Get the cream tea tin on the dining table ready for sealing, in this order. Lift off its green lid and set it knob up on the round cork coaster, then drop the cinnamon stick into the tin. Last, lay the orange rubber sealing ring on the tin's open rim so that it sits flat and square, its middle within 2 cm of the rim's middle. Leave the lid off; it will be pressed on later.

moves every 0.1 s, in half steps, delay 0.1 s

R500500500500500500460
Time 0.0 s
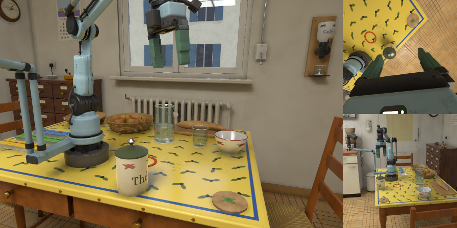C512 R501498386512599499561492421094

R504502507501494499460
R507506520503484497460
R512512538506470495500
R514518555507456493460
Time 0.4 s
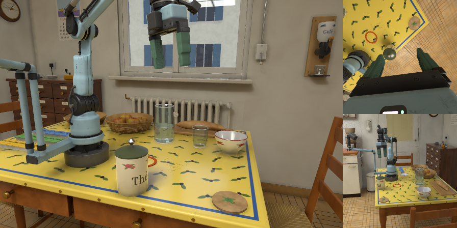C512 R502499390513599502570492429073

R512522567512444492472
R505524578515438492500
R498526582516438494500
R488526583516436497500
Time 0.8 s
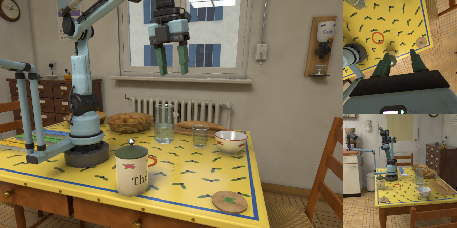C512 R503504406514597518593493465047

R475524581517436498500
R467524577518434500500
R459524571517434501500
R451524565517436504500
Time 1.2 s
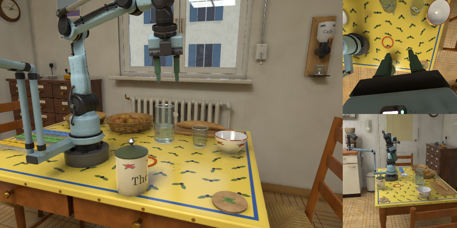C512 R496510423502594534599494512045

R444526555514436507500
R442526538508436506500
R446526518501436501500
R457526500495436497500
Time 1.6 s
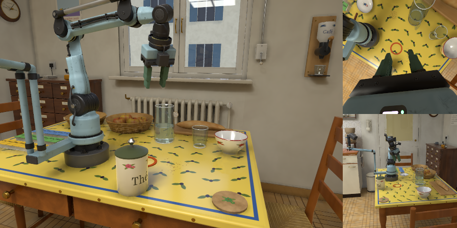C512 R484515431482592535583495556045

R466528492492434497500
R469528490493434495500
R472528490496434496500
R472528490497434497500
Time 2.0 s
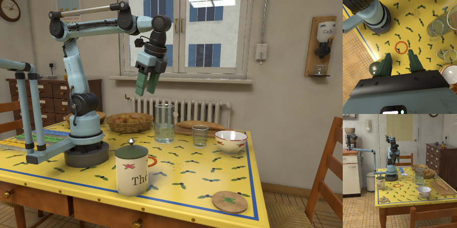C512 R477522429472594519546496589045

R475526490497434500500
R475528487499432501500
R477528486499434501500
R478526485498434504500
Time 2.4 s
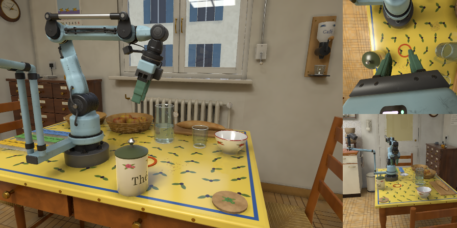C512 R472528426466594502499497600045

R480526480497434508500
R482526476495434510500
R485524471494436511500
R485524465491436514500
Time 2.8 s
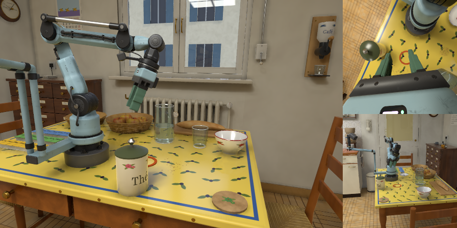C512 R468533421464591482452499588045

R486522457486438518500
R489520446479440521500
R494516439472446525500
R494514430464452526500
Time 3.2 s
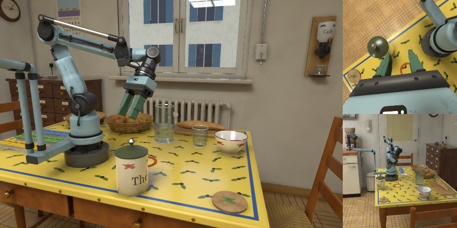C512 R466538410465581453419499559045

R499508426456458526500
R502502426450466525500
R515502441458468519500
R535508464473464508500
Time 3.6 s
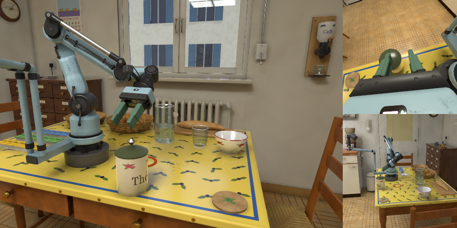C512 R467539395470555422406499535045

R544512480484464503500
R537510491493472501500
R521506497497484500500
R510502499
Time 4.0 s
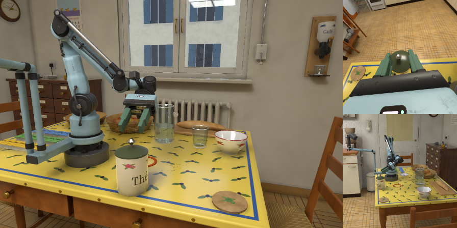C512 R474541393486548413401500515045

hold
R500500500500500500500
hold
R499506493497500500500
R498516480493500501500
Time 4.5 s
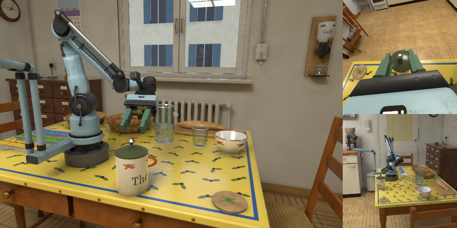C512 R474541393487547413401500515045

R496526466490500501500
R496532456489500502500
R494532457489500502500
R495526464493500501500
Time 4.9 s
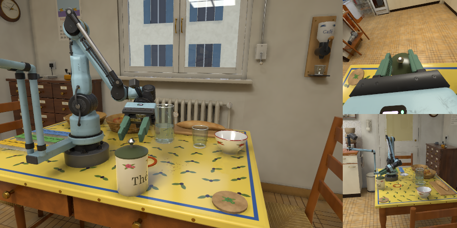C512 R474547385486540410401500515045

R496520471
R497514479
R498508489
hold
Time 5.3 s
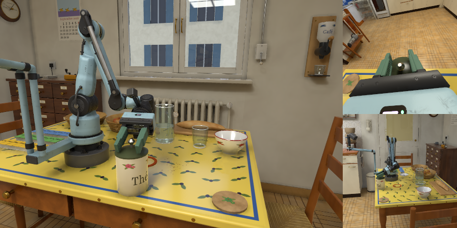C512 R473551379486538409401500515045

hold
R500500500500500500460
R500500500500500500460
R500500500500500500460
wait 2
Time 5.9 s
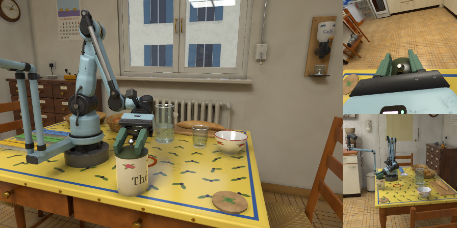C512 R473551379486538409401500515036

R500500500500500500464
R501502501500500500500
hold
hold
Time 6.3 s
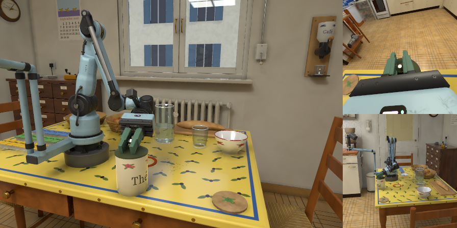C512 R473551379486538408401500515019

R500504500
R501506501503500500500
R501508501504500499500
R501512501507500499500
R501514501507500499500
R501514504510500499500
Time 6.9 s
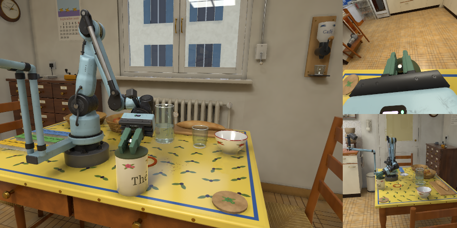C512 R473551379486539409401500515018

R501516504511500498500
hold
R501518504511498498500
hold
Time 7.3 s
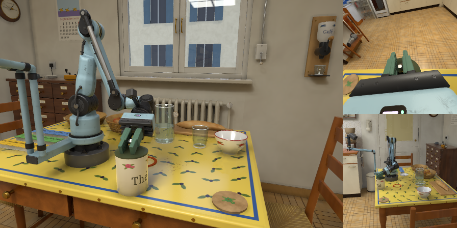C512 R473551379486539409401500515018

hold
R501518504514500498500
hold
R502518506
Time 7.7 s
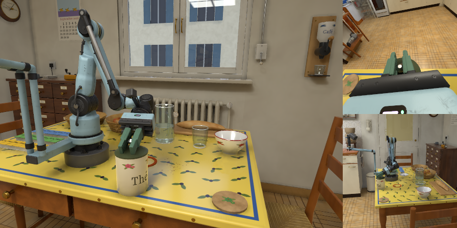C512 R473551379486540409401500515018

R502518506514500498500
R502520506516500497500
R501520507517498498500
R501520507519498497500
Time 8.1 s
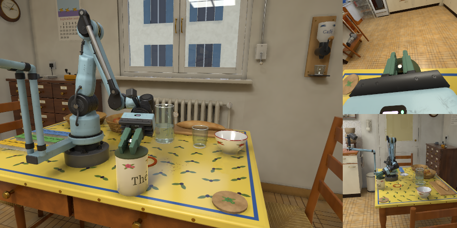C512 R473551379486540410401500515018

hold
hold
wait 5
R502520509
hold
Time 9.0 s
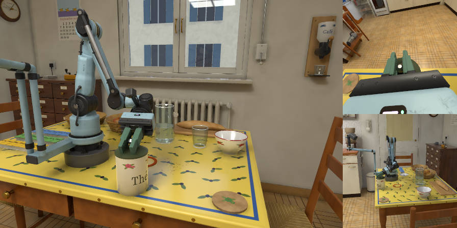C512 R473551379487541410401500515018

hold
hold
R502522506519500497500
hold
R501522507519500497500
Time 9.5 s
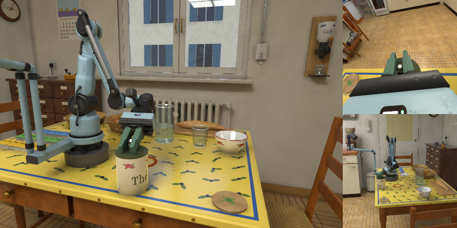C512 R473551379486542410401500515018

hold
R502524509520498498500
R502524509521498497500
hold
R502524509521500497500
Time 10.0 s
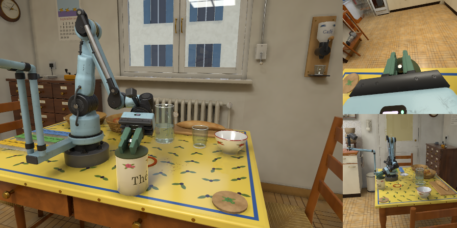C512 R473551379487542410401500515018

hold
hold
hold
hold
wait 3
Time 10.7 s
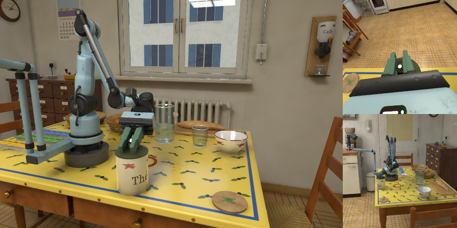C512 R473551379487543411401500515018

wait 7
R501526507
hold
hold
R501526507521500497500
hold
hold
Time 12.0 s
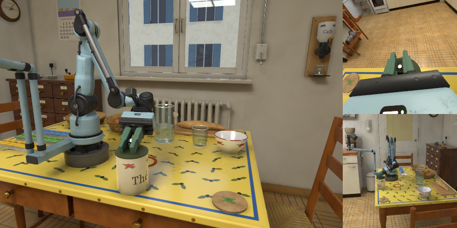C512 R473551379486544411401500515018

hold
hold
R501526510
hold
hold
hold
R501526510
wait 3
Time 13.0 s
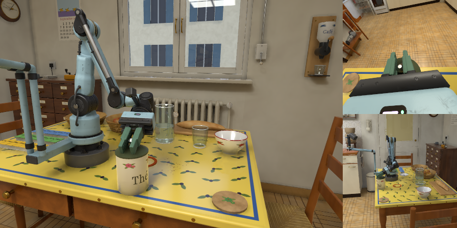C512 R473551379486543411401500515018

R502526509
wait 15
R502526509521498497500
hold
hold
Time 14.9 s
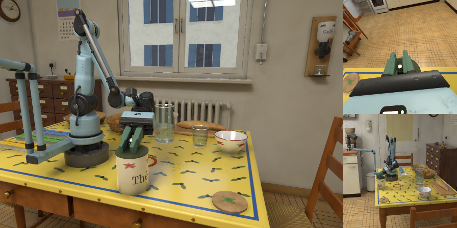C512 R473551379487544411401500515018

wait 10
R501526510521500497500
hold
hold
hold
hold
hold
hold
R501528507
hold
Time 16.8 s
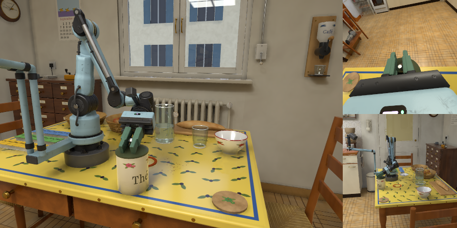C512 R473551379487544411401500515018

R502528509523500496500
hold
hold
hold
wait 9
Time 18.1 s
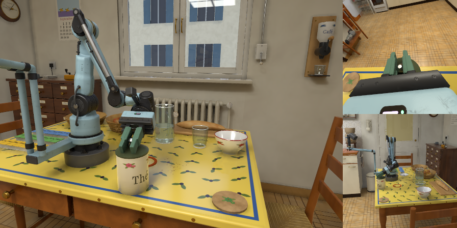C512 R473551380487545412401500515018

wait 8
R501528510523498496500
hold
hold
R502528509523500499500
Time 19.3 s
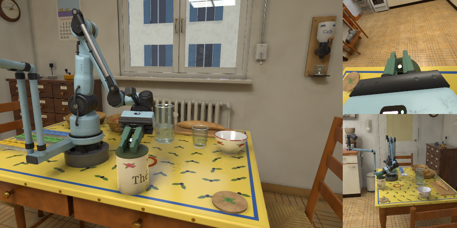C512 R473551380487545412401501514018

hold
hold
hold
hold
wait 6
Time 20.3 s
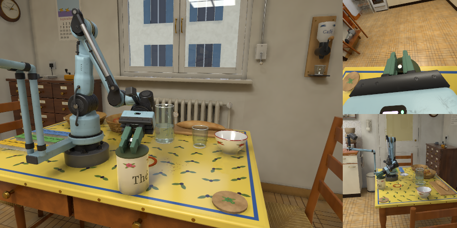C512 R473551380487546412401500515018

hold
hold
hold
R501528510
hold
hold
R501528510
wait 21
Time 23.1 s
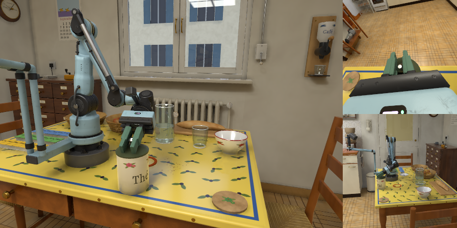C512 R473551380487546412401500515018

R501528510521500497500
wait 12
R501528507523500496500
hold
hold
R501528510
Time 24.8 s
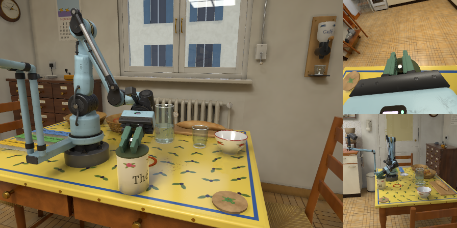C512 R473551380487546412401500515018

hold
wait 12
R499528508523500499500
hold
hold
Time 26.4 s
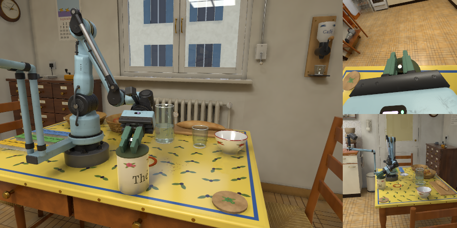C512 R473551380487547413401500515018

R501528510
hold
hold
hold
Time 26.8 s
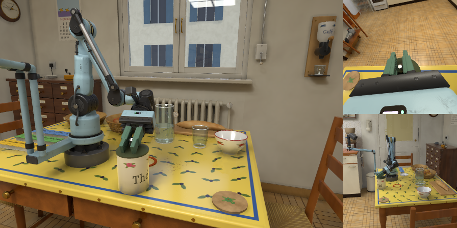C512 R473551380487547413401500515018

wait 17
R499528508521500497500
hold
hold
hold
hold
R501528510
hold
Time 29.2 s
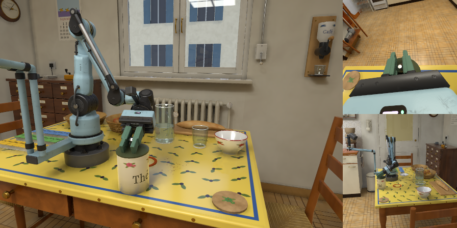C512 R473551380487547413401500515018

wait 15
R499528508521500497500
hold
hold
hold
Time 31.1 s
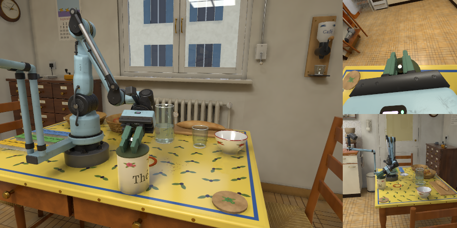C512 R473551380487548413401500515018

hold
hold
R499528508521500497500
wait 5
R501528510
hold
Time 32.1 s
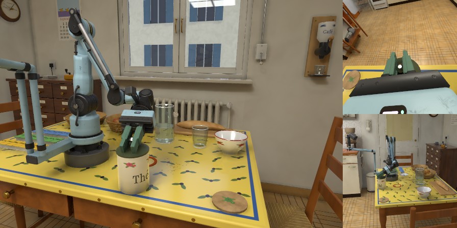C512 R473551380488548413401500514018

hold
hold
R499528511
hold
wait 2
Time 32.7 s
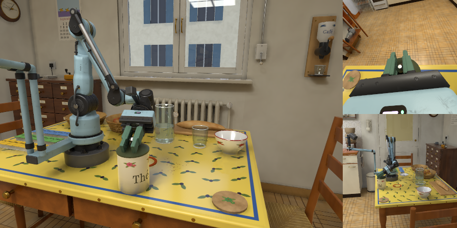C512 R474551381488547413401501514018

hold
hold
hold
hold
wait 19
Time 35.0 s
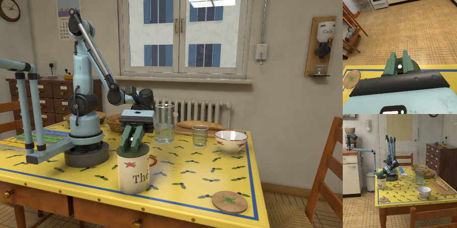C512 R474551381488548413401501514019

hold
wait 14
R499528508521500497500
hold
hold
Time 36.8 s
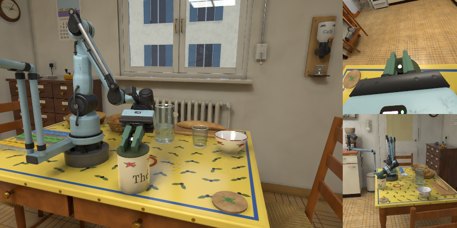C512 R474551381488548413401501514019

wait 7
R498528510
hold
hold
R498528510520502498500
hold
hold
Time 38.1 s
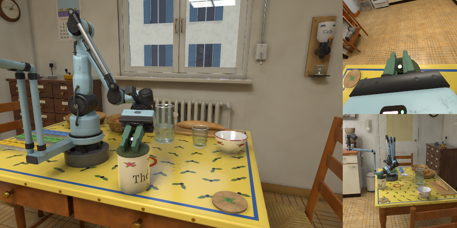C512 R474551381488548413401501514019

R498528510
hold
hold
hold
hold
hold
hold
R498528510
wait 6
R498528510
hold
hold
hold
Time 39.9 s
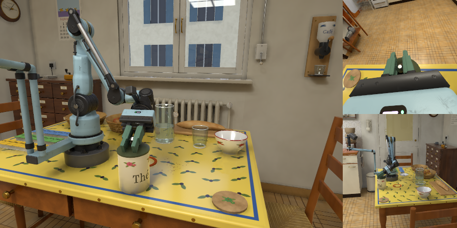C512 R474551381488549414401501514019

R498528510520502498500
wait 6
R497526508
hold
R497526508520502498500
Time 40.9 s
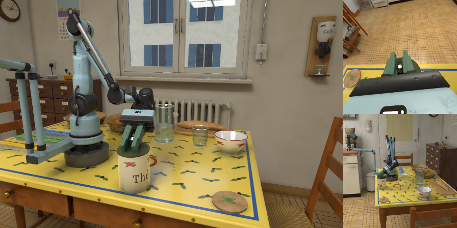C512 R474551381488549414401501514019

hold
hold
R497524508520502498500
hold
hold
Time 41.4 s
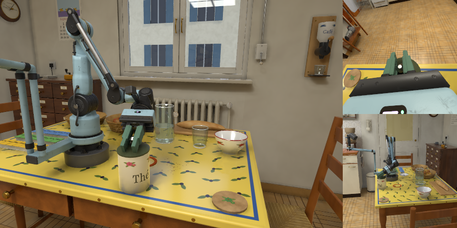C512 R474551381489550414401501514019

hold
R497524508520502498500
hold
hold
hold
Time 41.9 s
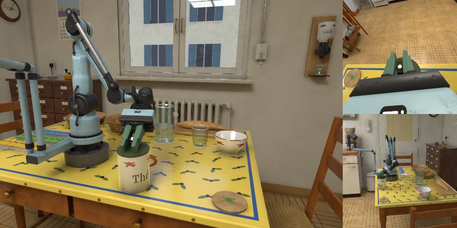C512 R474551381489550414401501513019

hold
hold
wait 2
R497526508
hold
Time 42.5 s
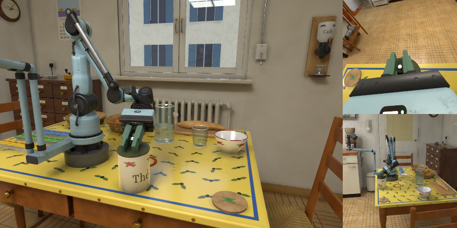C512 R474551381489551414401501513019

hold
hold
R497524508
hold
hold
hold
hold
R497522508
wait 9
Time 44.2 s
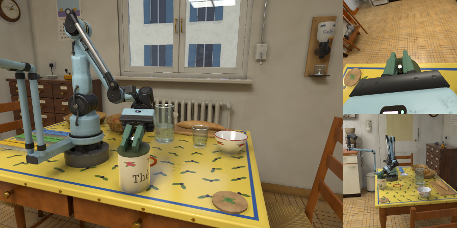C512 R474551381489551415401500513019

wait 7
R497522508
hold
R495522510
hold
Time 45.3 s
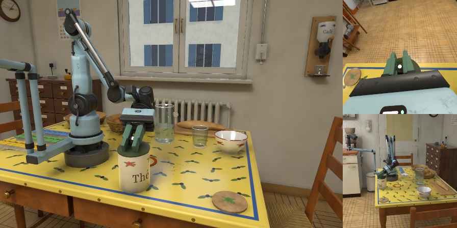C512 R474551382489552415401500513019

hold
R497522508
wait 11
R497522508
hold
hold
R497522508516502497500
hold
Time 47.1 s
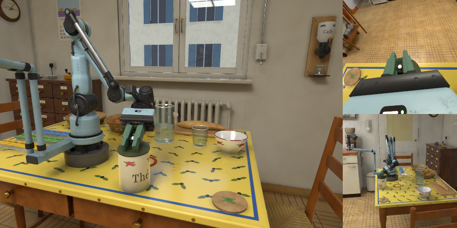C512 R474551382488552415401500514019

R497522508517502498500
hold
hold
R497520508517502498500
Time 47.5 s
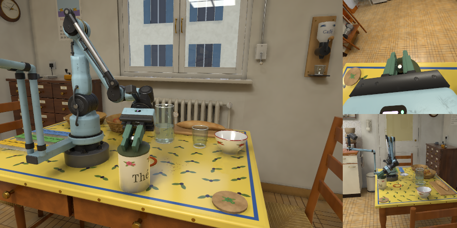C512 R474551382489552416401500514019

R497520505519502497500
R497520505
hold
hold
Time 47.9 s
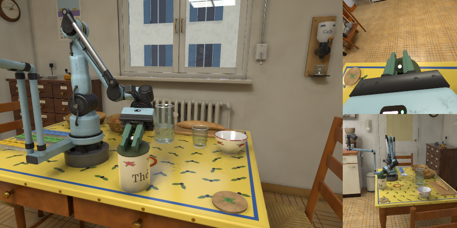C512 R474551382488554417401500514019

hold
R498520507517502498500
hold
hold
hold
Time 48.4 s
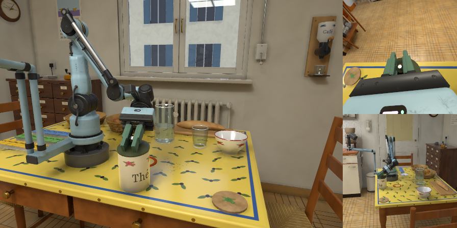C512 R474551382488555417401500514019

hold
hold
hold
R498520507516500497500
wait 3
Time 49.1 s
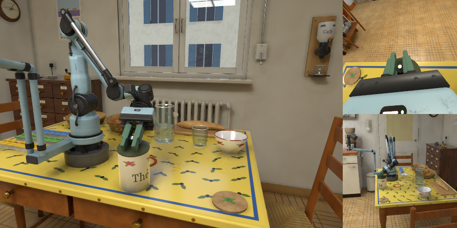C512 R474551382489555418401500514019

R499520508
hold
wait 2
R497518508514502498500
hold
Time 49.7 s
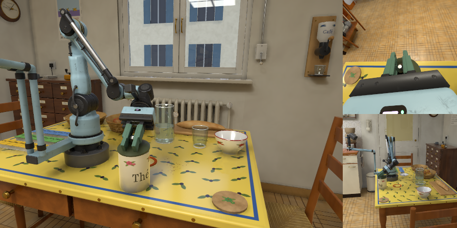C512 R474551382489556418401500514019

R498520507
hold
hold
hold
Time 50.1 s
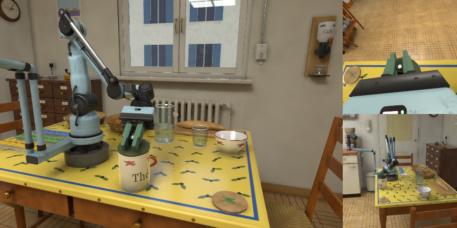C512 R474551382488557419401499514019

hold
hold
hold
R498518507513500497500
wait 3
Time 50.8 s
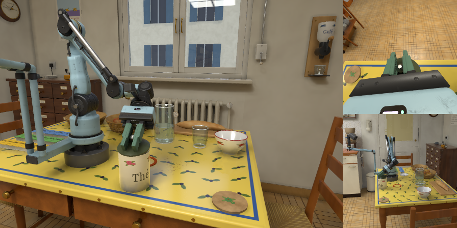C512 R474551382488558420401500514019

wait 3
R498512504
R499504501509500498500
R499492499504500499500
R498478494499500501500
R499472493496500501500
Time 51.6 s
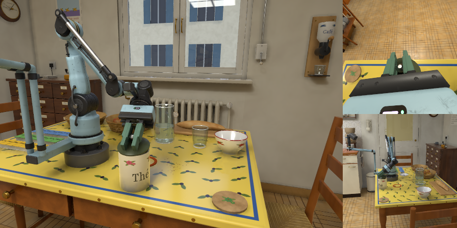C512 R474550382489560421401500514019

R499476493496500501500
hold
hold
hold
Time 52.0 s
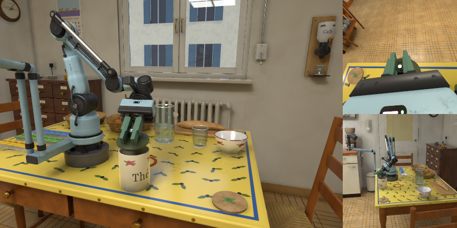C512 R473546381488558420401499514019

R517498495497496500500
R536496487494490500500
R562496477493484501500
R583498470490478501500
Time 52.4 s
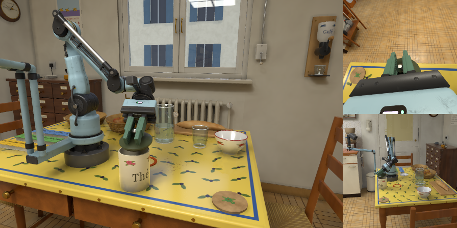C512 R479545379492556418400500509019

R597506468489474499500
R605514468487470498500
R605522471487470498500
R605530474487470498500
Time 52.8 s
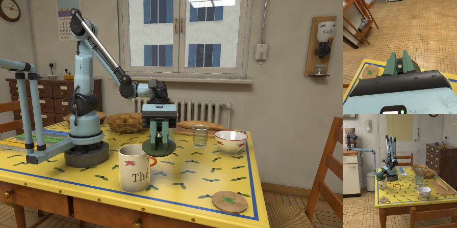C512 R500547373509549413401500490019

R603538478490472498500
R598542480490474498500
R585542484492478497500
R570538489492480497500
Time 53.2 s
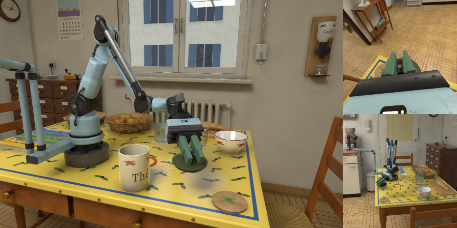C512 R521555368526541413404500471019

R552528492495486497500
R531518496499492499500
R516510500500496500500
hold
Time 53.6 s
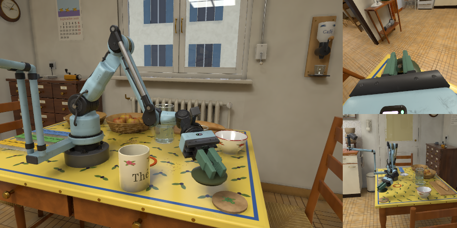C512 R531561367534538414407500463019

R500500500
hold
R501502499500498500500
R514508498500496500500
R527516497500494500500
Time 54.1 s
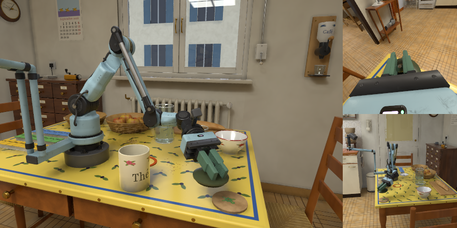C512 R532561366536538415408500461019

R539524495500490500500
R546532494500486500500
R543534494500488500500
R536532495500490500500
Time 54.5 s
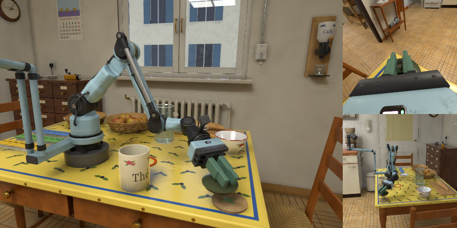C512 R540567366542538418411500455018

R527528497500492500500
R517526498
R508522501500498500500
R503516500
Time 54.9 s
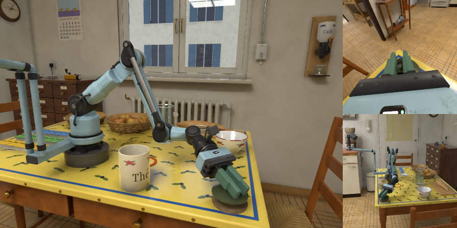C512 R545573365546538419413500451018

R500508500
hold
hold
R500500500500500500540
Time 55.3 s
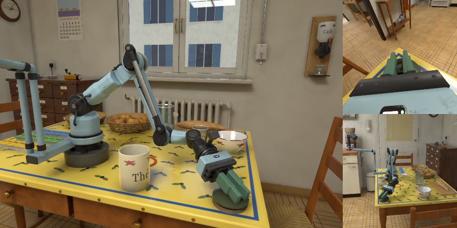C512 R545575365546538420413500450018

R500500500500500500540
R500500500500500500540
R500500500500500500540
R500500500500500500540
R500500500500500500540
R500500500500500500540
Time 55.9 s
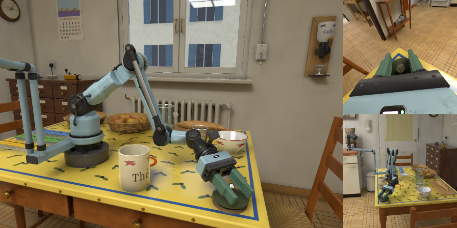C512 R545575365546537420413500450059

R500500500500500500527
hold
hold
R500498500
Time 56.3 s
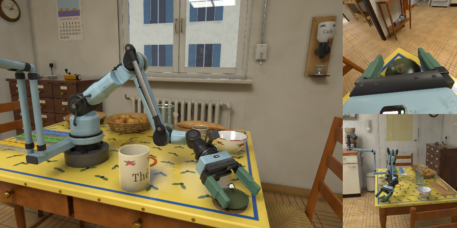C512 R545575365546537420413500450094

R498484504501500499500
R495466512503500497500
R487444525512504489500
R479428537522508480500
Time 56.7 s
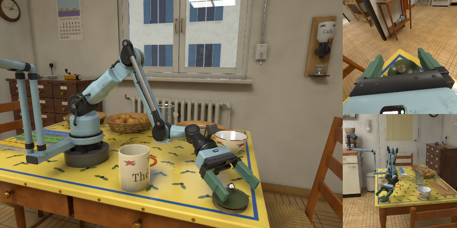C512 R544568368547539421413505451094

R473426551537514467500
R470438556549522456500
R467454559558528451500
R470470556560530453500
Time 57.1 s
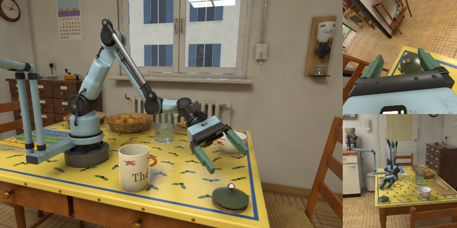C512 R537554379548552429414544473094

R471480555559532455500
R471486555561536460500
R474490555560538465500
R475494557563540466500
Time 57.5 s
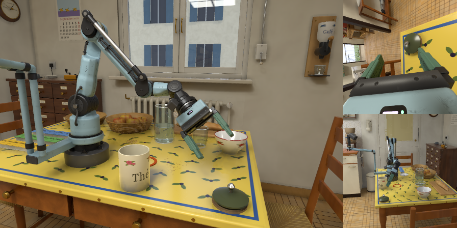C512 R531551391549566443431569521094

R474496558563542468500
R475498559561544473500
R476498561562546477500
R476498564563548481500
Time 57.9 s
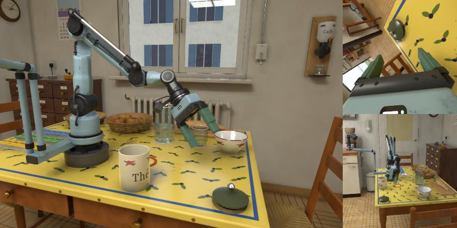C512 R525550404549579462460559570094

R475498565562548485500
R475498568562550488500
R475498568563552492500
R476496569562552498500
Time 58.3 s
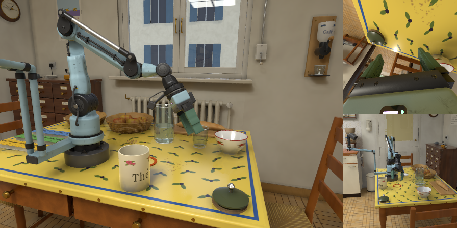C512 R520549418545588483497521598094

R474492574562552501500
R474490576562552507500
R474490576562550512500
R473486578561550515500
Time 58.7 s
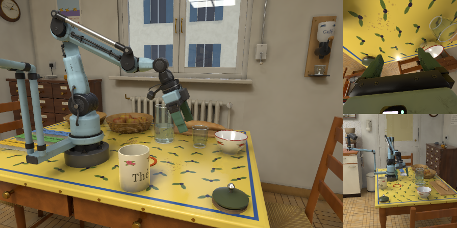C512 R514547435539592508535477591094

R471482579558550521500
R470480580559550528500
R470476580558548532500
R468474582556546536500
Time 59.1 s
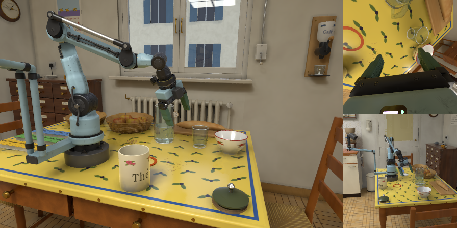C512 R507543452529589535570455555094

R467470583556542542500
R465468579554538546500
R466468576549534550500
R466472570545528551500
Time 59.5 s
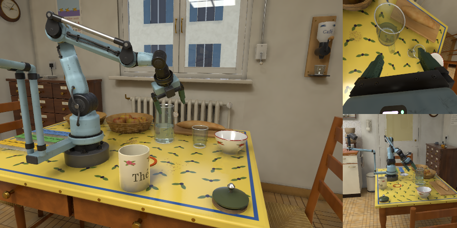C512 R500536469515578561594470515094

R469480562535522546500
R474490552527514540500
R483504539518508527500
R491512526510504515500
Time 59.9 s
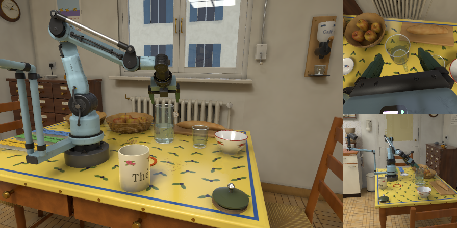C512 R494534480502566575600497500094

R496510514
R498504504
hold
hold
R502488487499500496460
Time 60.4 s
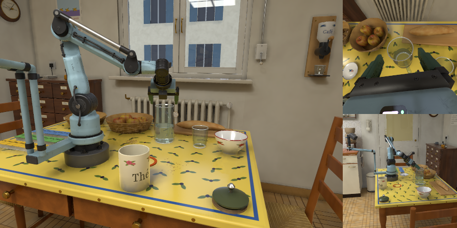C512 R493535482501565576600500499094

R505478472496498490460
R510476454489490475460
R515480439478480458500
R517492432469470447460
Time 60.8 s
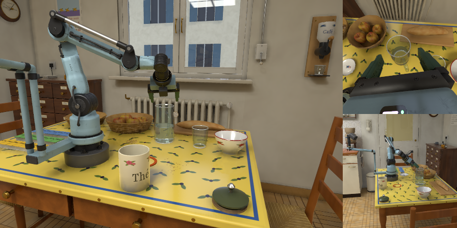C512 R495531474506568573599486505084

R517506432462464442460
R513512433460458442473
R508516434456454448500
R507516435453450453500
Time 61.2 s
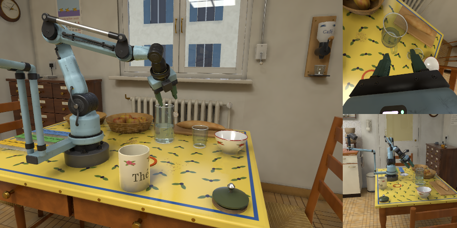C512 R498532460520580556579453539049

R505516437452446457500
R502516439453444462500
R498516440452442467500
R497516439451438474500
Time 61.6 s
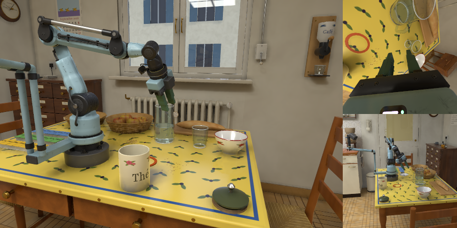C512 R499535446528589536540455580036

R495514440449436478500
R494512442450436483500
R492512443451434487500
R489510443451434493500
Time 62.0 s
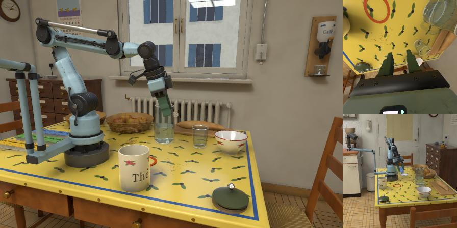C512 R498538433530594516491486599036

R488510444451432498500
R486508445452432503500
R485508447453432507500
R482508446455432513500
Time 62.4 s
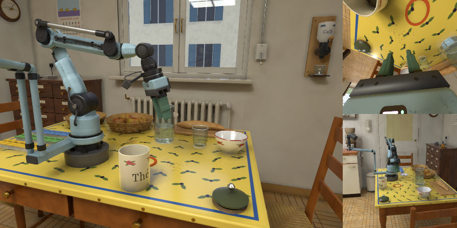C512 R495540421528596496444519581036

R482508446456432517500
R480506448458432522500
R478506448460432527500
R476506452464438532500
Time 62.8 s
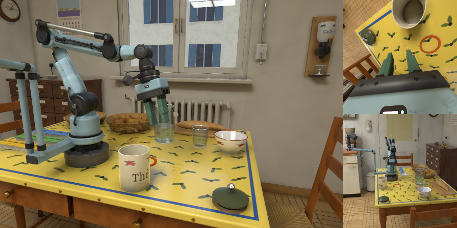C512 R492542410521595478410528535036

R476508455467442532500
R478510463474450531500
R482510471481460527500
R487512479486472520500
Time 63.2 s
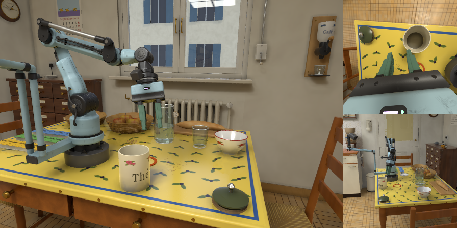C512 R487544401512593464401509491036

R491514487491484514500
R496510496
R499504499499498501500
hold
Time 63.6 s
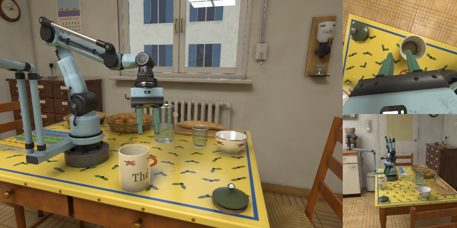C512 R485546398508591460402500480036

hold
R500514497
R502528493
R502540490
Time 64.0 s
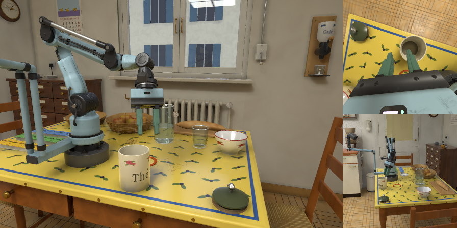C512 R485548398508591460402500480036

R501546489
R501542489
R502534490
R500526494
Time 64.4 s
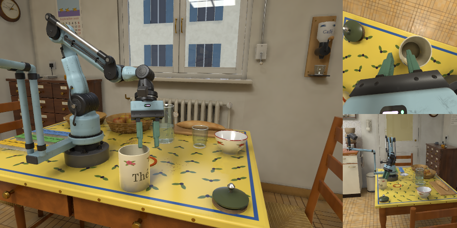C512 R486557396508591460402500480036

R500518497
hold
R500502500
hold
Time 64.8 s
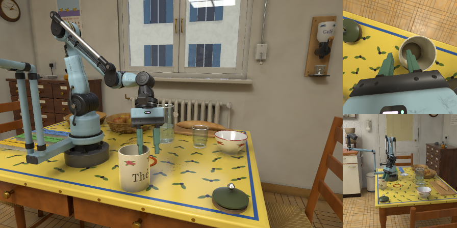C512 R486560395508591460402500480036

hold
R500500500500500500464
hold
hold
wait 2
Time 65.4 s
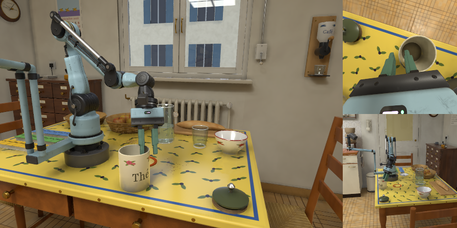C512 R486560395508591460402500480012

hold
hold
hold
R500496500
R500488500
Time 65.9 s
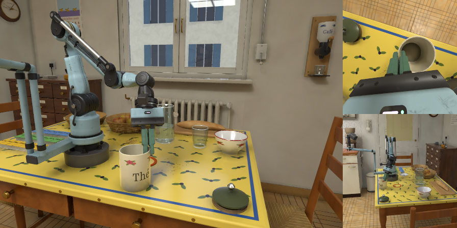C512 R486560395508591460402500480007

R500478500
R500472500
R500470500
R500474500
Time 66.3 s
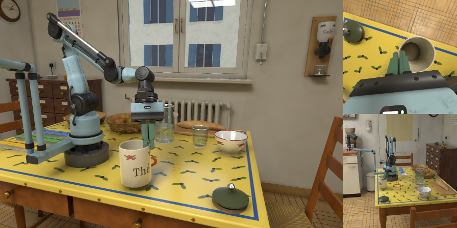C512 R486555395508591460402500480007

R500484500
hold
hold
hold
R504496510503496500500
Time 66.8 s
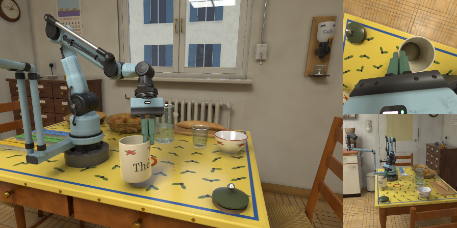C512 R486553395508591460402500480007

R506494524506494500500
R506490540510490502500
R504488555514488501500
R499486571521486503500
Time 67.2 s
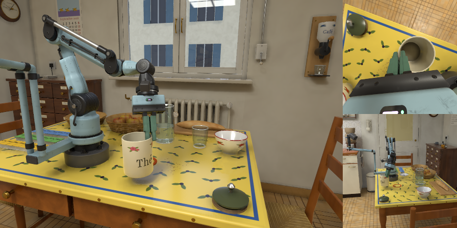C512 R487551403510594467404501473007

R495484582527484506500
R491486586528484507500
R483488590529482509500
R478492586532482509500
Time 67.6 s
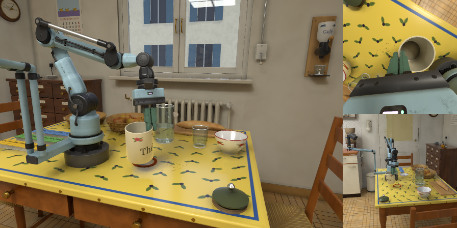C512 R484548421508599487407503463007

R476492585532484509500
R474494582531484510500
R470496580531484510500
R467500577531484510500
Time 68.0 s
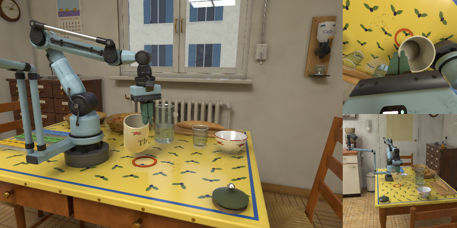C512 R479547439502599510412506453007

R467502575531482510500
R464502572529482512500
R460502570529482512500
R459504566529482512500
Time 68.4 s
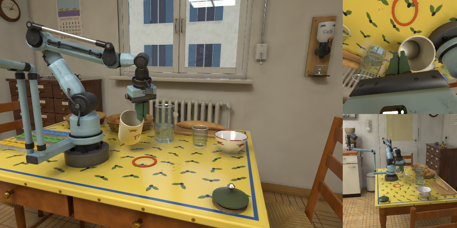C512 R471548454491595530418510444006

R458508561529482512500
R457508560529480512500
R454508557529480512500
R453510552528480510500
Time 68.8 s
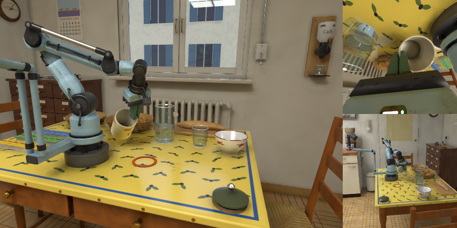C512 R461550467478586547426517435006

R455510548528482510500
R456512541526482512500
R458512534523484511500
R464508526519486510500
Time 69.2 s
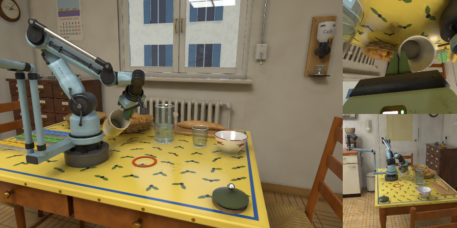C512 R452552476465574558433524430006

R470506521515488508500
R478506514511490506500
R485504508507494505500
R494502502
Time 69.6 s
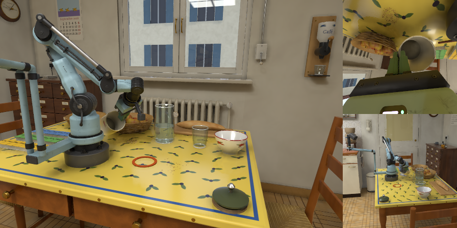C512 R447554479458567561437527427006

R497500500
hold
hold
R494498502501496501500
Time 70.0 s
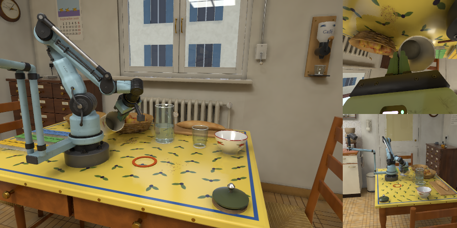C512 R446554479458567561437527427006

R488496505501492501500
R480494507501488501500
R473492508500484503500
R465492509500480503500
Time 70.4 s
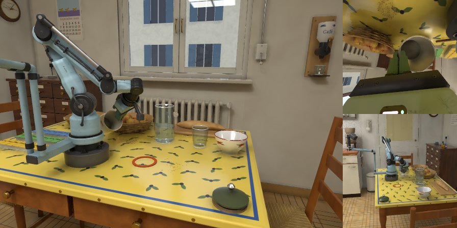C512 R442553480452566557443527422006

R460494509500478503500
R458496507501476501500
R457496506503474503500
R457498503501476504500
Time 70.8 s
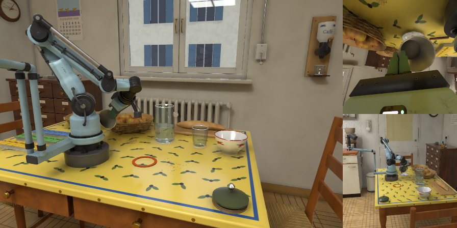C512 R433552482442566548458526413006

R457500500500476503500
R459502499500476503500
R460504498500476503500
R458504495500476503500
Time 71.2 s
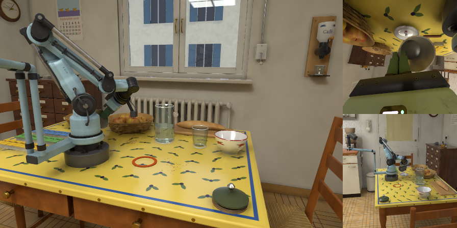C512 R424553482433565537474525407006

R458504492500476503500
R461506489500476503500
R464508489500478503500
R468508491500480503500
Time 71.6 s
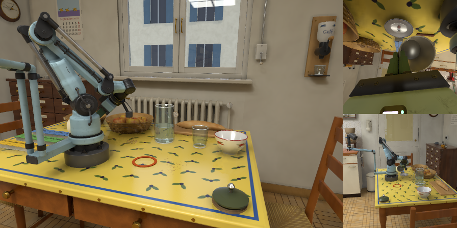C512 R416554480427564524490525404006

R474506491499482501500
R478504490499484501500
R481504490500488503500
R488504492500492503500
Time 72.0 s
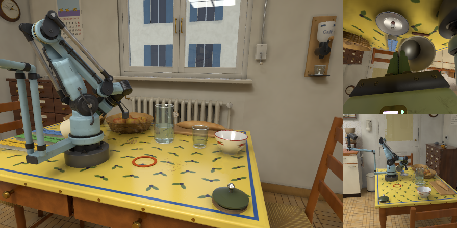C512 R411556478424564515501525403006

R493502495499494501500
hold
R499498499
hold
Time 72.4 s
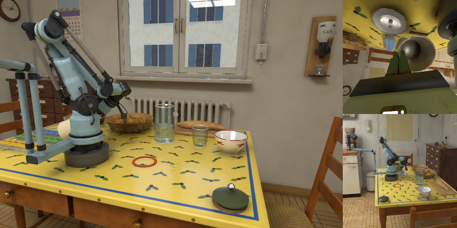C512 R410556477424563513504524403006

hold
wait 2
R501506501503500500500
R501514501503498500500
R501516501503496500500
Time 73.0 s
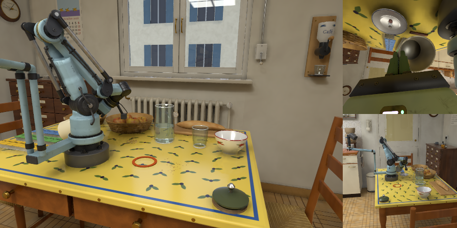C512 R410557477424563514504526403006

R500516500504496499500
R500514500
R501510501503498500500
R505504503
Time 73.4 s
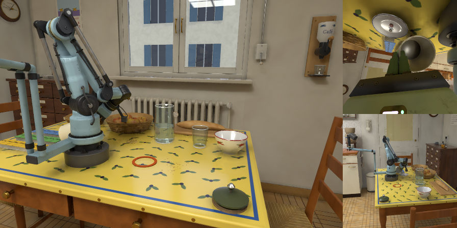C512 R410561477424564513506528404006

R508502506
R509502508500500497500
R509502508
R509502508
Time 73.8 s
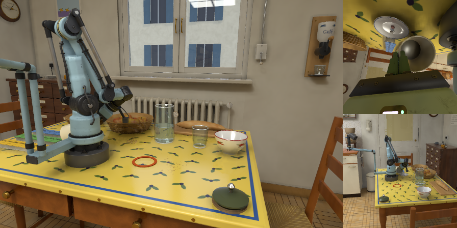C512 R411561478424563513507528404006

R508500506
R505494503
R501488501
R500480500
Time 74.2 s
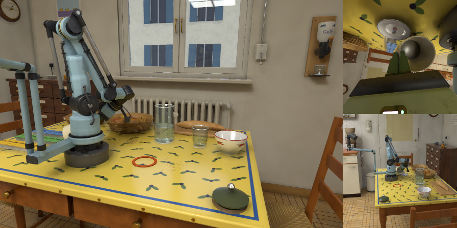C512 R413560479424564513507528404006

R499476499
R499478499
R500484500
R500492500
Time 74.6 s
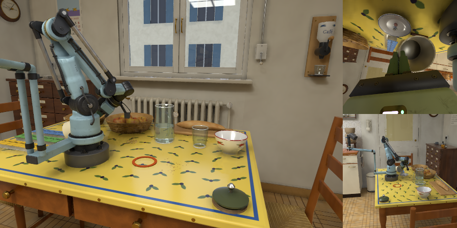C512 R413556479425564513507528404006

hold
hold
R495498494504496499500
R489498488507490496500
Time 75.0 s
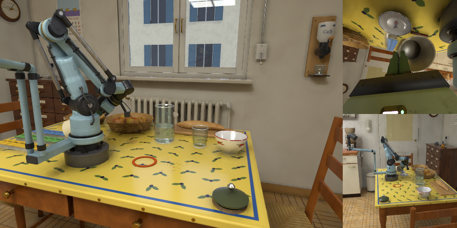C512 R412555479425564513509530405006

R487502482510488496500
R488508481511488498500
R491514487509490498500
R495516491
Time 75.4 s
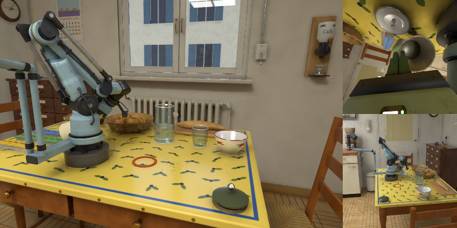C512 R410557475425565512517536409006

R497514497500498500500
R500510500
R507504502499498499500
R513500502499498496500
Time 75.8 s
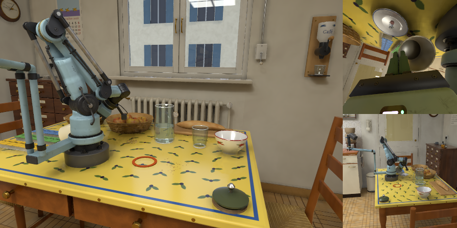C512 R410559475425565511519536409006

R518498503499498493500
R520498501499498490500
R521498500499498490500
R521498500499498493500
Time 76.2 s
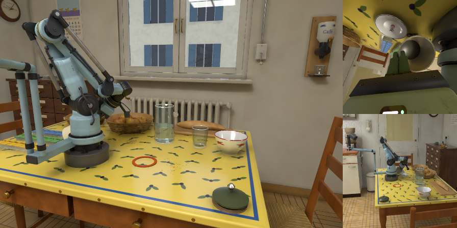C512 R414559475429570509522534409006

R520498501499498493500
R518498500499500493500
R516498500500500494500
R511498501
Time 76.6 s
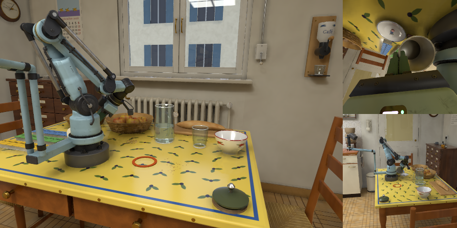C512 R418558475432573509524533409006

R506492500500500497500
R501484499
R499476499
R500472500
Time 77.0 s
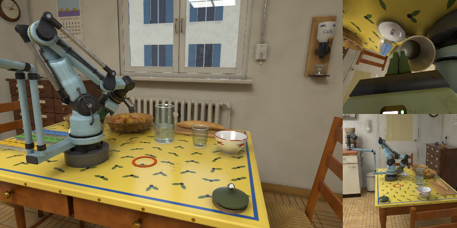C512 R419555475433574509524533409006

R500476500
R500482500
hold
hold
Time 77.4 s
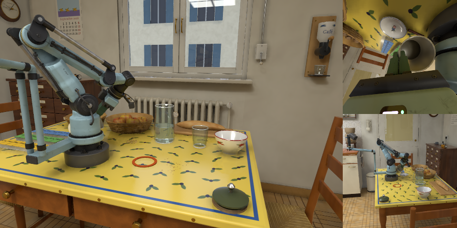C512 R419551475433574509524533409006

hold
R497508500500498500500
R494516500499498499500
R494522500499498499500
R497524500499498499500
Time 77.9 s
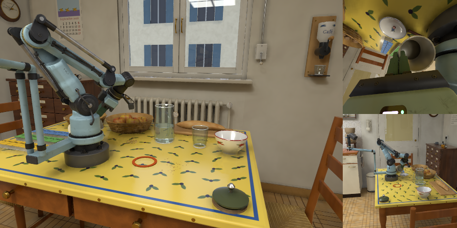C512 R418554475433574508526533409006

R497520500499498499500
R500512500499498499500
R507504502503496497500
R514498504506494498500
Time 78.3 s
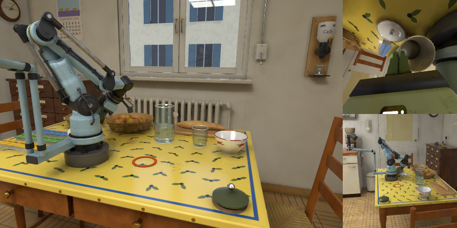C512 R418558476434575507528532409006

R518494503509494498500
R521494503509496498500
R522496504509500498500
R524496503507502499500
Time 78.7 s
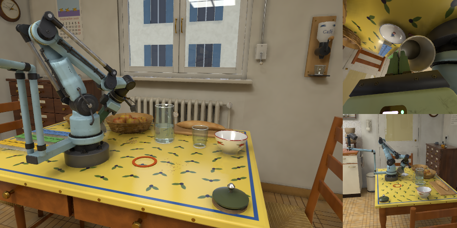C512 R422557476436576509532537413006

R524496503506504500500
R522498504503504500500
R522498504503504497500
R522498504503504497500
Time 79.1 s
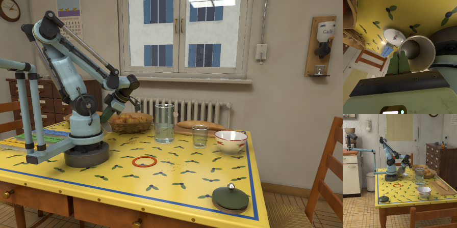C512 R427556477437576514529541413006

R524498506503504497500
R524496506503504497500
R524496506502504496500
R524496506500504494500
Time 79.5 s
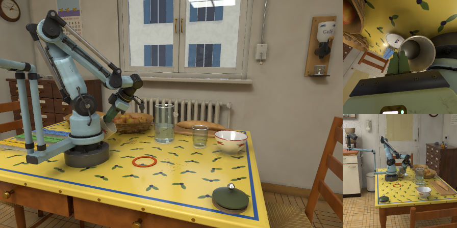C512 R432556478439577518528542414006

R520496504499504493500
R517498501499504493500
hold
hold
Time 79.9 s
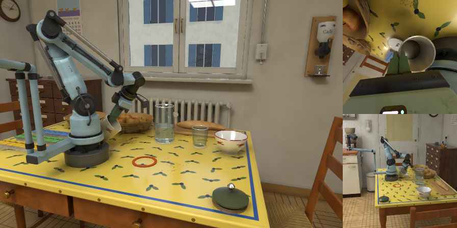C512 R436556479444580520528541413006

hold
R499488501
R497478500
R492470499500498503500
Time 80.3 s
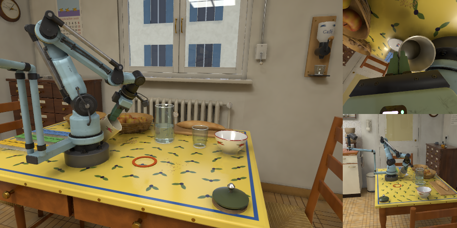C512 R435553479444580519528540413006

R487468498500498506500
R478474496499496508500
R471484494498494510500
R473494494498496507500
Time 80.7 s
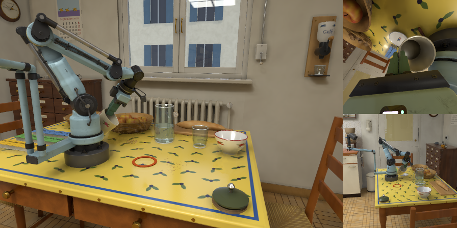C512 R431548478439578517528541413006

R480500496500498506500
R490500498
hold
R500500500499500501500
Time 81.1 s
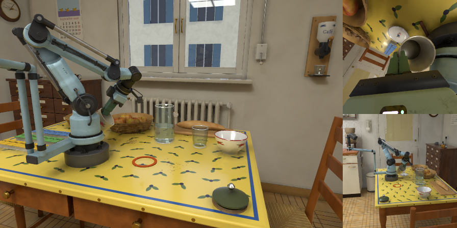C512 R428548478437576517528542414006

R500500500
hold
R501498499
R507498499495510497500
R516500500489520496500
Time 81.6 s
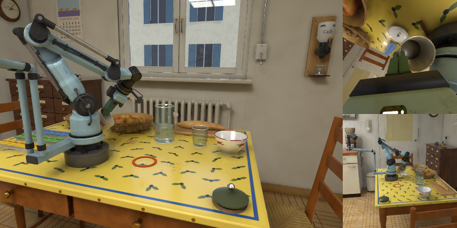C512 R429548478438576516528541413006

R520500498485526495500
R524500497483528493500
R526500496483530493500
R526500496483532496500
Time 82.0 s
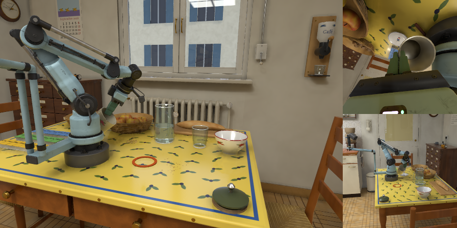C512 R433548477445581519511530405006

R524502494483532496500
R526504493483532496500
R526504490483532496500
R526504490482530497500
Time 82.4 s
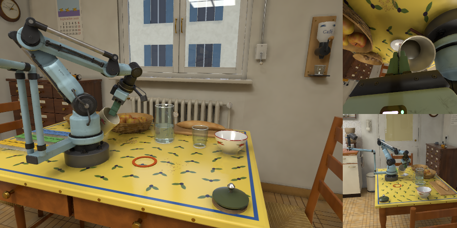C512 R439549476453585522489518402006

R525506489483530499500
R525508489483532499500
R523516487483532499500
R521522487486530499500
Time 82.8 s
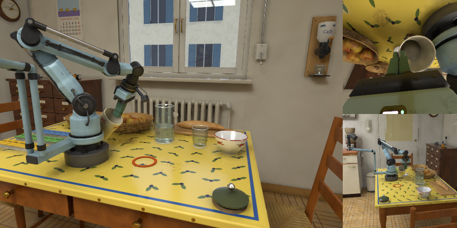C512 R444551474459589521466507406006

R515528490490522501500
R509532492493514501500
R503526495496506501500
R500518497
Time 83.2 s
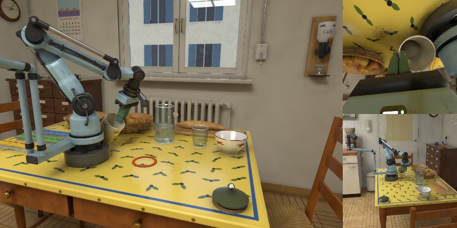C512 R447557472462590521453500412006

R493510501
R486502502
R480500502
R477498504
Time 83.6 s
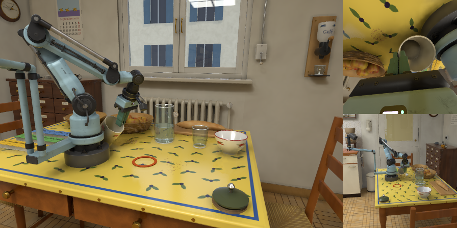C512 R445559472462590520453500412006

R477498507
R478498509
R479500513
R479500513
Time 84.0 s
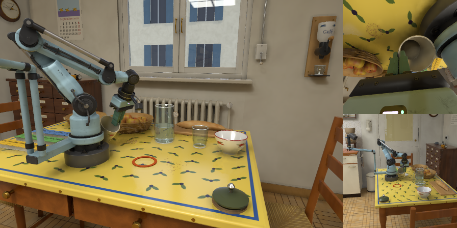C512 R440559473462590520453500412006

R481498514
R484498515
R487498512
R490496509
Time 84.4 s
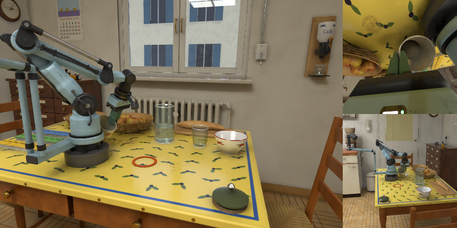C512 R436559476462590520453500412006

R494482505503496500500
R496468501506490500500
R492466499510478502500
R489470499514470504500
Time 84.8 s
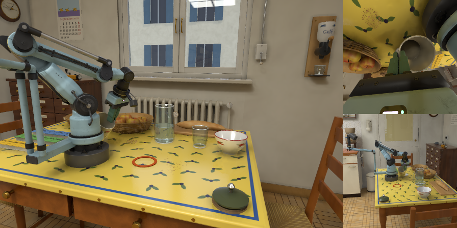C512 R435555477461590521458503409006

R487478501515466505500
R484484500515466505500
R483488502515468505500
R483490502515468505500
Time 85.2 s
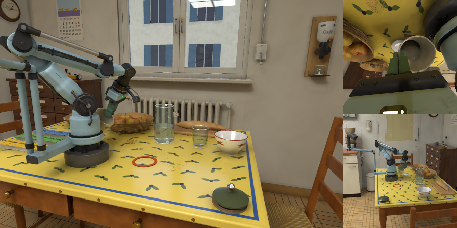C512 R432550477454586520481512403006

R483492499515466505500
R480492499515466505500
R477494499514466507500
R479496497514466507500
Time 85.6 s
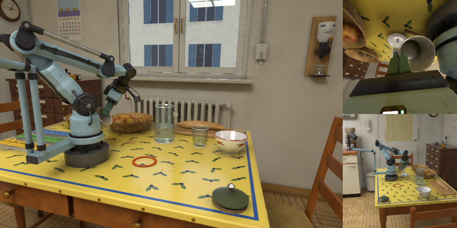C512 R428549477446582517505523403006

R479496497515468508500
R479496497515468508500
R480498499512472508500
R485498498508480506500
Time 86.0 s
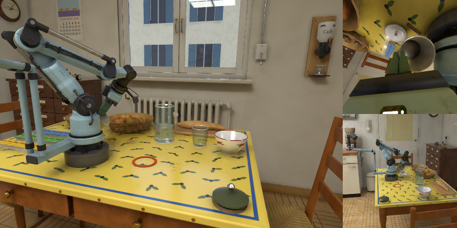C512 R423548477438578512526534410006

R493500498504490504500
hold
R500498500500500500500
hold
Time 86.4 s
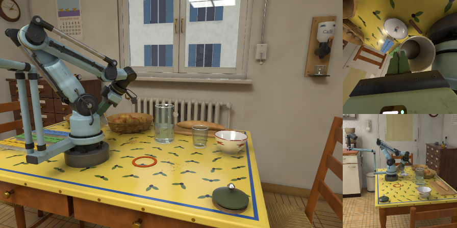C512 R422548476436576510532538413006

hold
R500508500
R500516500
R503522500
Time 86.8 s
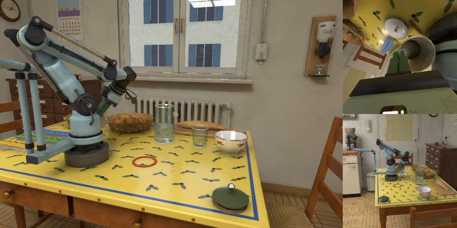C512 R422550476436576510532538413006

R503524500
R503524500
R501520501
R501516501
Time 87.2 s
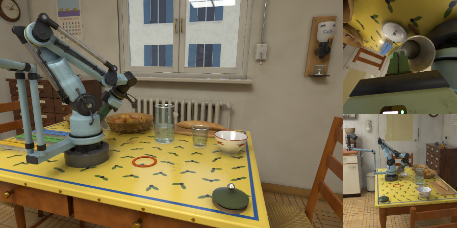C512 R422555476436576510532538413006

R503510500
R508504501503500500500
R514500501503502500500
R518498503503504500500
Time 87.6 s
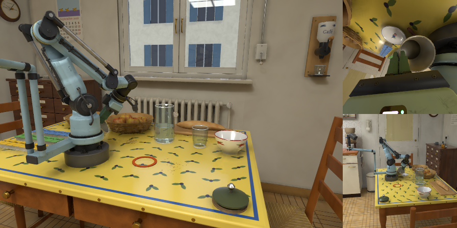C512 R423557477436576511531539413006

R521498503504506499500
R523498501504506499500
R521498503504504499500
R521496503501502499500
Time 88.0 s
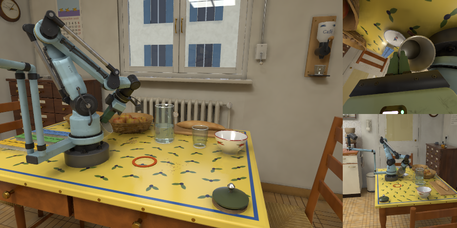C512 R428556477437576516528541414006

R518496503500502497500
R517496501502502496500
R517498501500502494500
R518498500500504494500
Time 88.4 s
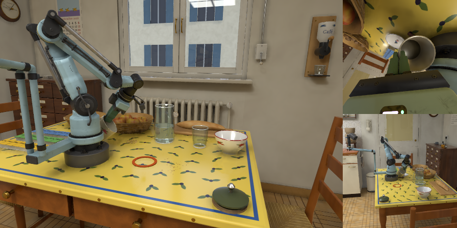C512 R432556478439578518528542414006

R520496498500506494500
R521496497499508493500
R521498497498510491500
R520498496498512489500
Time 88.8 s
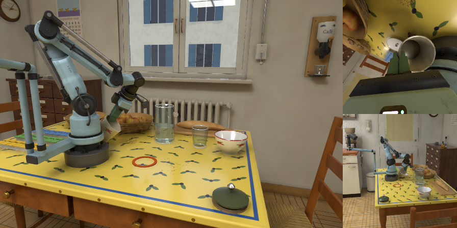C512 R436555477445581521526540412006

R522498494498514489500
R524498494495516488500
R527498495492520488500
R527498492492522488500
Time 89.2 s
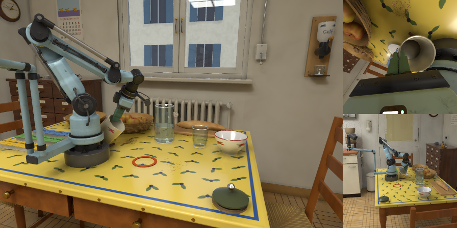C512 R441555476455586524520536409006

R529498490492522488500
R529498490492524488500
R530500489489526488500
R530502489489526491500
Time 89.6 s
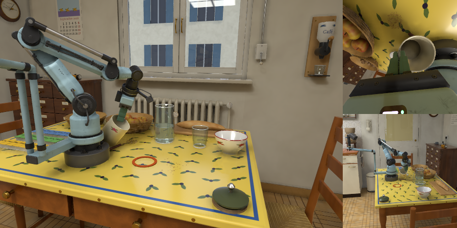C512 R448555475467591526506529405006

R532500491489526491500
R532500488489526491500
R532500485488526492500
R532502485489526494500
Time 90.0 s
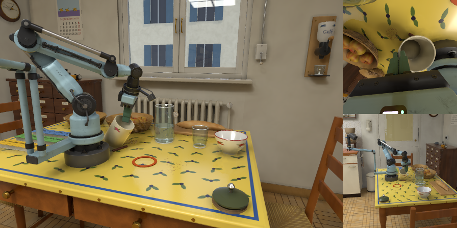C512 R455555472479595524489522403006

R532502485489526494500
R532500485490526495500
R531500486489524496500
R523502490492518497500
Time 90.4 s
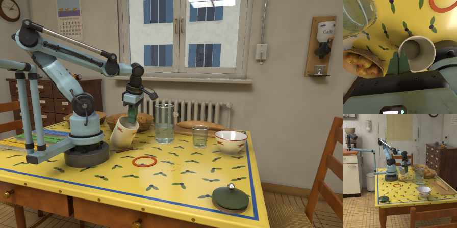C512 R461556469487597520471515406006

R515498492495514497500
R506488495
R499476499
R494464502
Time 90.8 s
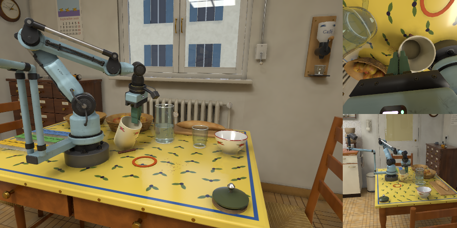C512 R464554468490598517463513408006

R493458504
R491466502
R494478502
R499488501
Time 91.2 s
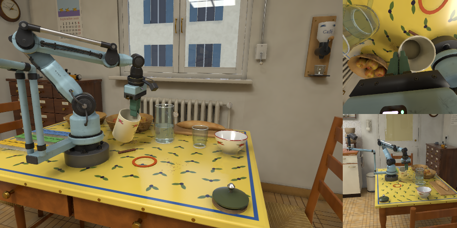C512 R463547468490598517464513408006

hold
hold
hold
R510498491497506500500
R524496482496512498500
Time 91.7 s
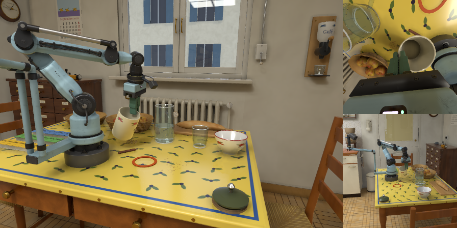C512 R463546468490598517463513408006

R540494467493520495500
R551492452489526491500
R558494438486532491500
R557496428486534491500
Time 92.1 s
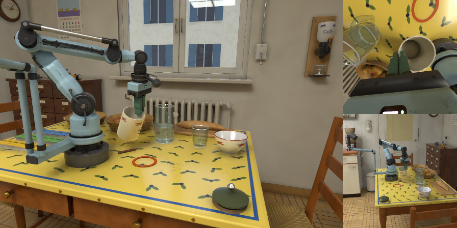C512 R472545460498599512449510414006

R551500422486534491500
R546502416484534491500
R538504413484534491500
R531506408483536493500
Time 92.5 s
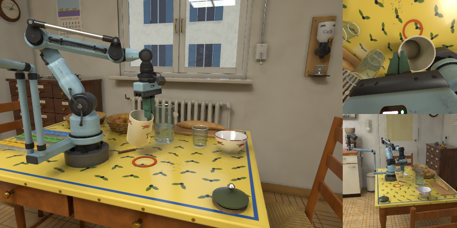C512 R483545443506600502430506429006

R524510404483536493500
R519512401483534493500
R509514399482534495500
R502516397480534496500
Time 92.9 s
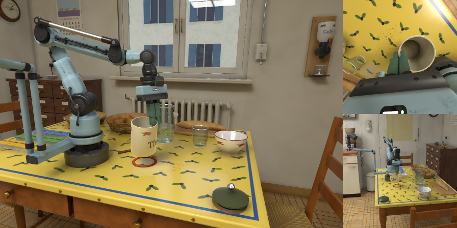C512 R488547423510599489414503449006

R493520399482534497500
R487524407485532498500
R485526423486526499500
R485526435489520499500
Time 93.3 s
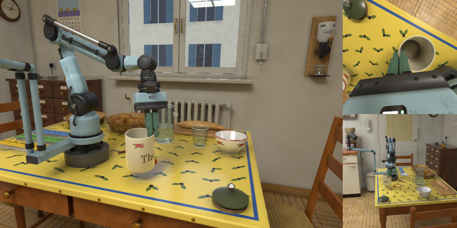C512 R487552402508597475404501471006

R488522457492514499500
R492518473494510500500
R495508488
hold
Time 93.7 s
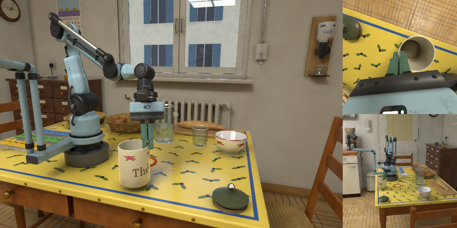C512 R485557393506595469402500480006

hold
R500500500
R500502500
R500508500
R500514500
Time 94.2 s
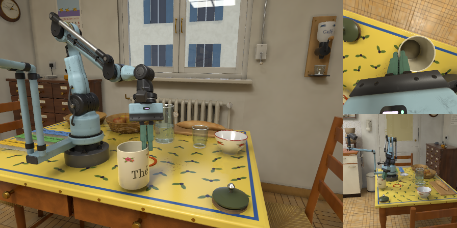C512 R485557393506595469402500480006

R500516500
R500512500
R500506500
hold
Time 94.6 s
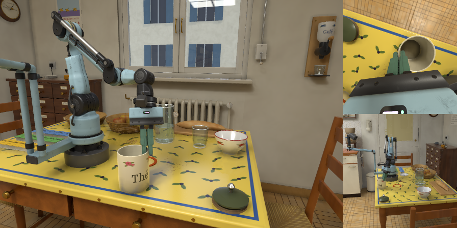C512 R485560393506595469402500480006

hold
R500502500500500500540
R500502500500500500540
R500502500500500500540
R500500500500500500540
R500500500500500500540
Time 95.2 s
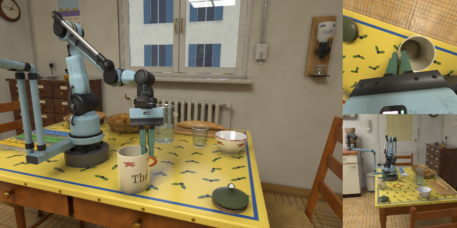C512 R485560393506595469402500480026

hold
hold
hold
R500492500
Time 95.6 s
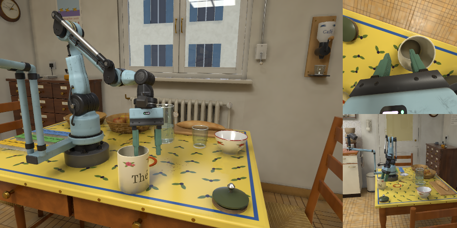C512 R485560393506595469402500480051

R500476500
R501460510501494501500
R502448530504486504500
R502456557508474509500
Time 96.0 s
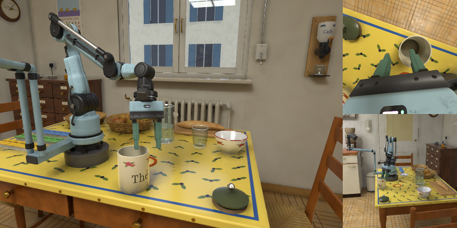C512 R485552396506595471403498475051

R499476584513460512500
R494496599516450515500
R487508603516446518500
R478514599516446518500
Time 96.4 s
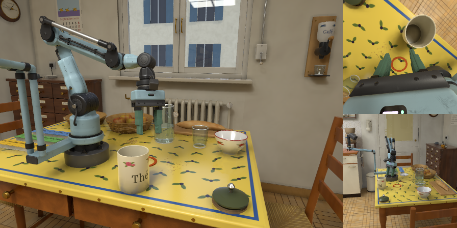C512 R484550416503598482417492444051

R472518595516448518500
R465522590516448518500
R458524585515446516500
R451526581515446516500
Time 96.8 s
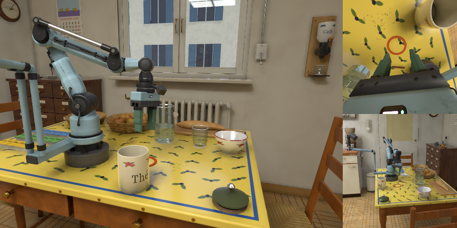C512 R476554434496600491446490417051

R449528575516446518500
R444530566514448519500
R440534559513448518500
R443534548512452516500
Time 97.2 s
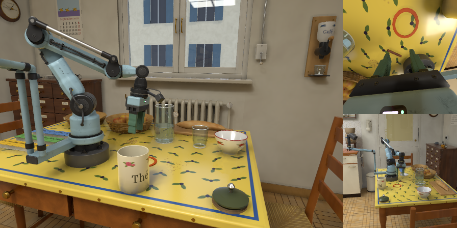C512 R464560449485599497483494402051

R451532538510460515500
R462526526508470512500
R472520517505480509500
R484514509504488504500
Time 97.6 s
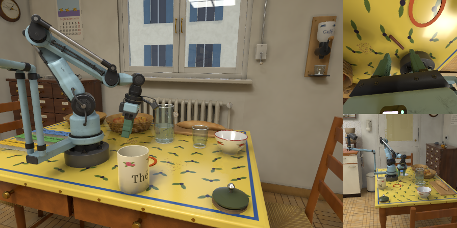C512 R456566454477597497507499400051

R493506504503494503500
hold
hold
R499516501
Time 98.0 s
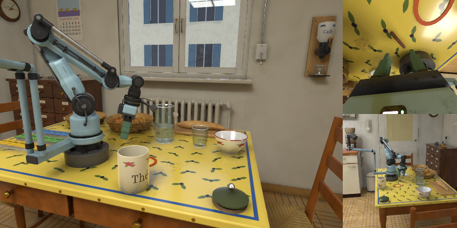C512 R455567455476597498509500400051

R497532500
R496544498
R494550500
R494548500
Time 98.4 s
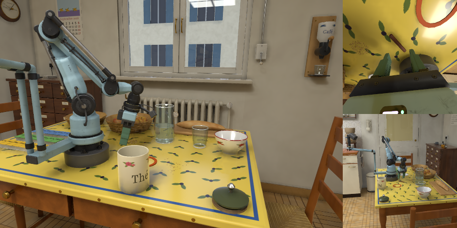C512 R454576455476597498509500400051

R496540498
R497528500
R497520500
hold
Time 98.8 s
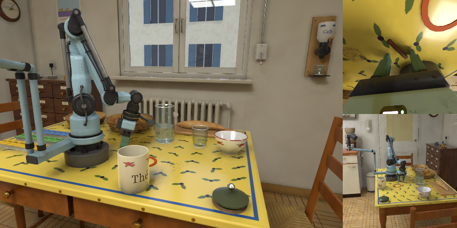C512 R453582455476597498509500400051

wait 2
R500500500500500500460
R500500500500500500460
R501500501500500500460
hold
R500500500
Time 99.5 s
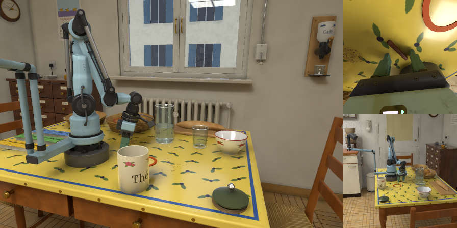C512 R453583455476597498509500400045

R500500500500500500462
hold
hold
hold
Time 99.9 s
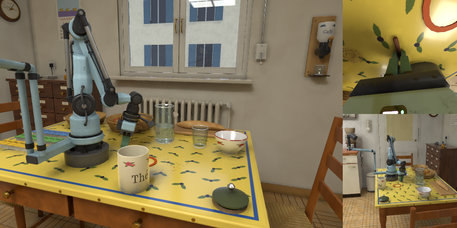C512 R453583455476597498509500400010

hold
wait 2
R500484500
R504466499500502497500
R519456491501514492500
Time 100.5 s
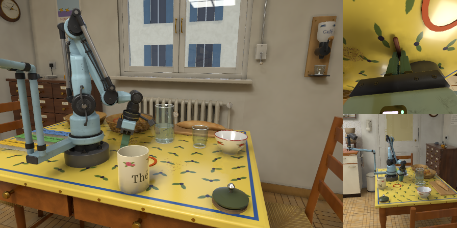C512 R453579455477597498509500400010

R538450485500526484500
R551446473499538477500
R563446460496548471500
R569450445493554468500
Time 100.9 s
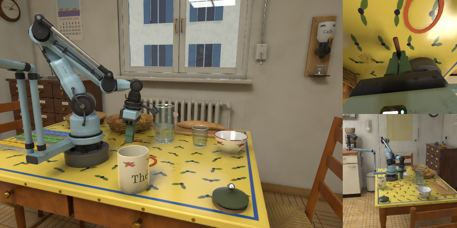C512 R464568450491600502483500401010

R567454430491556468500
R559456419486556469500
R549456408482556471500
R536458399479556473500
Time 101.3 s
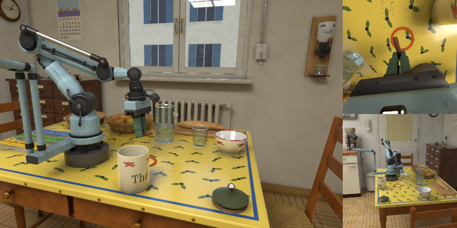C512 R476558433512599492445500416010

R525458390477556475500
R511458386474554477500
R497458385473554481500
R485460393473550484500
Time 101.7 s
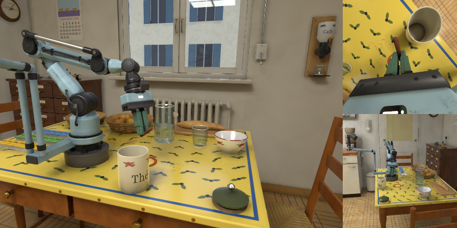C512 R479550410521593469417500444010

R480466411477542489500
R479474434482532492500
R483482454488522495500
R489492472492512497500
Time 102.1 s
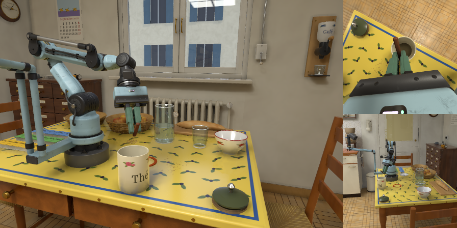C512 R475544395517587453406500466010

R495496488
hold
R500500500
hold
R500508500
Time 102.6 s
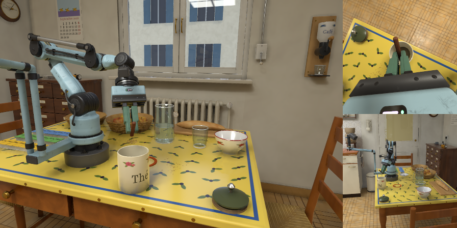C512 R474543394517586451405501468010

R500518500
R500530500
R501540501
R501542501
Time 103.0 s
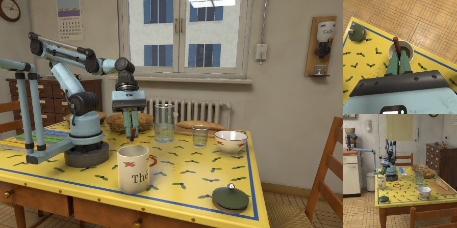C512 R475549394517586451405500468010

R500536500
R500528500
R500520500
R500512500
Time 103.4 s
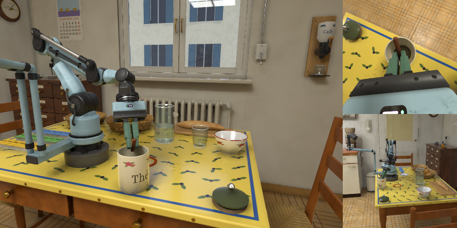C512 R475556394517586451405500468010

hold
hold
R500500500500500500520
hold
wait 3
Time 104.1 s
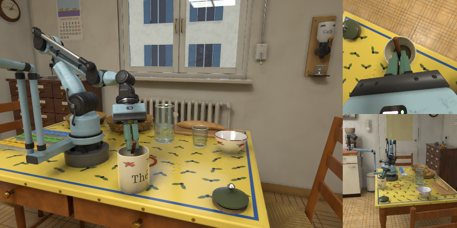C512 R475556394517586451405501468013

hold
hold
hold
R500484500
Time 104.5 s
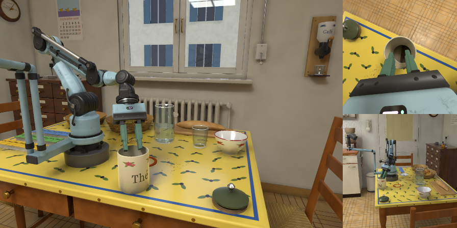C512 R475556394517586451405501468030

R503468503
R511462522501494501500
R523466544505486503500
R531490566508480503500
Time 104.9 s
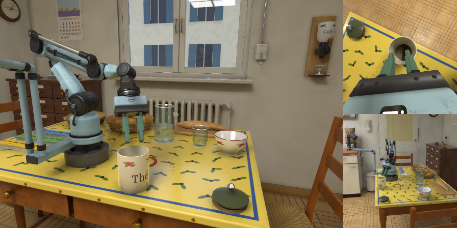C512 R477549398518587454407500463030

R536520583510476505500
R533538591510474505500
R526544592512474505500
R516546590512474505500
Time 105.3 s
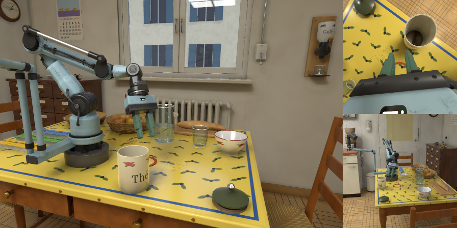C512 R483555417522590463415500447030

R510548590511474506500
R504544580508478506500
R499538568508482506500
R497528548507488505500
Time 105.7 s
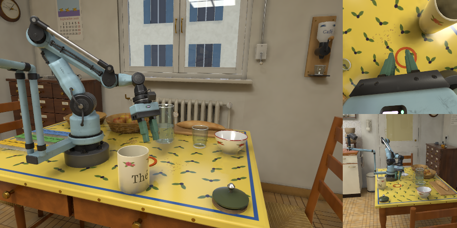C512 R484564434524593472425499434030

R498518531504492502500
R498508515503494500500
hold
hold
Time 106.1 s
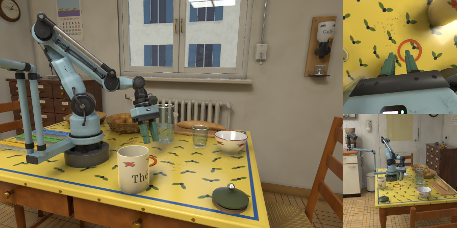C512 R484567438524594475428500431030

hold
R506518500
R510536499
R511546498
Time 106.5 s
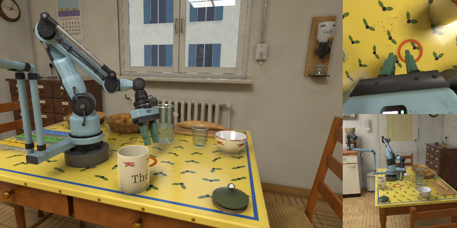C512 R485570438524594475428500431030

R510550499
R507546499
R506538498
R504526499
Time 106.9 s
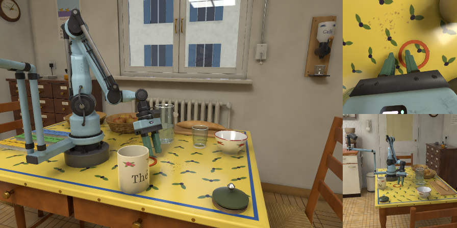C512 R486580437524594475428500431030

R501520499
hold
hold
hold
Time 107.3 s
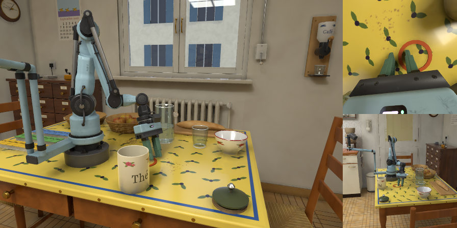C512 R487582437524594475428500431030

hold
hold
R500500500
hold
R500500500500500500470
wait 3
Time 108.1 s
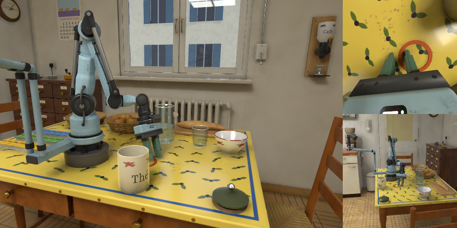C512 R487582437524594475428500431014

hold
hold
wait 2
R500484500
R500464497
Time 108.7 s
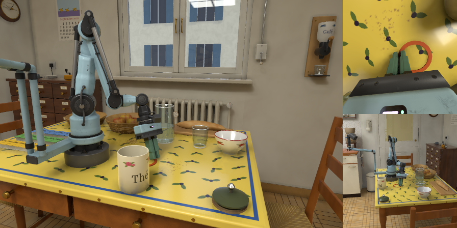C512 R487582437524594475428500431008

R504446489500506500500
R508434479500510500500
R509424468499516499500
R510414454499522499500
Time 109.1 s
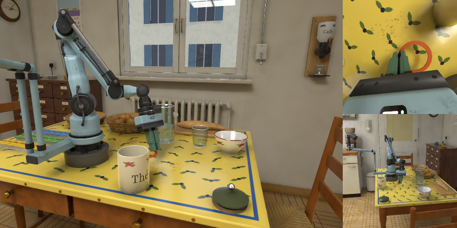C512 R488570434522594475424500434008

R511412440499526499500
R509414428500530500500
R506430420499534501500
R502448412497536500500
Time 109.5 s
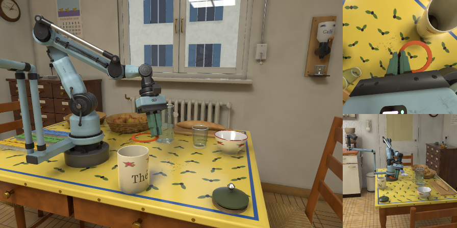C512 R490552421517594471413501451008

R497468406497538500500
R489486406497538500500
R483498411497536500500
R479508419500532500500
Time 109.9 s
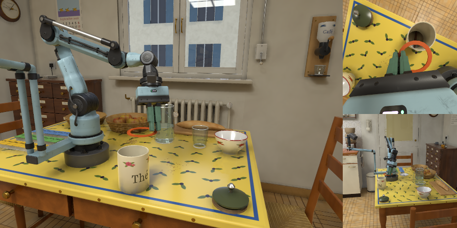C512 R488546402508594467403500476008

R483512435500526500500
R487510455499518501500
R492506475497510500500
R496504490
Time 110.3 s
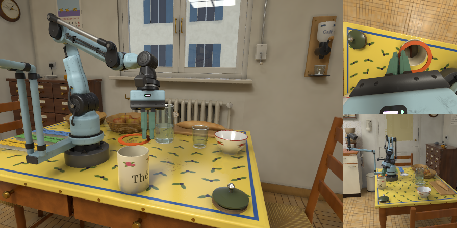C512 R485548390502594466400500493008

hold
R500500500
hold
R500504500
R499512499
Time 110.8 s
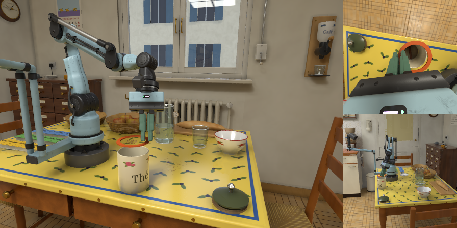C512 R485548389503594465400500494008

R499520499
R499524499
R500522500
R500516500
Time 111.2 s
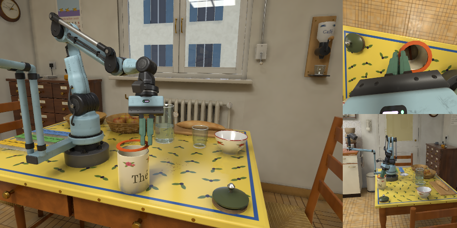C512 R485552389503594465400500494008

R500512500
R500508500
R500504500
hold
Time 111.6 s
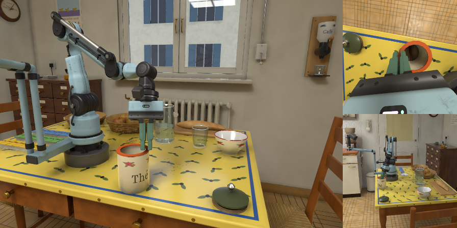C512 R485555389503594465400500494008

hold
R500500500500500500524
hold
hold
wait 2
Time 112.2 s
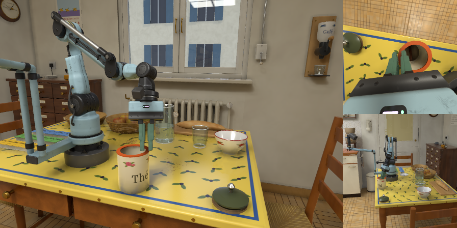C512 R485555389503594465400500494026

hold
R500496500
R500482500
R500462503
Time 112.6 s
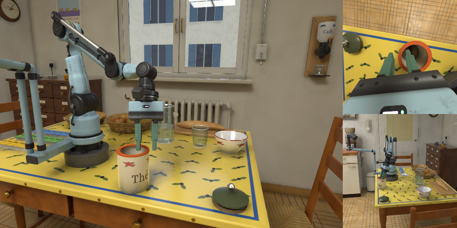C512 R485554389503594465400500494032

R499436511
R500418518
R500416521
R497424521
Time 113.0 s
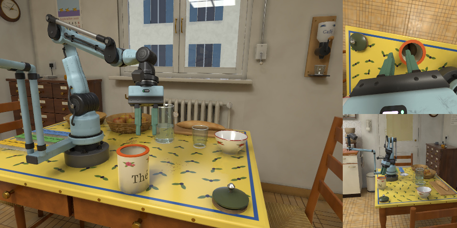C512 R485540392503594466400501494032

R497442518
R499462511
R500480506
hold
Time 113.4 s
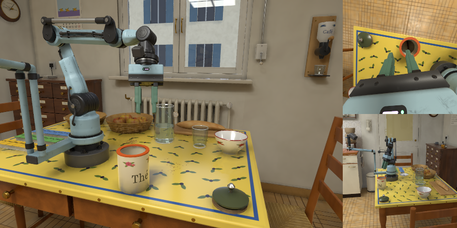C512 R484529395503594465400500494032

hold
hold
hold
hold
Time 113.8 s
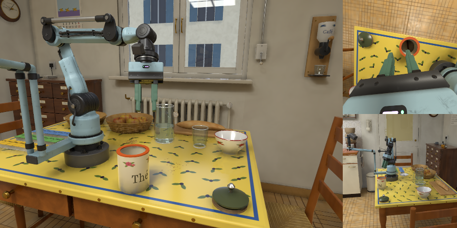C512 R484528395503594465400500494032

hold
hold
hold
hold
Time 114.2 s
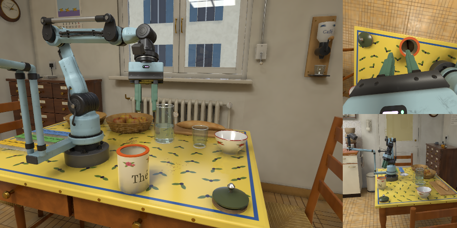C512 R484528395503594465400500494032

done
